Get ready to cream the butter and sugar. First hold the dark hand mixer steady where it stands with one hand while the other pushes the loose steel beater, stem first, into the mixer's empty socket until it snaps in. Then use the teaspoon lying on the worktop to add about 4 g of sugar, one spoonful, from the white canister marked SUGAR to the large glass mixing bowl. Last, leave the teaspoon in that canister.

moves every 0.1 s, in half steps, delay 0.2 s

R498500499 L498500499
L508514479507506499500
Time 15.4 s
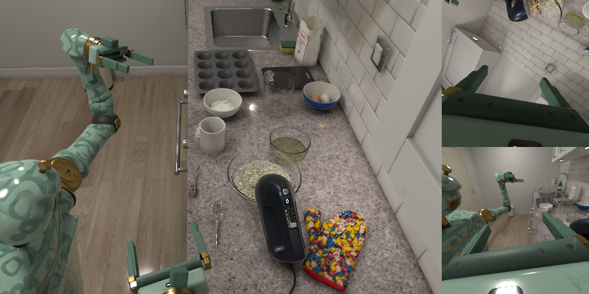C544 R477647347471507595595488530110e473705263 L448631470591507460536532587110e406699487

L521538450520516501500
R500498500 L532554429527524500500
L535558423529526501500
L532558424529526501500
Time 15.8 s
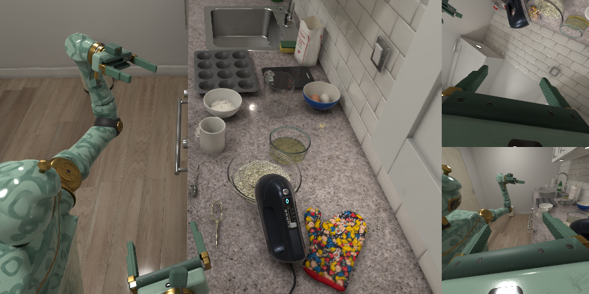C544 R477647347471507595595488530110e473705263 L452638461587513452544522587110e410703485

L532558424529526501500
L531558426530526502500e522520489
L531556430530524502500
L529554434531524505500
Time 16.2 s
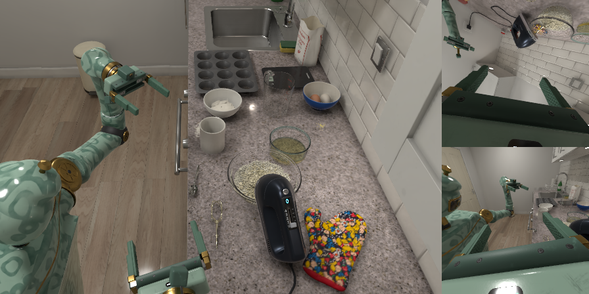C544 R477647347470507595595488530110e473705263 L459649447578524442558508581110e413708483

L528552440530522506500
L526550444532522507500
L525546447532520507491
L525542452532518507500
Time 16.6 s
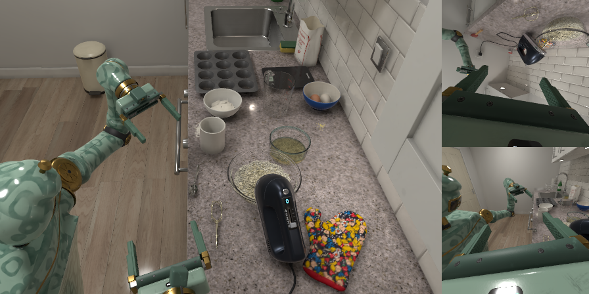C544 R477647347471507595595488530110e473705263 L465660434567540437571493571110e415708483

L525542455534518508493e510452507
L524540458533516510500
L523536460533516510493
L524534463533516510500
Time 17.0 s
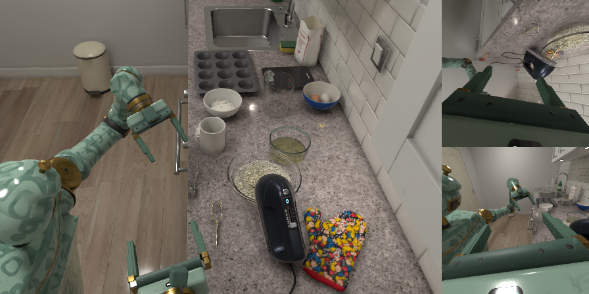C544 R477647347471507595595488530110e473705263 L472671423553562442581482556094e417697485

L523534464535514511493
L521532468535512511500
L520530470535512511494
L522530471535514511500
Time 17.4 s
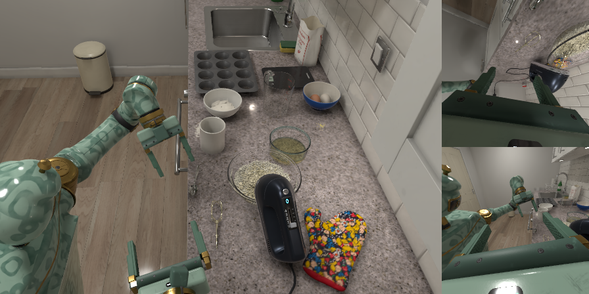C544 R477647347470507595595488530110e473705263 L477678416542579454588478541080e428689481

L522530471535514511494
L520528474535512511500
L520526474535510511494
L520526474535512511500
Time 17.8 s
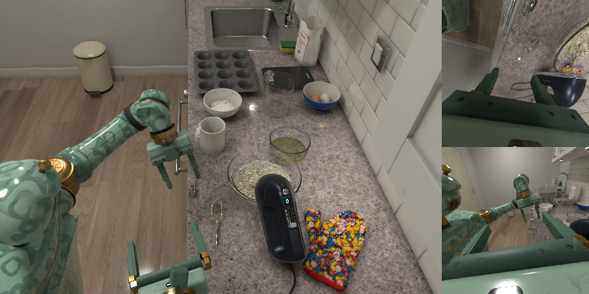C544 R477647347470507595595488530110e473705263 L481684410531590469593478528068e437682476

L521526472535512511488
L522526475533512510500
L522528475533512510493
L526540475533512510500e533460449
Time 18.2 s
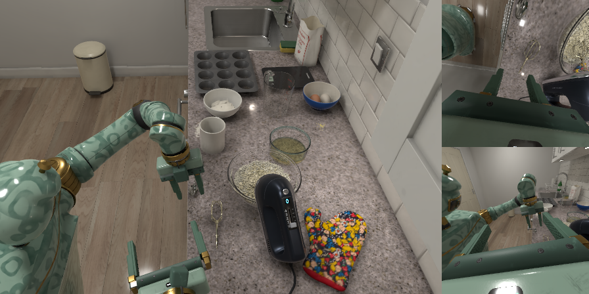C544 R477647347470507595595488530110e473705263 L487691404519598493598482513050e449671464

L536556473531512509489e539476441
L542574479521508506500
L546588485510504503500
L535570493
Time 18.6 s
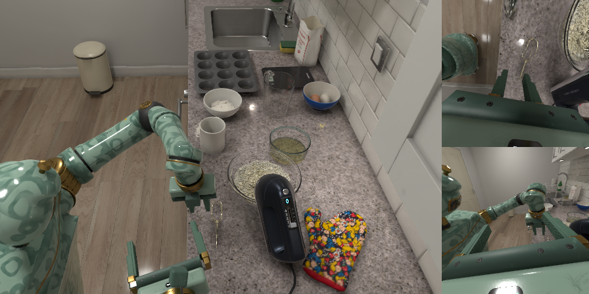C544 R477647347471507595595488530110e473705263 L494703399512598513599488501032e457667453

L515532497
hold
L498498499
hold
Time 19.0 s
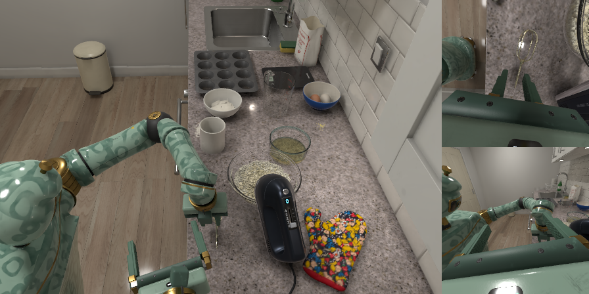C544 R477647347470507595595488530110e473705263 L499712398512598514599488501032e459672452

hold
hold
L497498501
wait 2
L500502500500500500493
L510520498
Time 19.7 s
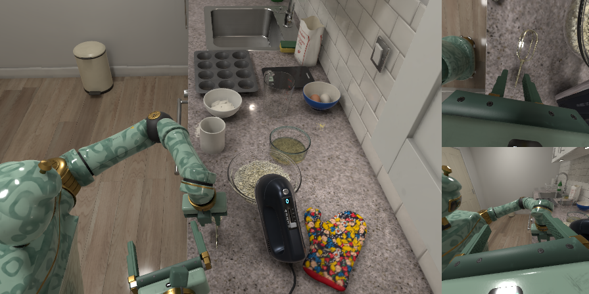C544 R477647347471507595595488530110e473705263 L499712398512598514599488501032e459672452

L521538499500498500494
L523544498
L518538500500498500497
L509530500
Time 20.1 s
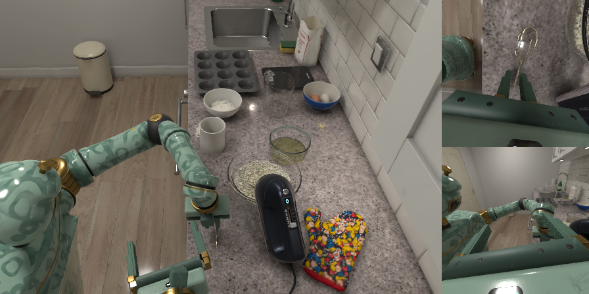C544 R477647347471507595595488530110e473705263 L501716398512598514599488502019e460674451

L503524499
L498514499
hold
L498506499500500500484
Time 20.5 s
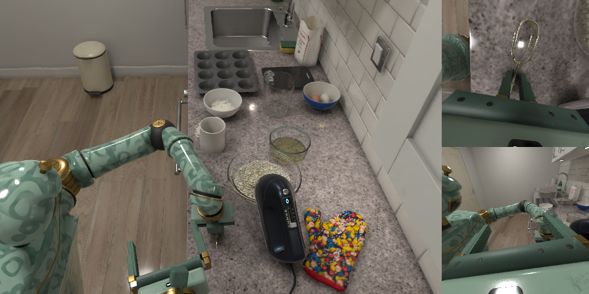C544 R477647347471507595595488530110e473705263 L504723398511598514599488503016e461679451

hold
L500504500
hold
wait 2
L485460503
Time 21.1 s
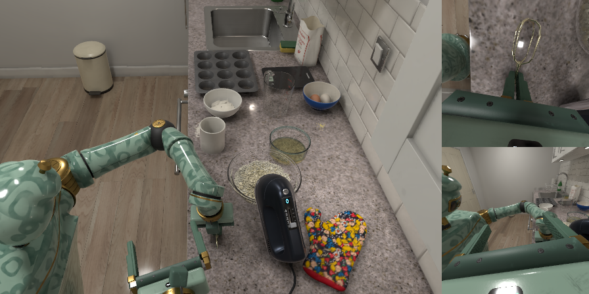C544 R477647347471507595595488530110e473705263 L503723398511598514599488503006e461679451

L471418512e483454516
L476402535498494499500e473448527
R499500502498502499496 L486408558496488500500e462452539
R517510511491510495500 L500422579493482501500e457462545
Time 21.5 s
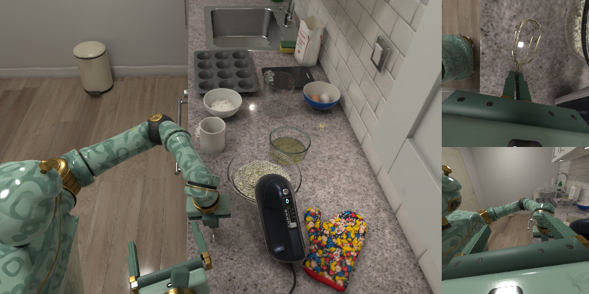C544 R477647347471507595595488530110e473705263 L500713400512598514599488503006e460674452

R533518519482520491496 L509430588490480502500
R540522523476526490500 L515434593491480500500
R542522524474528489496 L521438591491482500500
R541524521477528488500 L539452578492484498500
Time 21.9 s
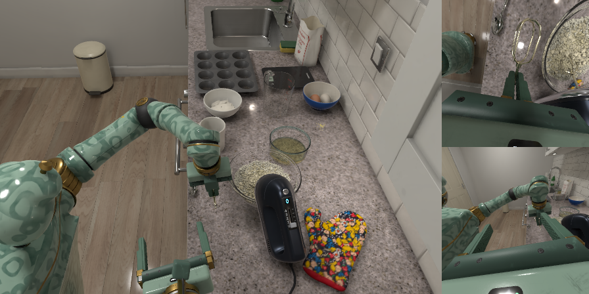C544 R482650350480516597596486522102e474702262 L500697416510599509598489516006e451666461

R544524520477528488497 L560466567492488498500
R544522520476526490500 L577486546495494497500
R542522519474526489496 L587496533495498497500
R542522519475528487500 L591504524495500497500
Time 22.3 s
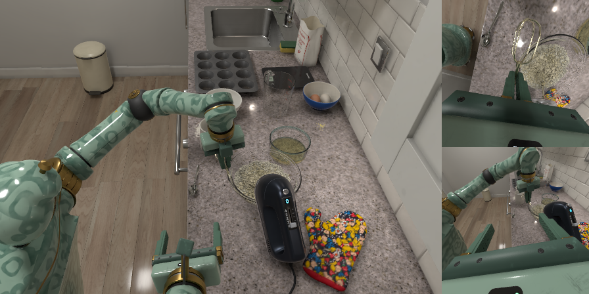C544 R491655354501534594598481506095e474693260 L510688432510600503596490527006e446661463

R543520517477528488496 L587506519496500495500
R543520517477528488500 L555504510
R543520517476528490496 L521502504
R538520517474526489500
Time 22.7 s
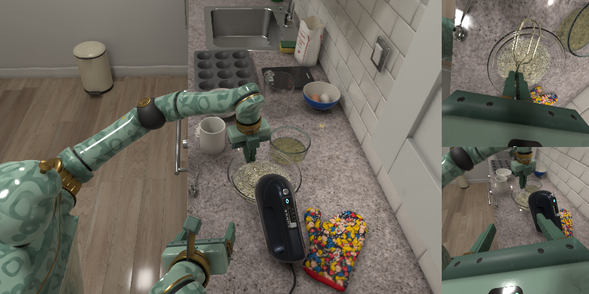C544 R500660358521549585596473492087e475684261 L528689438510599498596491528006e455660453

R538518517475526487496
R541520516477528488500
R541520516477528488496
R541518516475528487500
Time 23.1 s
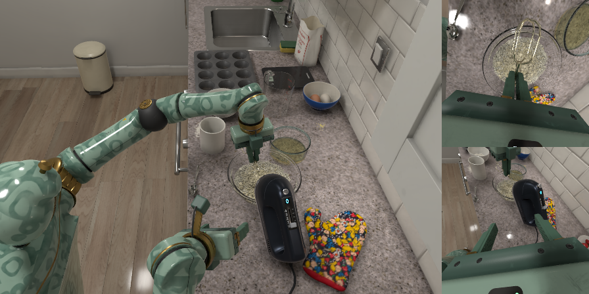C544 R510665363543561567589461478079e476672267 L529690438511599499595489528006e456660451

R538516517474526489496
R538518517476526490500
R539518515477528488493
R539518515477528488500
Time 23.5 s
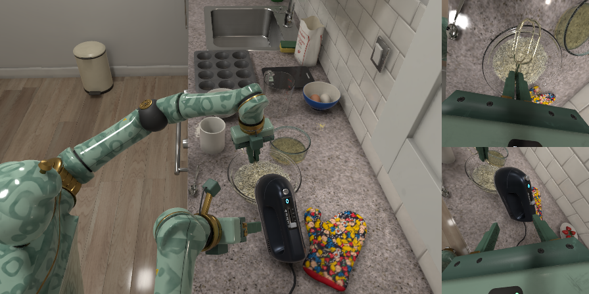C544 R519669366559567546581450470071e476663276 L529690438511599499596489528006e456660451

R541520516475526487500
R552532517477524488500
R565544517480522490500e498492566
R574558518488514494500e502510557
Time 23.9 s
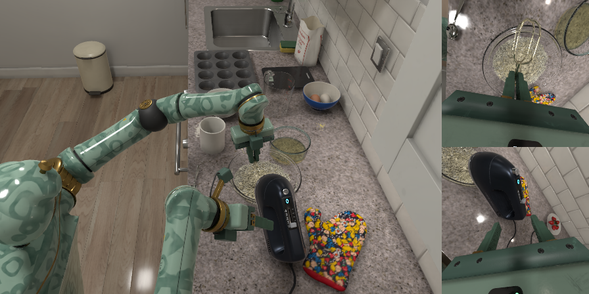C544 R527673369570567525571439465064e475657285 L529690438511599499596489528006e456660451

R571560514495506497497e506522541
R543540508498502499497e503518520
R514514503
hold
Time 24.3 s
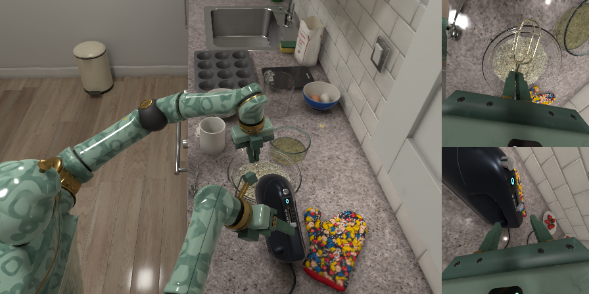C544 R542685372574567513566434464061e476659297 L529690438511599499596489528006e456660451

R497498501
L498498499
hold
hold
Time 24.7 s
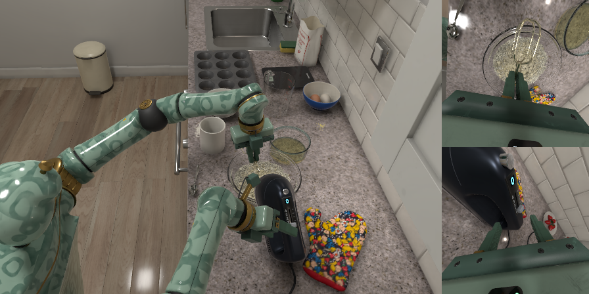C544 R543685372574566513566434464061e476659298 L529689438512599499596489528006e456660451

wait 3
R498498499
R496496498
hold
R497498501
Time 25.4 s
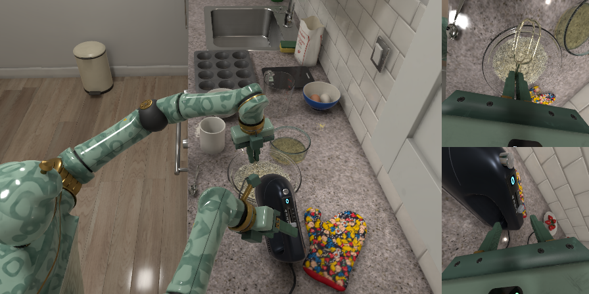C544 R543685372574566513566434464061e476660298 L529690438511599499596489528006e456660451

hold
hold
R516518499
R533538501
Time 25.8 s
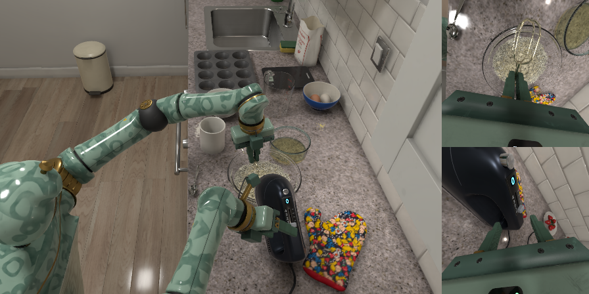C544 R543685372574566513566434464061e476659298 L529690438511599499596489528006e456660451

R538542501
R530530502
R523522503
R521518504
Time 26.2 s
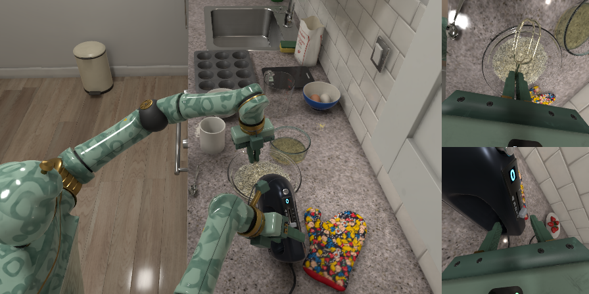C544 R550693373574566513566434464061e477665301 L529690438511599499596489528006e456660451

R513512500
R504504500
hold
R497498501501500498460
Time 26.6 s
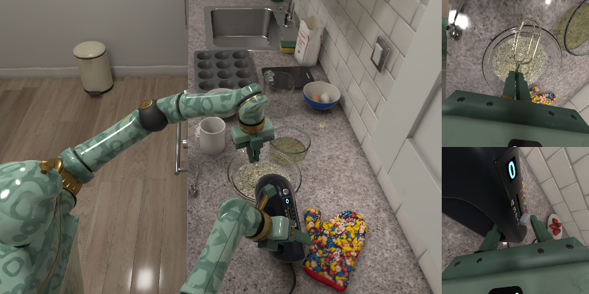C544 R553696373574566513566434464061e477667303 L529690438511599499596489528006e456660451

R497498501500500500460
R498498499500500500460
R497502501500498500490
R497502501500498500490
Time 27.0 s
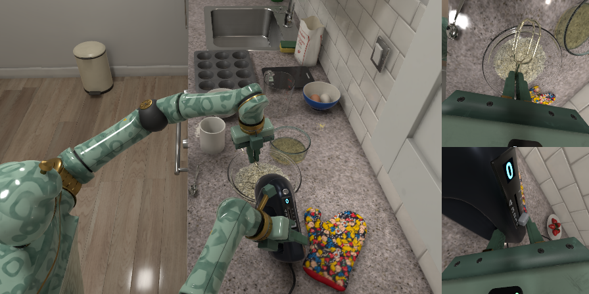C544 R553695373574566513565433464040e478667303 L529689438511599499596489528006e456660451

R498502499499500502490
hold
hold
hold
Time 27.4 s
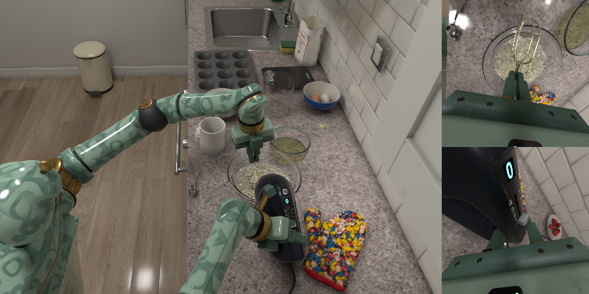C544 R553695373574566513565433464040e478667302 L529690438511599499596489528006e456660451

hold
R500504496505500503500 L502504492
R501506489512500504500 L505508485
R502510483517500506500 L506512480500502500500
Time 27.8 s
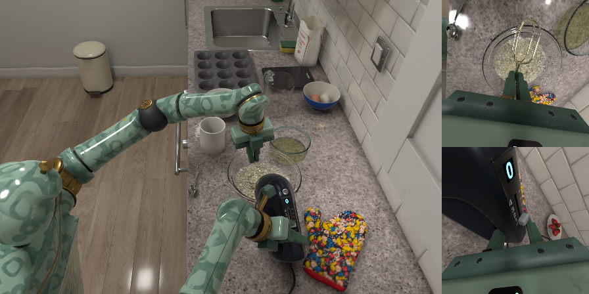C544 R553695373574566514566434464040e478668302 L529690437511599499595489528006e457660451

R505510482517500506500 L505510482
R502508487 L503506490
R501506494 L502502496498500499500
hold
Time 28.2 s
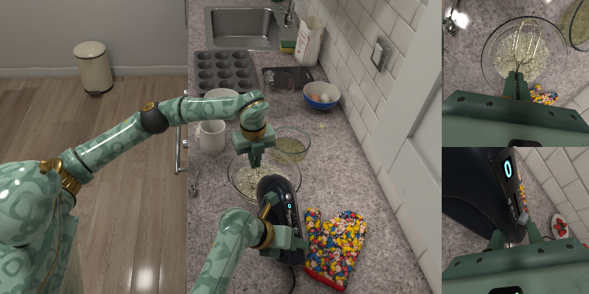C544 R554696371572566521567439458040e479670296 L530692434511599499596489527006e458661449

hold
hold
hold
L499498497
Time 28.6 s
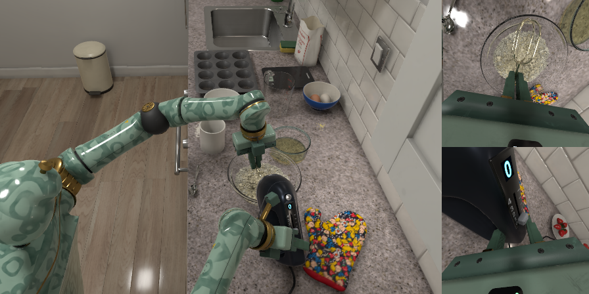C544 R554696371573566521567439458040e479670296 L530692434512599498596489527006e458662450

hold
hold
L501498498
hold
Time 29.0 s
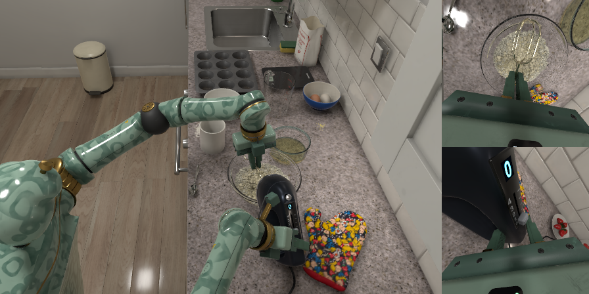C544 R554696371573566521567439458040e479670296 L530692434512599498596489527006e458662449

hold
hold
hold
L503516486488502496500
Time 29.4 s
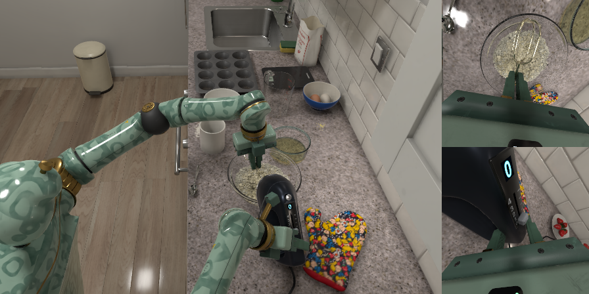C544 R554696371573566521567439458040e479670296 L530692434512599498596489527006e458662449

L507530472476502494500
L509538469470502494500
L510536467470502494500
L509532469471502492500e498558521
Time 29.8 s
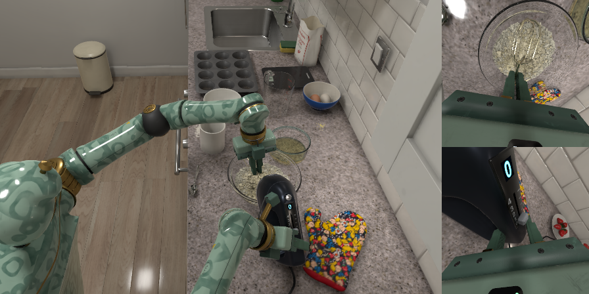C544 R554696371572566521567439458040e479670296 L531696430514598487596490527006e458665452

L507526472471502492500
L506518480472502493500
L505512482474502494500
L504510484474502494500
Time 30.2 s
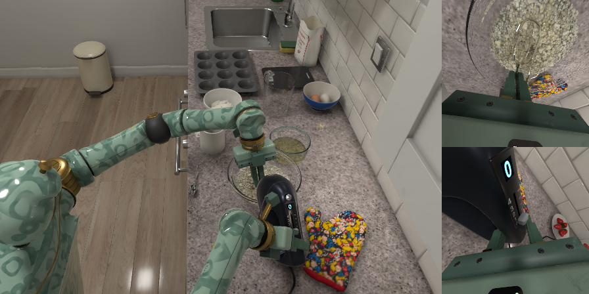C544 R554696371572566521567439458040e479670296 L533703425520592467595490529006e457676456

L503508486474502494500
L503508486474502494500
L503508486474500494500
L503504486479500496500
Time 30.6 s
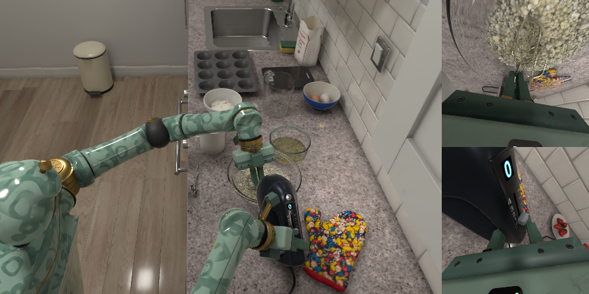C544 R554696371572566521567439458040e479670296 L534704422524584451595490529006e456684459

L501498485486502497500
L502494483490502497500
L503492481490500497500
L502488479490500497500
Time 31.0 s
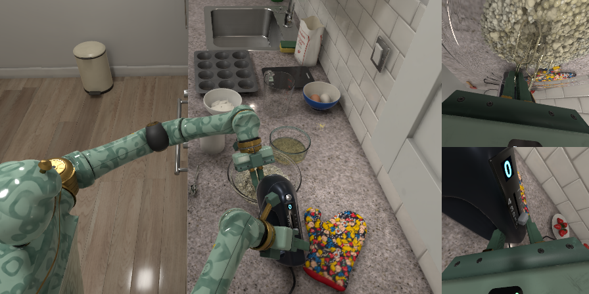C544 R554696370572566521568439458040e479670296 L535705420526576441595491530006e455689460

L501484476490502497500
L502482474490502497500
L501482476
R490502511496496498500 L502484479495502497500
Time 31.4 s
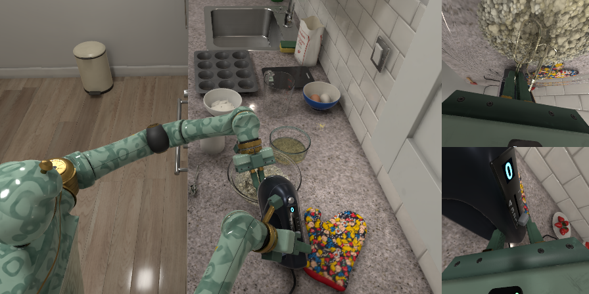C544 R555697369572567521568441456040e479670295 L536704418527573437595491530006e455691460

hold
R491502513
hold
hold
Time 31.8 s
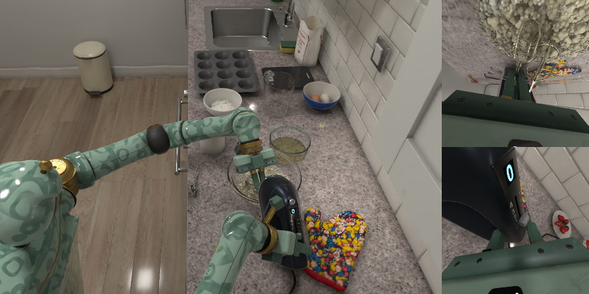C544 R555696368572567520567442454040e479670295 L536704417527572436595491530006e455691460

hold
hold
hold
hold
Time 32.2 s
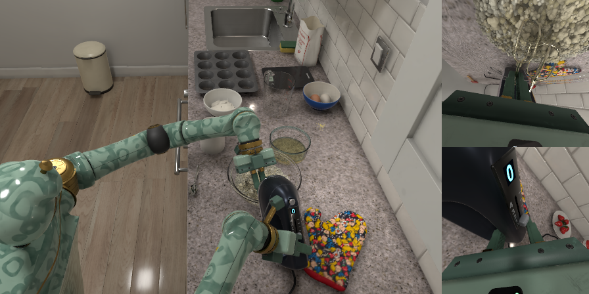C544 R555696368572567520567442454040e479670295 L536704417527572436595491530006e455691460

hold
hold
hold
hold
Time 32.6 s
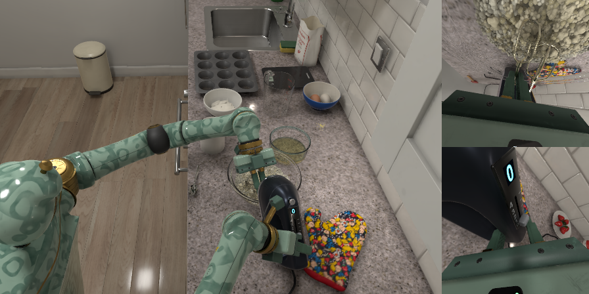C544 R555696368572567520567442454040e479670295 L536704417527572436595491530006e455691460

hold
hold
hold
hold
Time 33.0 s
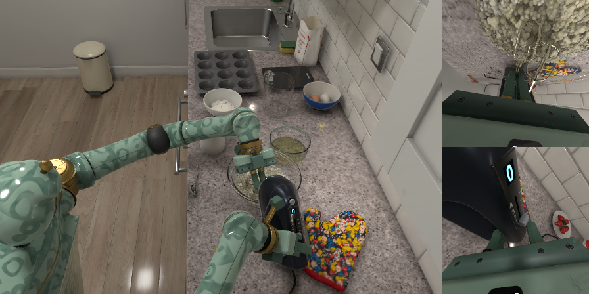C544 R555696368572567520567442454040e479670295 L536704416527572436595491530006e455691460

hold
hold
hold
hold
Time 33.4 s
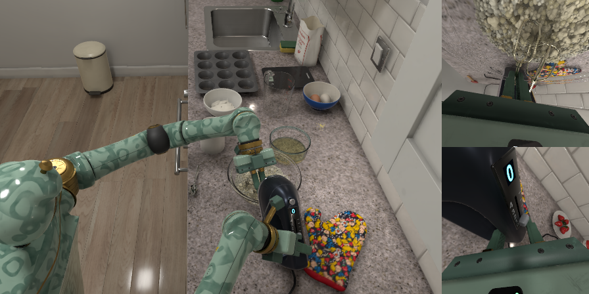C544 R555696368572567520567442454040e479670295 L536704416527572436595491530006e455691460

hold
hold
hold
hold
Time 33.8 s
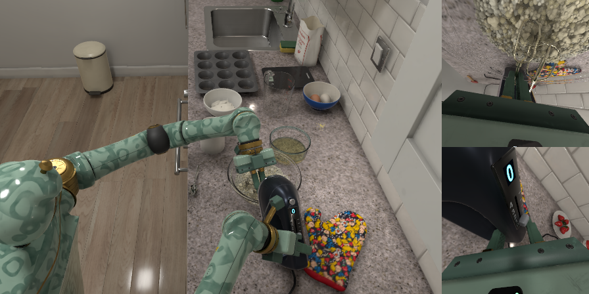C544 R555696368572567520567442454040e479670295 L536704416527572436595491530006e455691460

hold
hold
hold
hold
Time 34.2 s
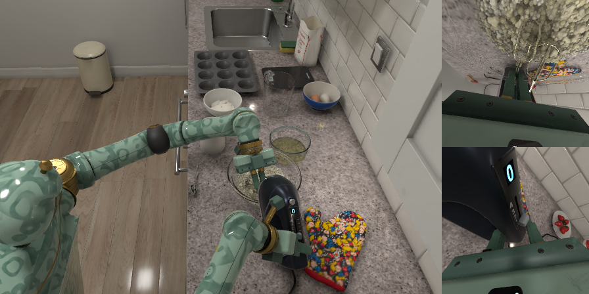C544 R555696368572567520567442454040e479670295 L536704416527572435595491530006e455691460

L499486488
hold
hold
hold
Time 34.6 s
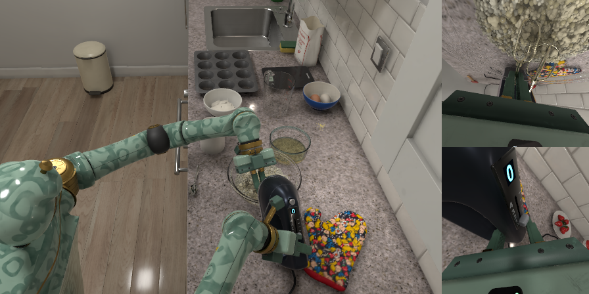C544 R555696368572567520567442454040e479670295 L536704416527572435595491530006e455691460

hold
hold
L497492496500500500500
L495498506504500500500
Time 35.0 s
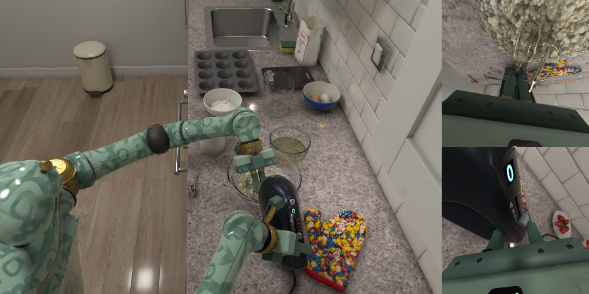C544 R555696368571567520567442454040e479670295 L536704416527572436595491530006e455691460

L495502515506498501500
L494506520506498501500
L496508516
hold
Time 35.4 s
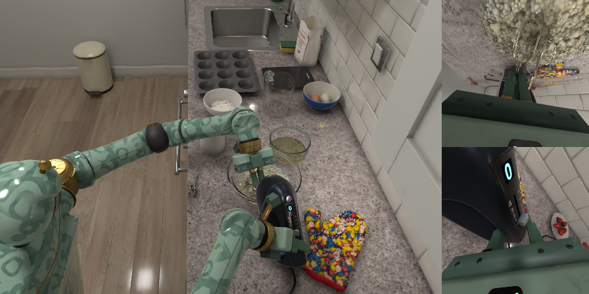C544 R554696370573565520567439458040e479670296 L535705419527574439595491530006e454690461

L499500502502500501500
hold
L500498500
hold
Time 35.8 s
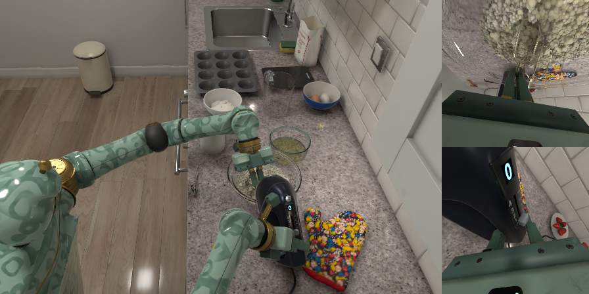C544 R554696370573566520567439458040e479670296 L535706420526575439595491530006e454690461

hold
hold
L498498499
L497496496503500499500
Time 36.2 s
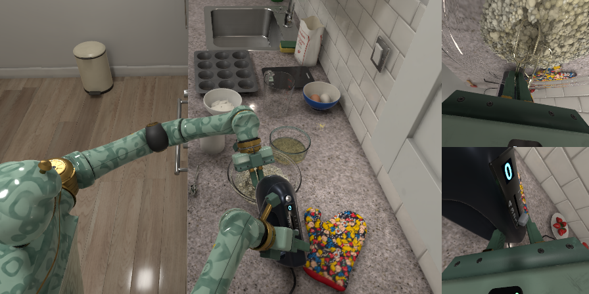C544 R554696370573566520567439458040e479670296 L535705420526575439595491530006e454690461

L496496495
L496494494
L499494493
L502492492498500499500
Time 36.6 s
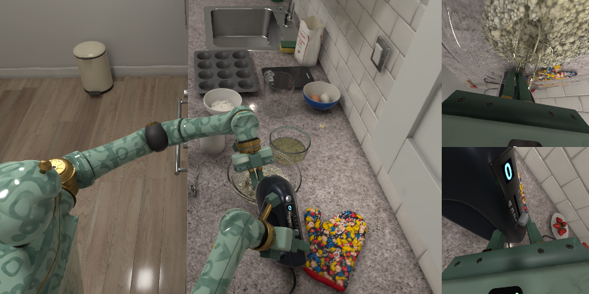C544 R554696370573566520567439458040e479670296 L534705419527576440595490530006e454690461

L500492491
L500490491496500500500
L501490489
L501488489496500498500
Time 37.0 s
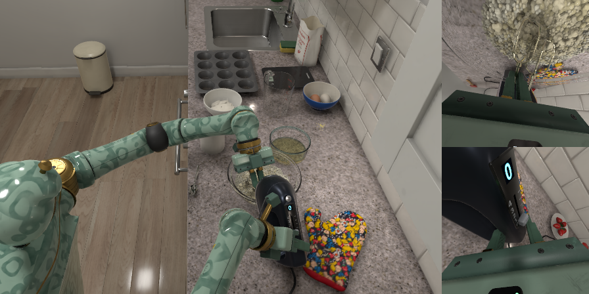C544 R554696370573566520567439458040e479670296 L535704418527575439595491530006e455690460

L500490491496500498500
hold
L498494495
hold
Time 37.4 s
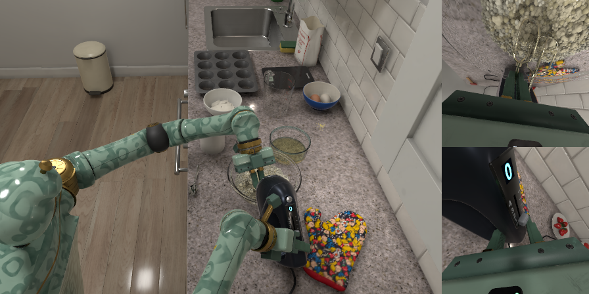C544 R554696370572566521567440457040e479670295 L535703417527574438595491531006e455690460

hold
L499492493
R495502504 L498488490
R495502506497500501500 L499488488
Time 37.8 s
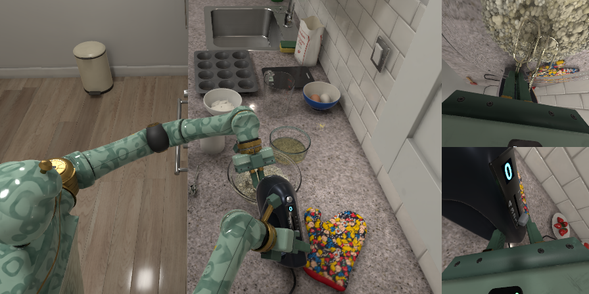C544 R554696370572566521567440457040e479670295 L535703416527574438595491531006e455690460

R495502509496500500500 L499488488
R495500511494500499500 L500486487
R494498512492500498500 L500482482496502498500
R490498515490498497500 L501480480
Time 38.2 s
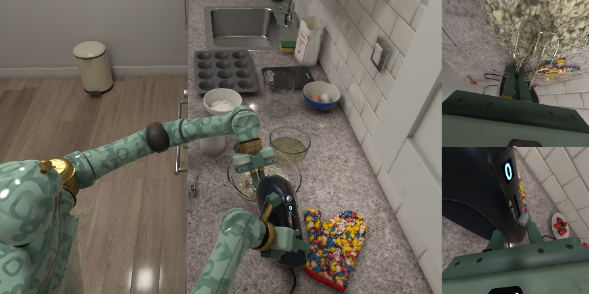C544 R554696370572567519567439458040e479670297 L535702416527574439595491531006e455689459

R488496519488496496500 L501480480
hold
hold
R489502508501494498500 L498490490
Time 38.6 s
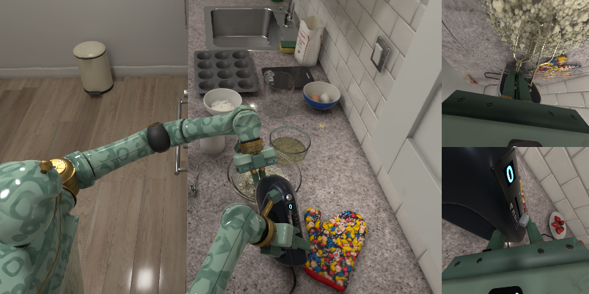C544 R554696370573567515566437459040e478668299 L536701415527574438595491530006e456688459

R491504504505494498500 L496494494
R494504499509494500500 L496498498
R496506495510496503500 L499502502
R498506495 L498502504
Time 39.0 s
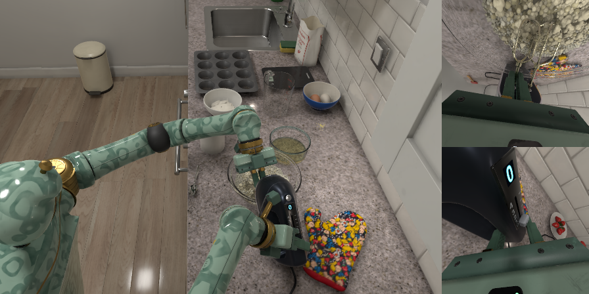C544 R554696370573566518566438458040e478669298 L535701414527574438595491530006e456688459

hold
R500506496504500505500
hold
hold
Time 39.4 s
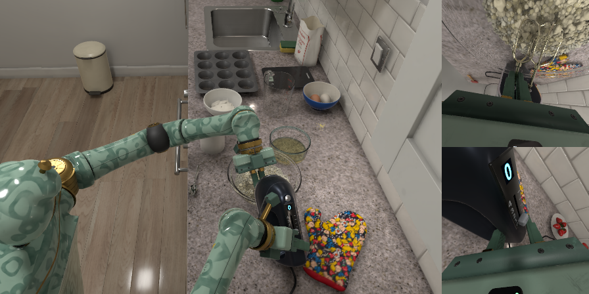C544 R554696370573565520567439458040e479670296 L535701414527573437595490530006e456689459

hold
hold
hold
hold
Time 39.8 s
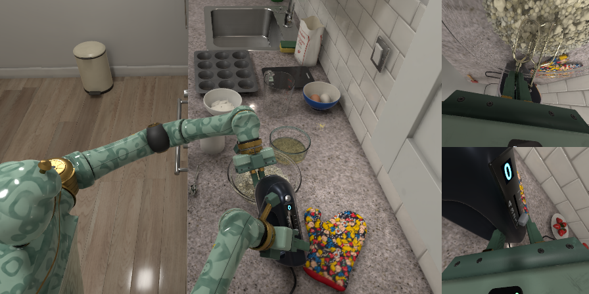C544 R554696370573565520567439458040e479670296 L535701414527573437595491530006e456689459

hold
L500502504502500501514
hold
hold
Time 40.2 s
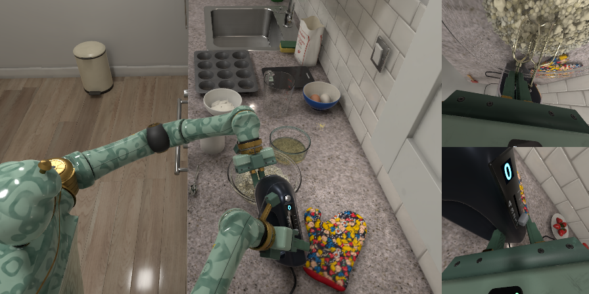C544 R554696370573565520567439458040e479670296 L535701414527573437595491530011e456689459

hold
L497494505
R498504499503500504500 L491478518
L487462529
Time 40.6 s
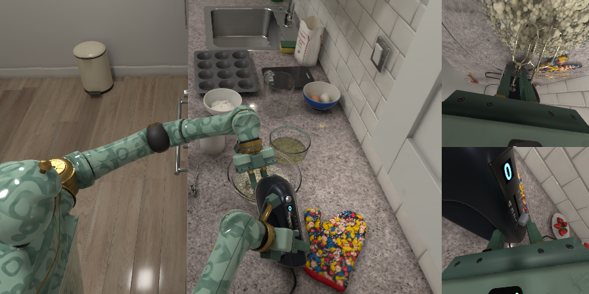C544 R554696370573565521567440457040e479670295 L535701415527573437595491530020e456689459

L487452529
R498504499501500503500 L489442526500500500506
R496502503496500503500 L490422524
R495500509493500501500 L484410528503500499504
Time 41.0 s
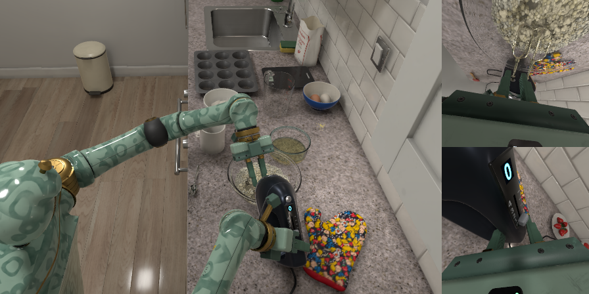C544 R554696370573565521567439457040e479670295 L533691421527573437595491530026e454683461

R495500511491500500500 L467418535508504502500
R495500511491500500500 L450446546513510505500
R495498511489500499500 L433492553519516507500
R495498509491500500523 L419528558523520507500
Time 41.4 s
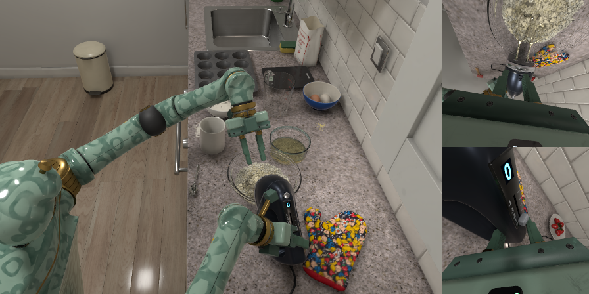C544 R553696372574565516566435461040e478668300 L526675428524576440596490526030e452671461

R495500504 L415546558523522507500
L414548555522522509503
L413548557524522510500
R490490497 L413548557525522508500
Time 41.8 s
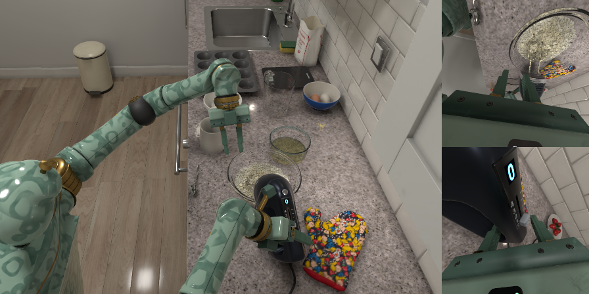C544 R553696373574566513565434464063e477667302 L512681438514585449599491513030e444671469

R469472495 L414548559525522508500
R450454492 L418554555524520510500
R445448490 L431568543521516508500
R445444490 L451584531514512507495
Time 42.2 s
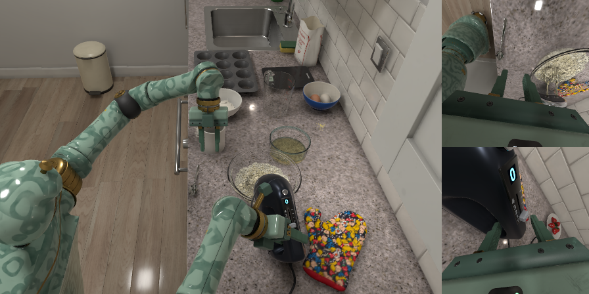C544 R549692372574566513566434464063e477665301 L494691450503593463600496497033e431672479

R440436490 L474596516507508504500
R437426488 L491586504
R434420489 L496548500
R434418489
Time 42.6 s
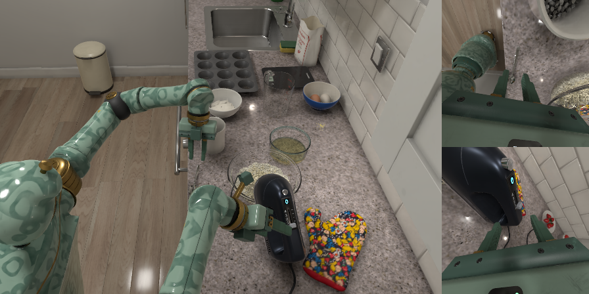C544 R535677370574566513565433464063e473653294 L485711455497596471599500489028e420680484

R434418489
R443430489
R467462494499498502500
hold
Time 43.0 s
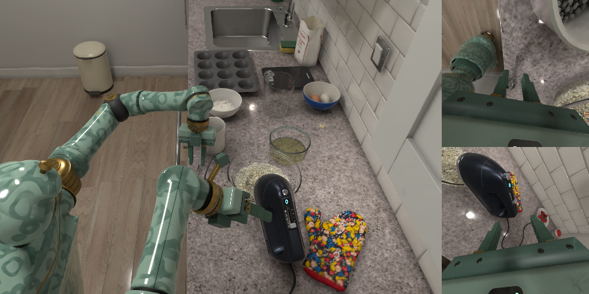C544 R524663368574566513565434464063e469644292 L485713455497596471599500489028e420681485

hold
R500498500
hold
R498498499
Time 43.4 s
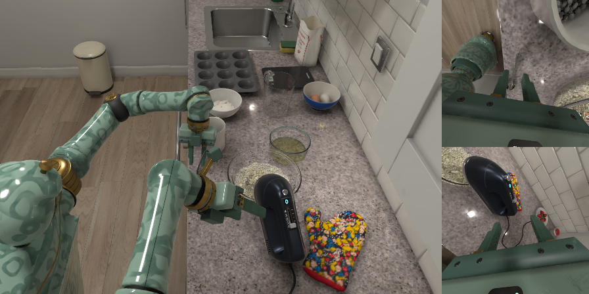C544 R521660367574566514566434465063e467641291 L485713455497596471599500489028e420681485

hold
L497500501
hold
hold
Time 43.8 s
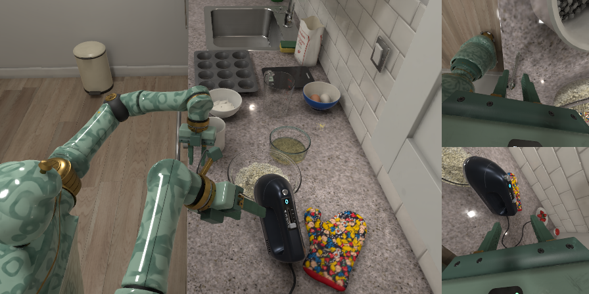C544 R521660367574566514566434465063e467641291 L485713455497596471599500489028e420681485

L500498500
hold
hold
L499528502500500500497
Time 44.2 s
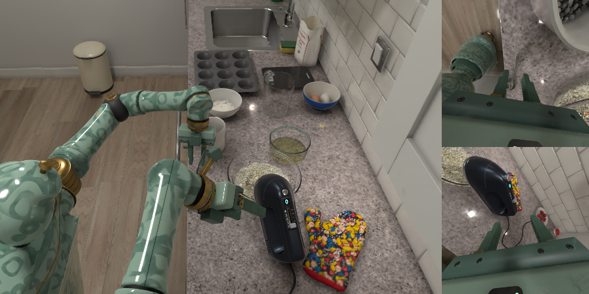C544 R521660367574566514566434465063e467641291 L485713455497596471599500489028e419681485

L503554504500498500496
L503550504
L499530502498498499500
L497518501
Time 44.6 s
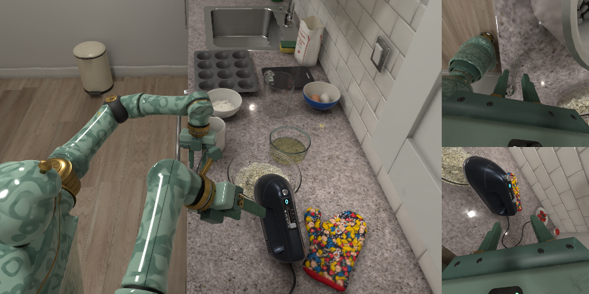C544 R521660368574566514566434465063e467641291 L486721456497596471599500490028e419683485

L498516499
hold
hold
L500508500
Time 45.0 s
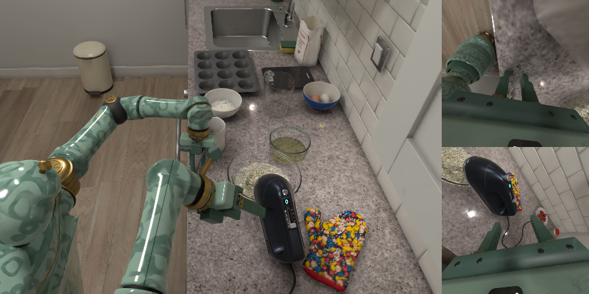C544 R521660367574566514566434465063e467641291 L485723456498596471600499491024e418684485

hold
L500508500500500500494
L500502500
L500498500500502500479
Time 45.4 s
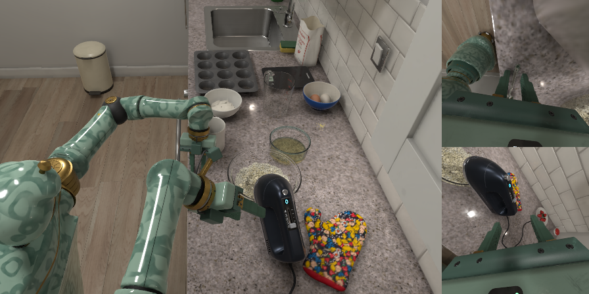C544 R521660367574566514566434465063e467641291 L485723456497596471600500491024e418684485

L503496499
hold
hold
hold
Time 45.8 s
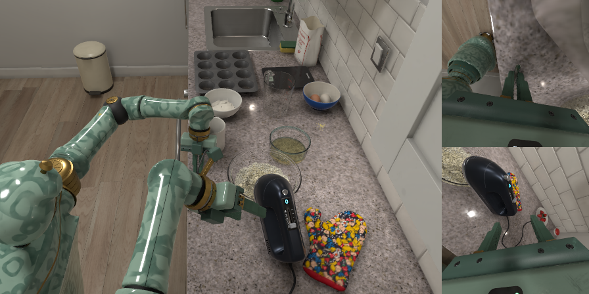C544 R522660367574566514566434465063e467641291 L486723456497596471599500490008e418684485

hold
hold
L497462501
L498426504502498501500
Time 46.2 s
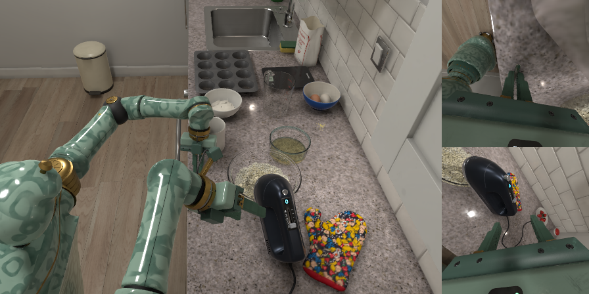C544 R521660367574566514566434465063e467641291 L486723456497596471599500490008e418684485

L500412518508492502500
L500416536514484503500
L501428552521478504500
L501434564524474506500
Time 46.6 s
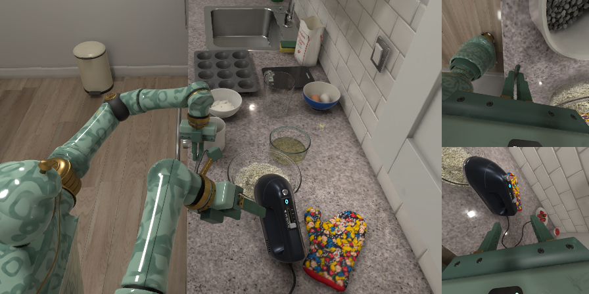C544 R521660367574566514566434465063e467641291 L485707460498597475600501496008e420678484

L501438568526474506500
L500440570526472506500e504440484
Re504506500 L498446571527472505500e499436484
L497454572527472505500e500442482
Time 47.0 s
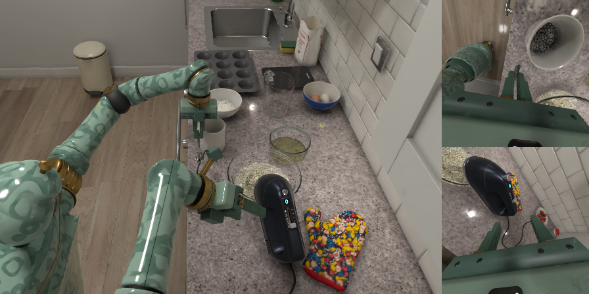C544 R521660367574566514566434465063e467641291 L486695472497599488599505512008e422671482

L497462572528472507500e502448479
L498468571528472507500e507452477
L496472570527472505500
L496474570527472505500
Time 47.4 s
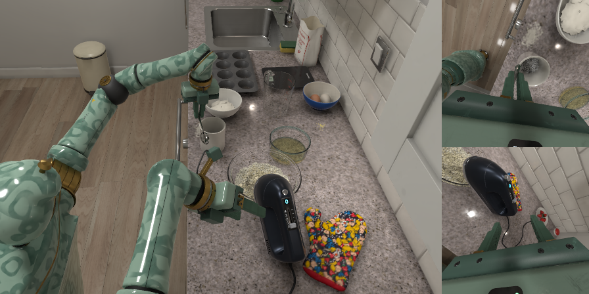C544 R521660368574566514566434465063e467642291 L486687486492600505594506533008e422659479

L497478568527472505500
L499480564526474506500
L497486541518484505500
L498494517
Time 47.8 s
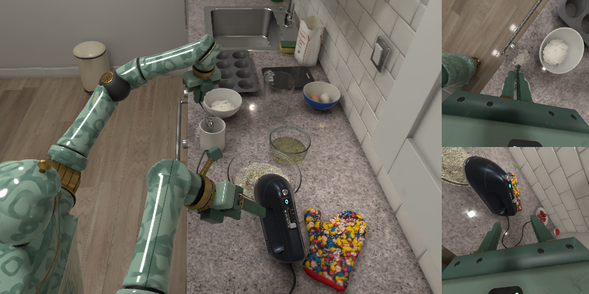C544 R521660368574566514566434465063e467642291 L485682500486597520585502552008e425652474

L498498504
hold
hold
hold
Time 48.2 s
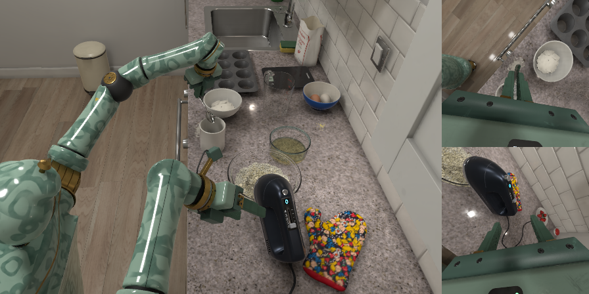C544 R521660367574566514566434465063e467642291 L485681504483596524583500556008e428651472

L500500500
hold
hold
L498500499
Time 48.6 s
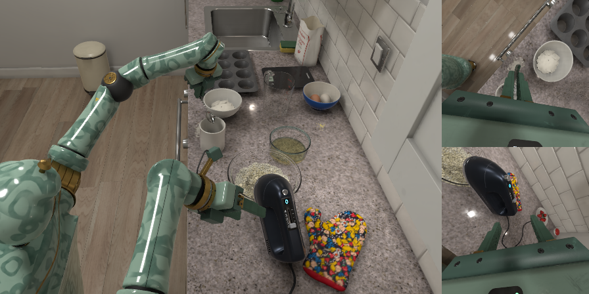C544 R521660367574566514566434465063e467642291 L485681504483596524583500556008e428651472

hold
hold
L506514492512500508500
L512530486526500515500
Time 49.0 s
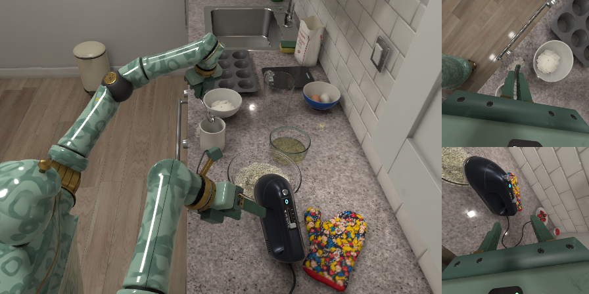C544 R521660367574566514566434465063e467642291 L485682504483595524583500556008e428651472

L516536481530500520500
L516534481530500520500e529498479
L511530483530500520500e532492473
L509524482530500520500
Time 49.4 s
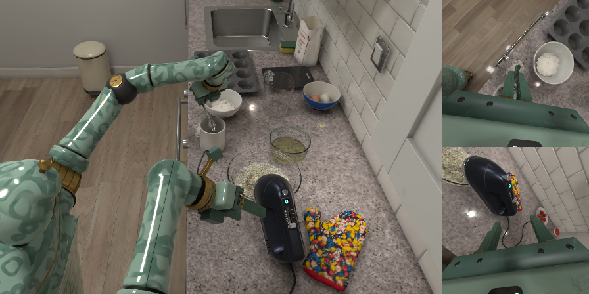C544 R521660367574566514566434465063e467642291 L488689501471586542583500556008e433652470

L511522483530500520500
L512522481528500519500
L509520482526500515500
L508516484520500513500e531500471
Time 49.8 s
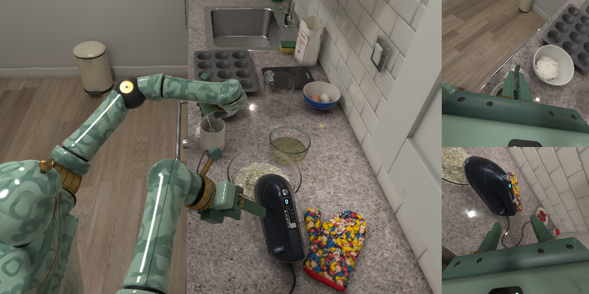C544 R521660367574566514566434465063e467642291 L491694497459569560583501556008e441651463

L506514488e521502481
L506514488500502500500e509506496
L505516489488502492500e497508510
L505512491480500487500
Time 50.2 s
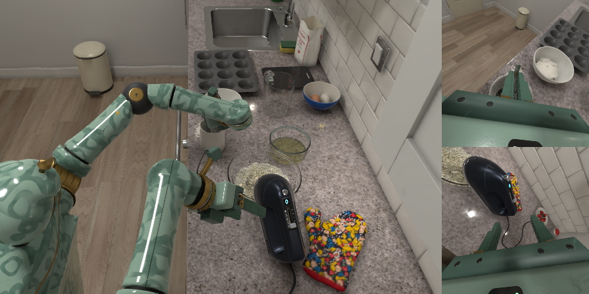C544 R521660367574566514566434465063e467641291 L492697494455561566583500556008e445652459

L505504491477500484500
L505498491475500483500
L498492499477500484500
L491486509476500486500
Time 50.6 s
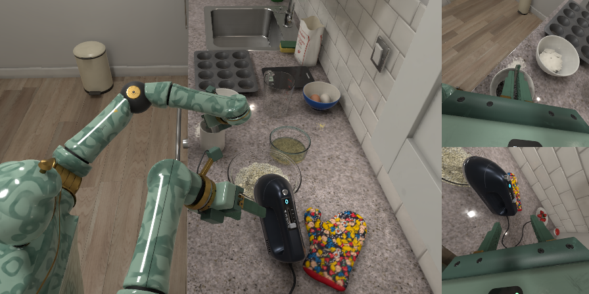C544 R521660367574566514566434465063e467642291 L494699492462573557583500556008e443653462

L488484514476500486500
L487488516475500483500
L490492515477500484500
L490494515476500486500
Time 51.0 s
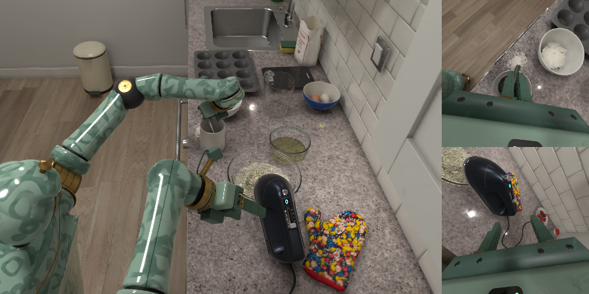C544 R521660367574566514566434465063e467642291 L492697495472587541583500556008e435653469

L488494514476500486500
L488496514477500484500
L487498516475500483500
L488500514475500483500
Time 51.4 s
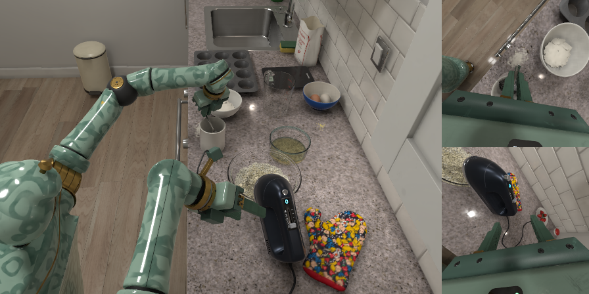C544 R521660367574566514566434465063e467642291 L490696497481594527583500556008e431655473

L489502512476500486500e476526521
L490502515476500486500
L489502517476500486500
L488498514477500484500
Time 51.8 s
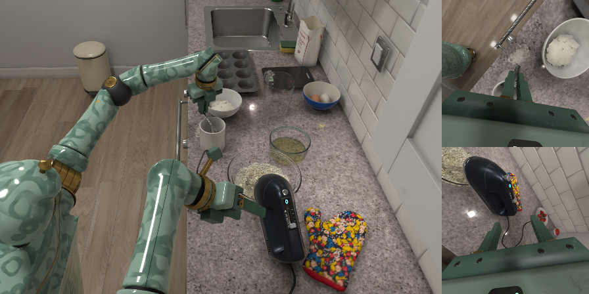C544 R521660367574566514566434465063e467642291 L488696501495600507583501556008e424661479

L489480512482500486500
L491466509488500492500
L495472504493500496500
L497490501498500499500
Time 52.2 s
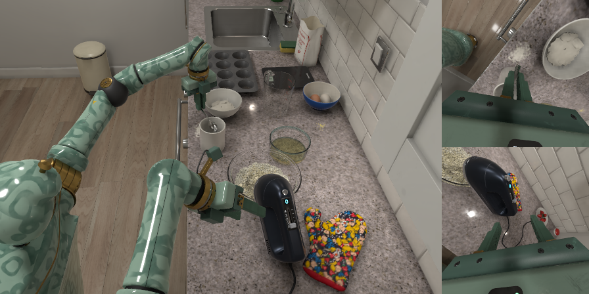C544 R521660368574566514566434465063e467642291 L486693504504600494583500556008e421661480

hold
hold
hold
hold
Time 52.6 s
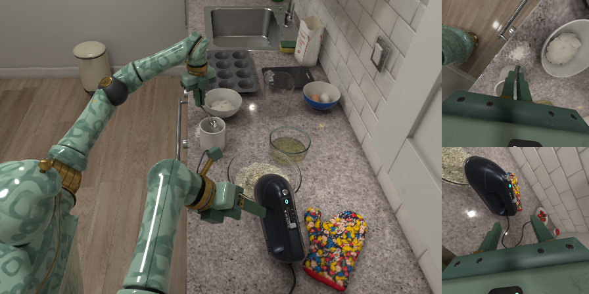C544 R521660368574566514566434465063e467642291 L485692504505600493583500556008e421661480

L502496496513500509500
L503492495527500518500
L505490491534500522500
L504490493534498522500
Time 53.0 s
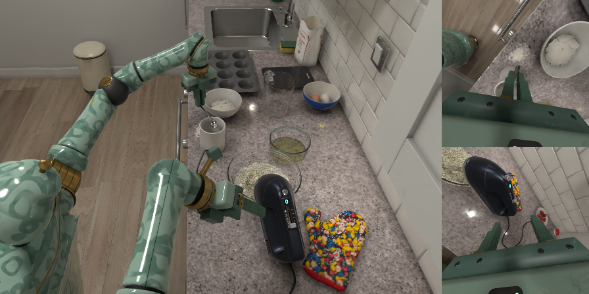C544 R521660368574566514566434465063e467642291 L486691504500600499583500556008e422660479

L503492495534498522500
L504490493532500521500
L505492491532500521500
L505494489535500520500
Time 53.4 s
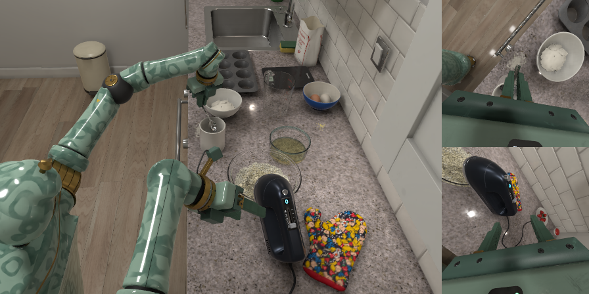C544 R521660368574566514566434465063e467642291 L487690503484596523582500557008e427655475

L506504488535500520500
L508510484532500521500
L509514482531500523500
L509516482532500521500
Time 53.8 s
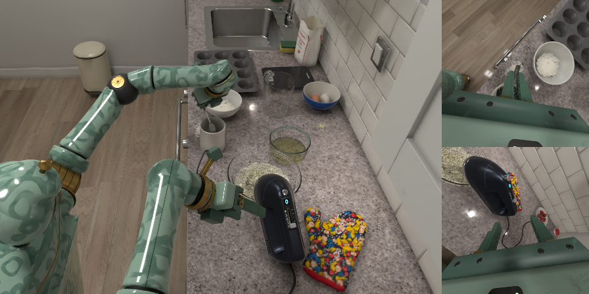C544 R521660367574566514566434465063e467642291 L489691500468582548583499556008e434651468

L508516484528500519500
L507516486524500514500
L506518488519500512500
L506518488513500509500
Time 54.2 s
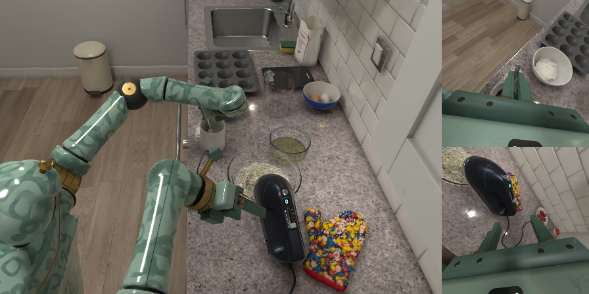C544 R521660367574566514566434465063e467642291 L491694497458565563583500556008e442651462

L505518489498500499500
L505516491483500489500
L505514491477500484500
L505512489475500483500
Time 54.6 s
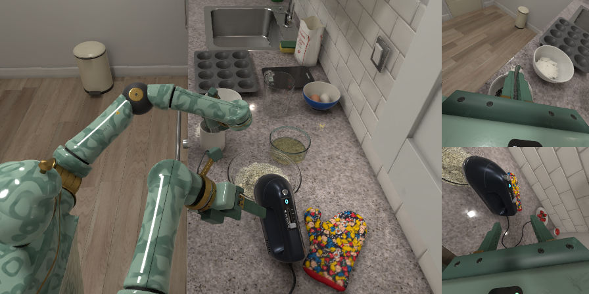C544 R522660367574566514566434465063e467642291 L492698494457565563583500556008e444653461

L505506491476500486500
L502498496478500486500
L495490504479500485500
L490488511477500484500
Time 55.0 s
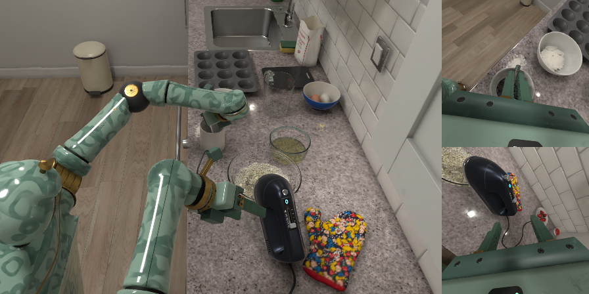C544 R521660367574566514566434465063e467642291 L493700493464577552583500556008e441654465

L488488514475500483500
L487488516474500485500
L487490516474500485500
L487492516475500483500
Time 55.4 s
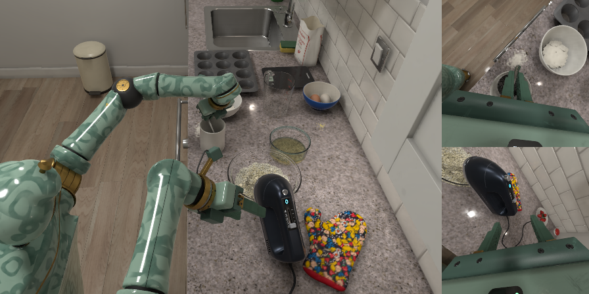C544 R521660368574566514566434465063e467642291 L492697496475590536583500556008e433655471

L488494514475500483500
L491496513475500483500
L492498512475500483500
L493500510475500483500
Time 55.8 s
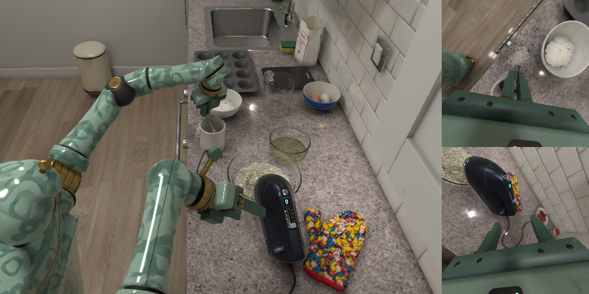C544 R521660368574566514566434465063e467642291 L490696498486597521583500557008e428657475

L493502510475500483500
L493502510472500484500
L491502509472502484500
L490498511475502483500
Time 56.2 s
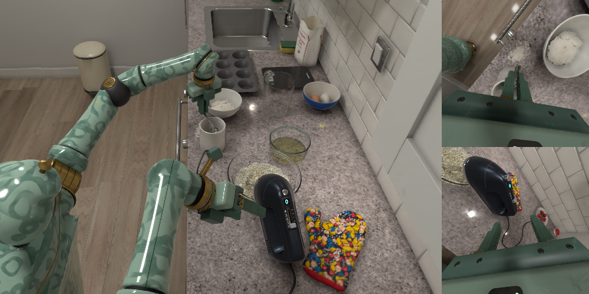C544 R521660367574566514566434465063e467642291 L488697501500600500582500557008e422662480

L488486514477500484500
L487474516478500486500
L490480511487500491500
hold
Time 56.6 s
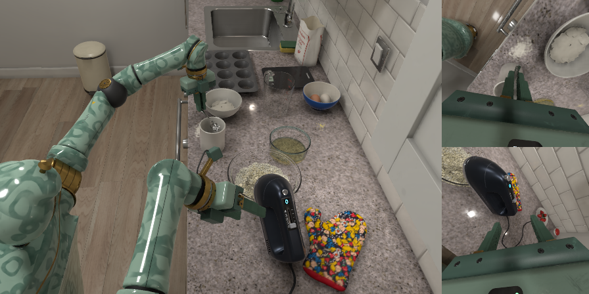C544 R521660368574566514566434465063e467642291 L486695504511598484583500556008e420664482

hold
hold
hold
hold
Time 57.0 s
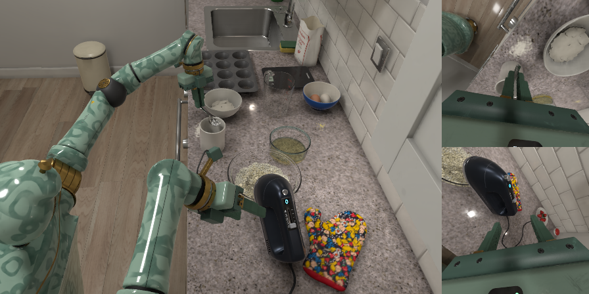C544 R521660367574566514566434465063e467642291 L485693505513597481583500556008e419664482

hold
hold
hold
hold
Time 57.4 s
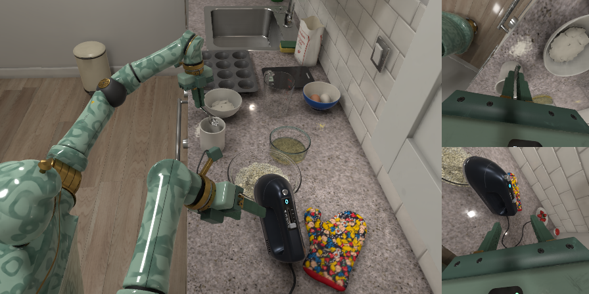C544 R521660367574566514566434465063e467642291 L485693505513597481583500556008e419664482

L513494484496500498500
L528492467495500497500
L535492457495500497500
L533494456496500495500
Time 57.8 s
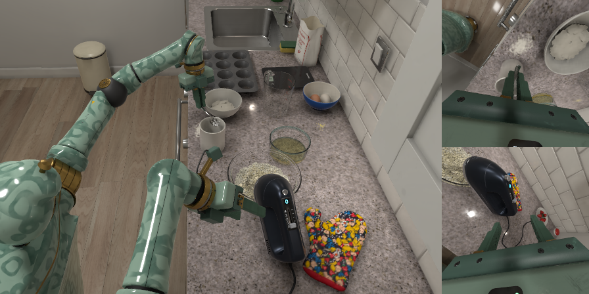C544 R521660368574566514566434465063e467642291 L488693502514597479583500556008e421663481

L536498451496500495500
L537502445495500497500
L541504438496500498500
L542504436497500496500
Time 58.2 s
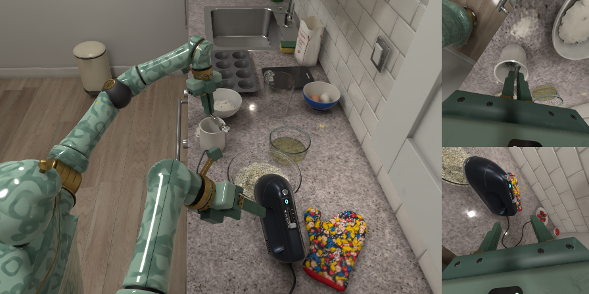C544 R521660368574566514566434465063e467642291 L496692492516596476583501556008e425664479

L542504436497500496500
L541504438496500498500
L541504438496500498500
L541504438497500496500
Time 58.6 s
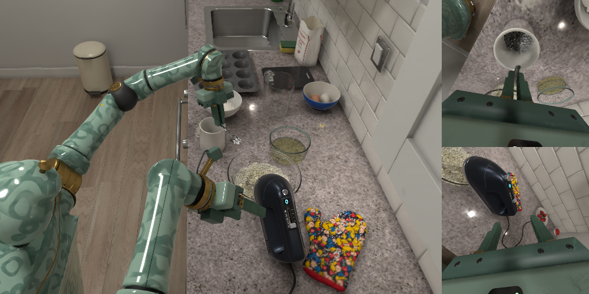C544 R521660368574566514566434465063e467642291 L504693480517595475583500556008e428664478

L540502439501502494500
L538502443508504493500
L527498460519504489500
L514494480527506487500
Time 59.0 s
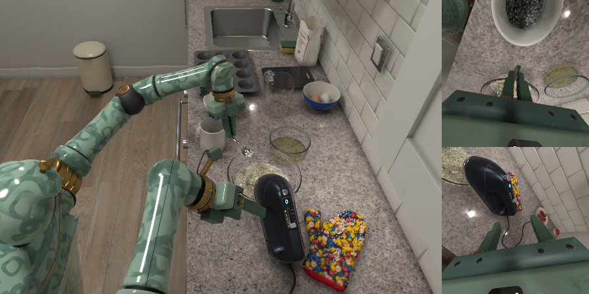C544 R521660368574566514566434465063e467642291 L514694466519595476583497555008e436665473

L505492494532508485500
L501492498535508484500
L501492498535508484500
L501490498534508486500
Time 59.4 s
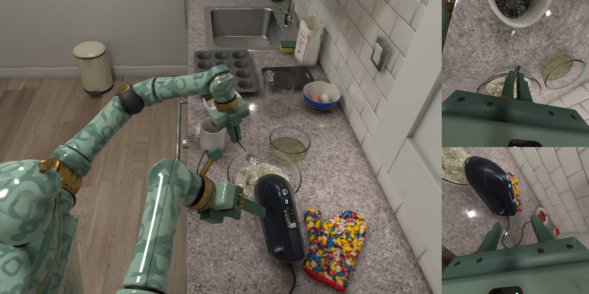C544 R521660368574566514566434465063e467642291 L517694463528596497584477548008e434664474

L503490499534508486500
L503488499534508486500
L501490498534510486500
L502488496534512486500
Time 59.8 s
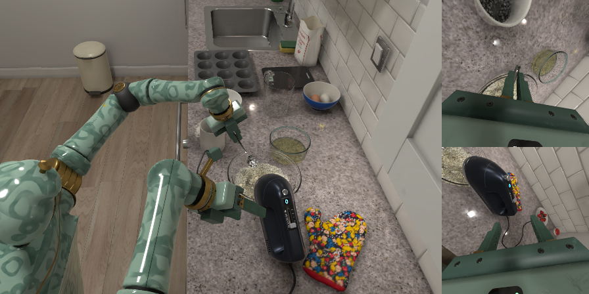C544 R521660367574566514566434465063e467642291 L518692463538590519583457535008e432662475

L503488495533514488500
L504488493532518490500
L506486492532520490500
L506486492531520491500
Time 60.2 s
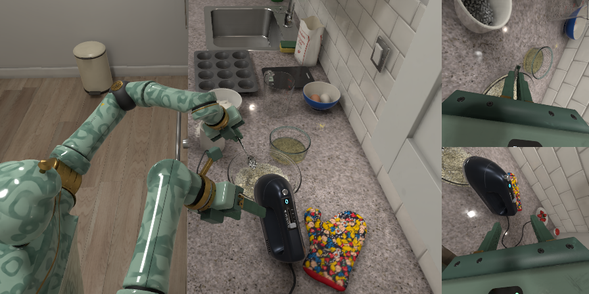C544 R521660367574566514566434465063e467642291 L518690463548581535582445517008e431662476

L506486492531520491500
L505486491532520490500
L505486489530520489500
L505486489531520491500
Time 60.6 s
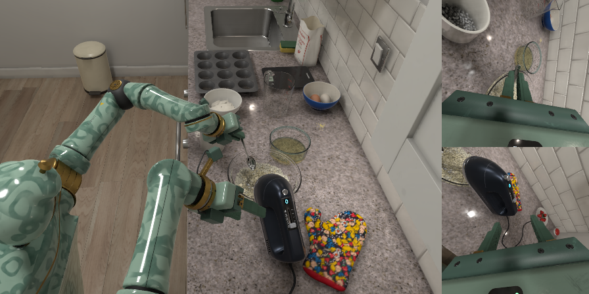C544 R521660367574566514566434465063e467642291 L520687461558568544578439491008e430661476

L507486490531520491500
L505488489530518490500
L502490492519512494500
L499496497
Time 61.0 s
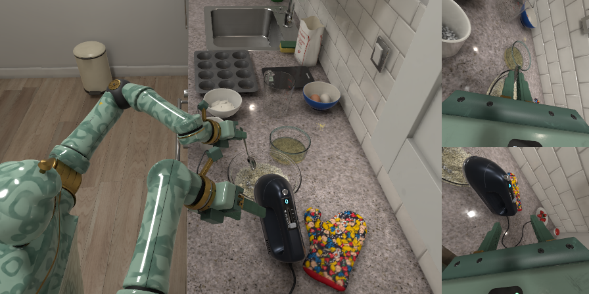C544 R521660367574566514566434465063e467642291 L522684459569553549571438466008e428661477

hold
hold
hold
hold
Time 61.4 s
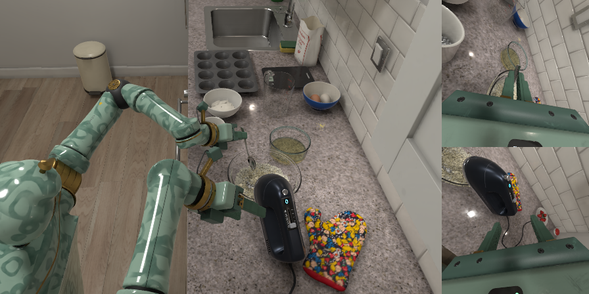C544 R521660367574566514566434465063e467642291 L522684459572549550569439460008e428662477

hold
hold
hold
hold
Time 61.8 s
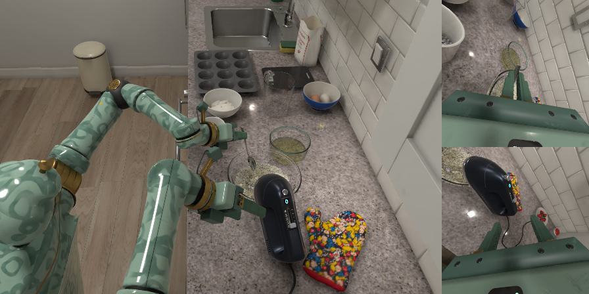C544 R521660367574566514566434465063e467642291 L522684459572549550569439460008e428662477

hold
hold
hold
L498496499498498499500
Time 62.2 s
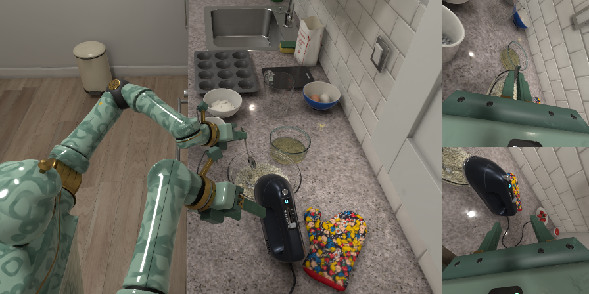C544 R521660367574566514566434465063e467642291 L522684459572549550569439460008e428662477

L498484499487492503500
L497470501477486506500
L495464502472482511500
L491466504472480511500
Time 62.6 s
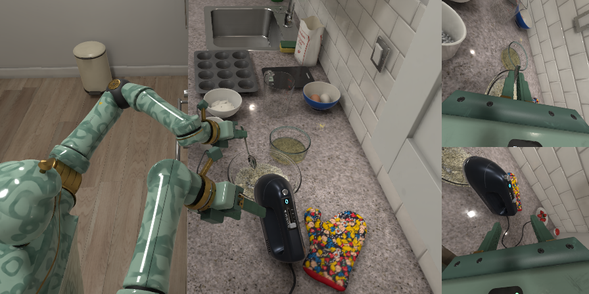C544 R521660367574566514566434465063e467642291 L522681459568554549572438469008e429660476

L487472512474478511500
L479478523473478513500
L469490538478476518500
L459496553481476520500
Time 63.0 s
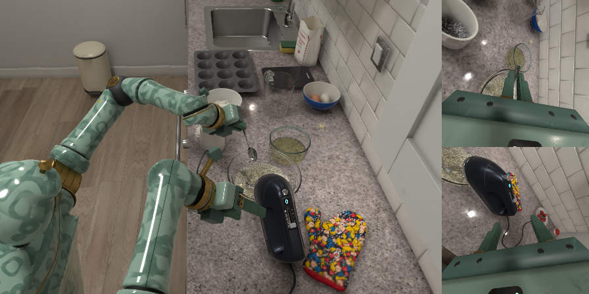C544 R521660367574566514566434465063e467642291 L519676461556570545580441493008e430655473

L453502561483476520500
L451506565485476521500
L450508567486476524500
L451506565485476526500
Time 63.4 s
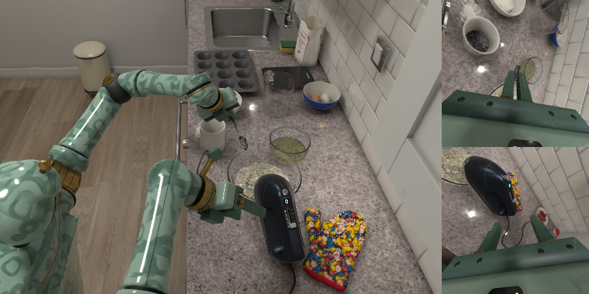C544 R521660367574566514566434465063e467642291 L511676471540581543587452512008e428654474

L451504565486474524500
L449504564486474524500
L449504564486476524500
L449504564486476524500
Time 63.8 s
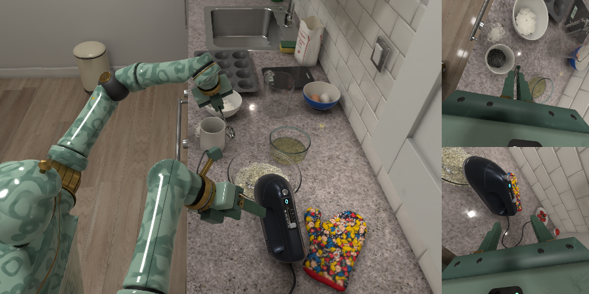C544 R521660367574566514566434465063e467642291 L500678486514592536590473535008e425651474

L449504564486476524500
L454506560488478523500
L465518543499480524500
L481536520511486523500
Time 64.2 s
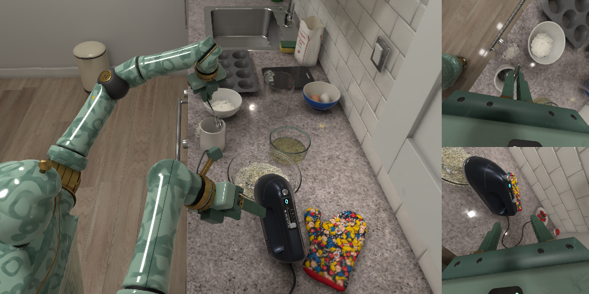C544 R521660367574566514566434465063e467642291 L491679498496596526586491549008e425649473

L500550496522494523500
L512556481528498521500
L518552473528500519500
L519546472524500514500
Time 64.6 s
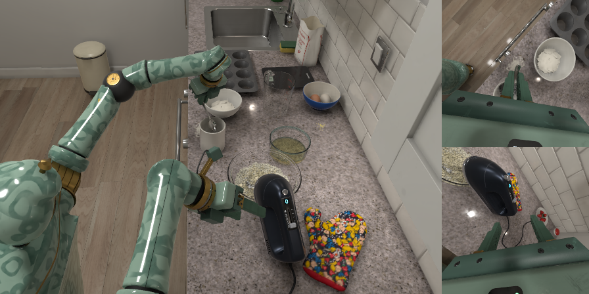C544 R521660367574566514566434465063e467642291 L488688500477591534583500556008e430650470

L514534476517500511500
L508524484512500508500
L506518488509500505500
L506516488507500504500
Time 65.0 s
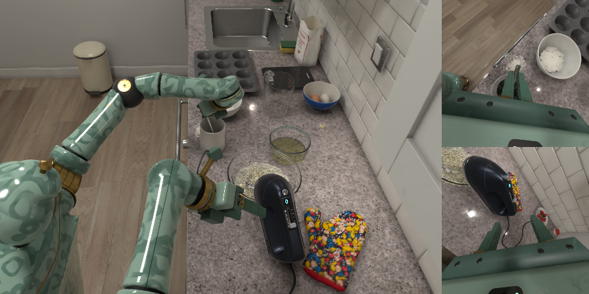C544 R521660368574566514566434465063e467642291 L492697495467581548583500556008e438652466

L505508491
hold
hold
hold
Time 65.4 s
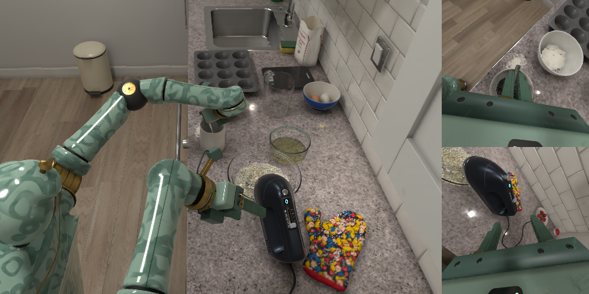C544 R522660367574566514566434465063e467642291 L493700493465579551582500557008e440653465

hold
hold
hold
hold
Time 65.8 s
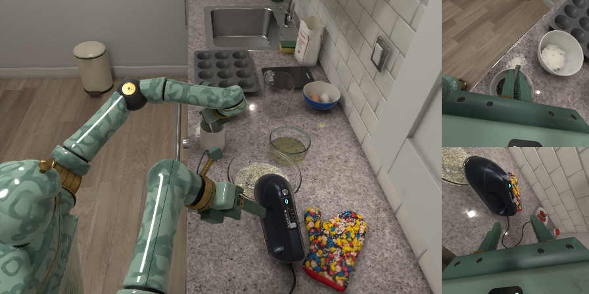C544 R521660367574566514566434465063e467642291 L493700493466579551583500557008e440653465

L497498501500500500514
hold
L498498499
hold
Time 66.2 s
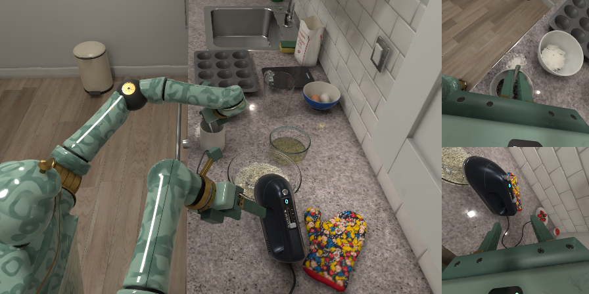C544 R521660367574566514566434465063e467642291 L493700494466579551583500557021e440653465

L499494497
L505474489
L511450479e513478475
L510438471498500499500e510472471
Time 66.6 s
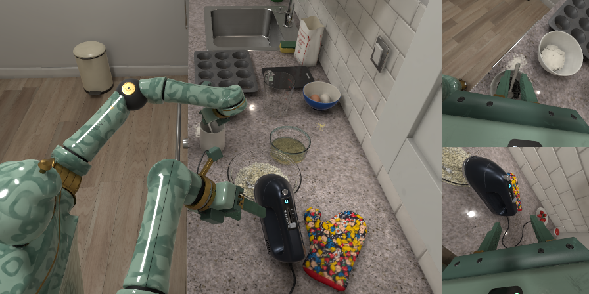C544 R521660368574566514566434465063e467642291 L493698493466579551583500556022e440652464

L503436468495500497515e499468475
L483430462487500491500
L465422455479500485517
L454418450473500482500
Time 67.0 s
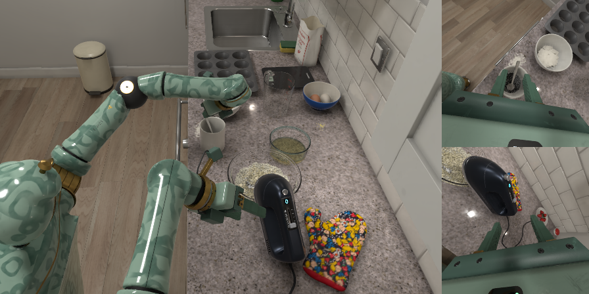C544 R522660367574566514566434465063e467642291 L495686487467581548583500556037e441647460

L454424450474498485500
L469452468482498491500
L489484490
hold
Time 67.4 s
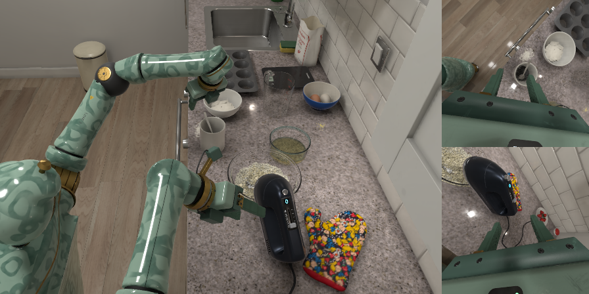C544 R521660367574566514566434465063e467642291 L487670477478591534583499556050e430637461

L500500500500500500500
hold
hold
hold
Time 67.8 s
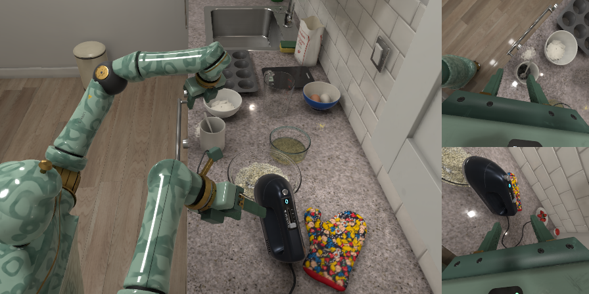C544 R522660367574566514566434465063e467642291 L486669477478592532583500556050e428636461

hold
hold
hold
hold
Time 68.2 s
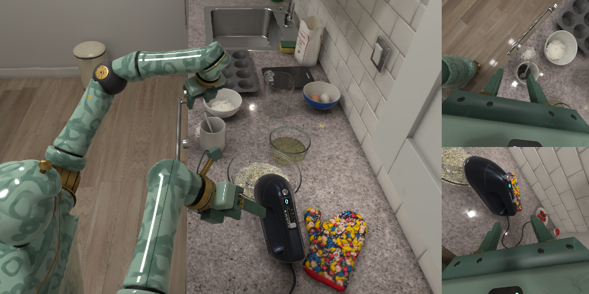C544 R521660368574566514566434465063e467642291 L486669477478592532583500556050e428636461

hold
hold
hold
hold
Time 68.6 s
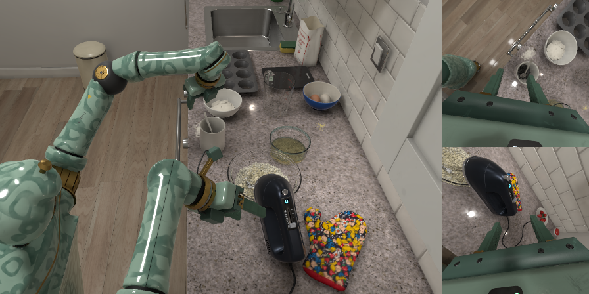C544 R521660368574566514566434465063e467642291 L486669477478592532583500556050e428636461

hold
hold
hold
hold
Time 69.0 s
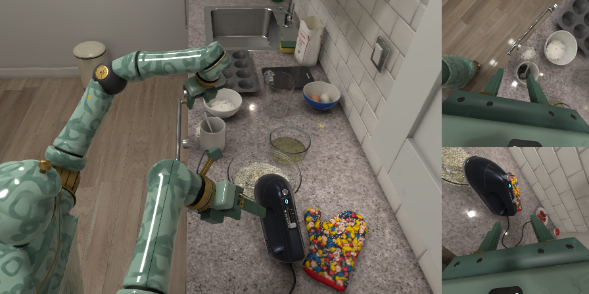C544 R521660368574566514566434465063e467642291 L486669477478592532583500556050e428636461

hold
hold
hold
hold
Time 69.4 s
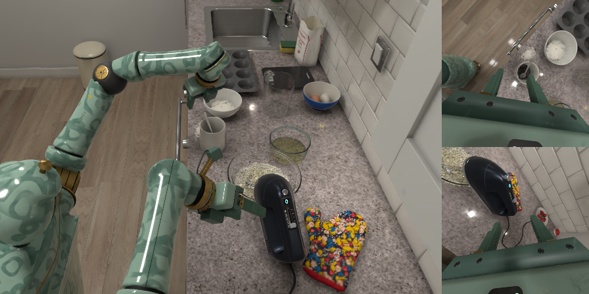C544 R521660368574566514566434465063e467642291 L486669477478592532583500556050e428636461

done
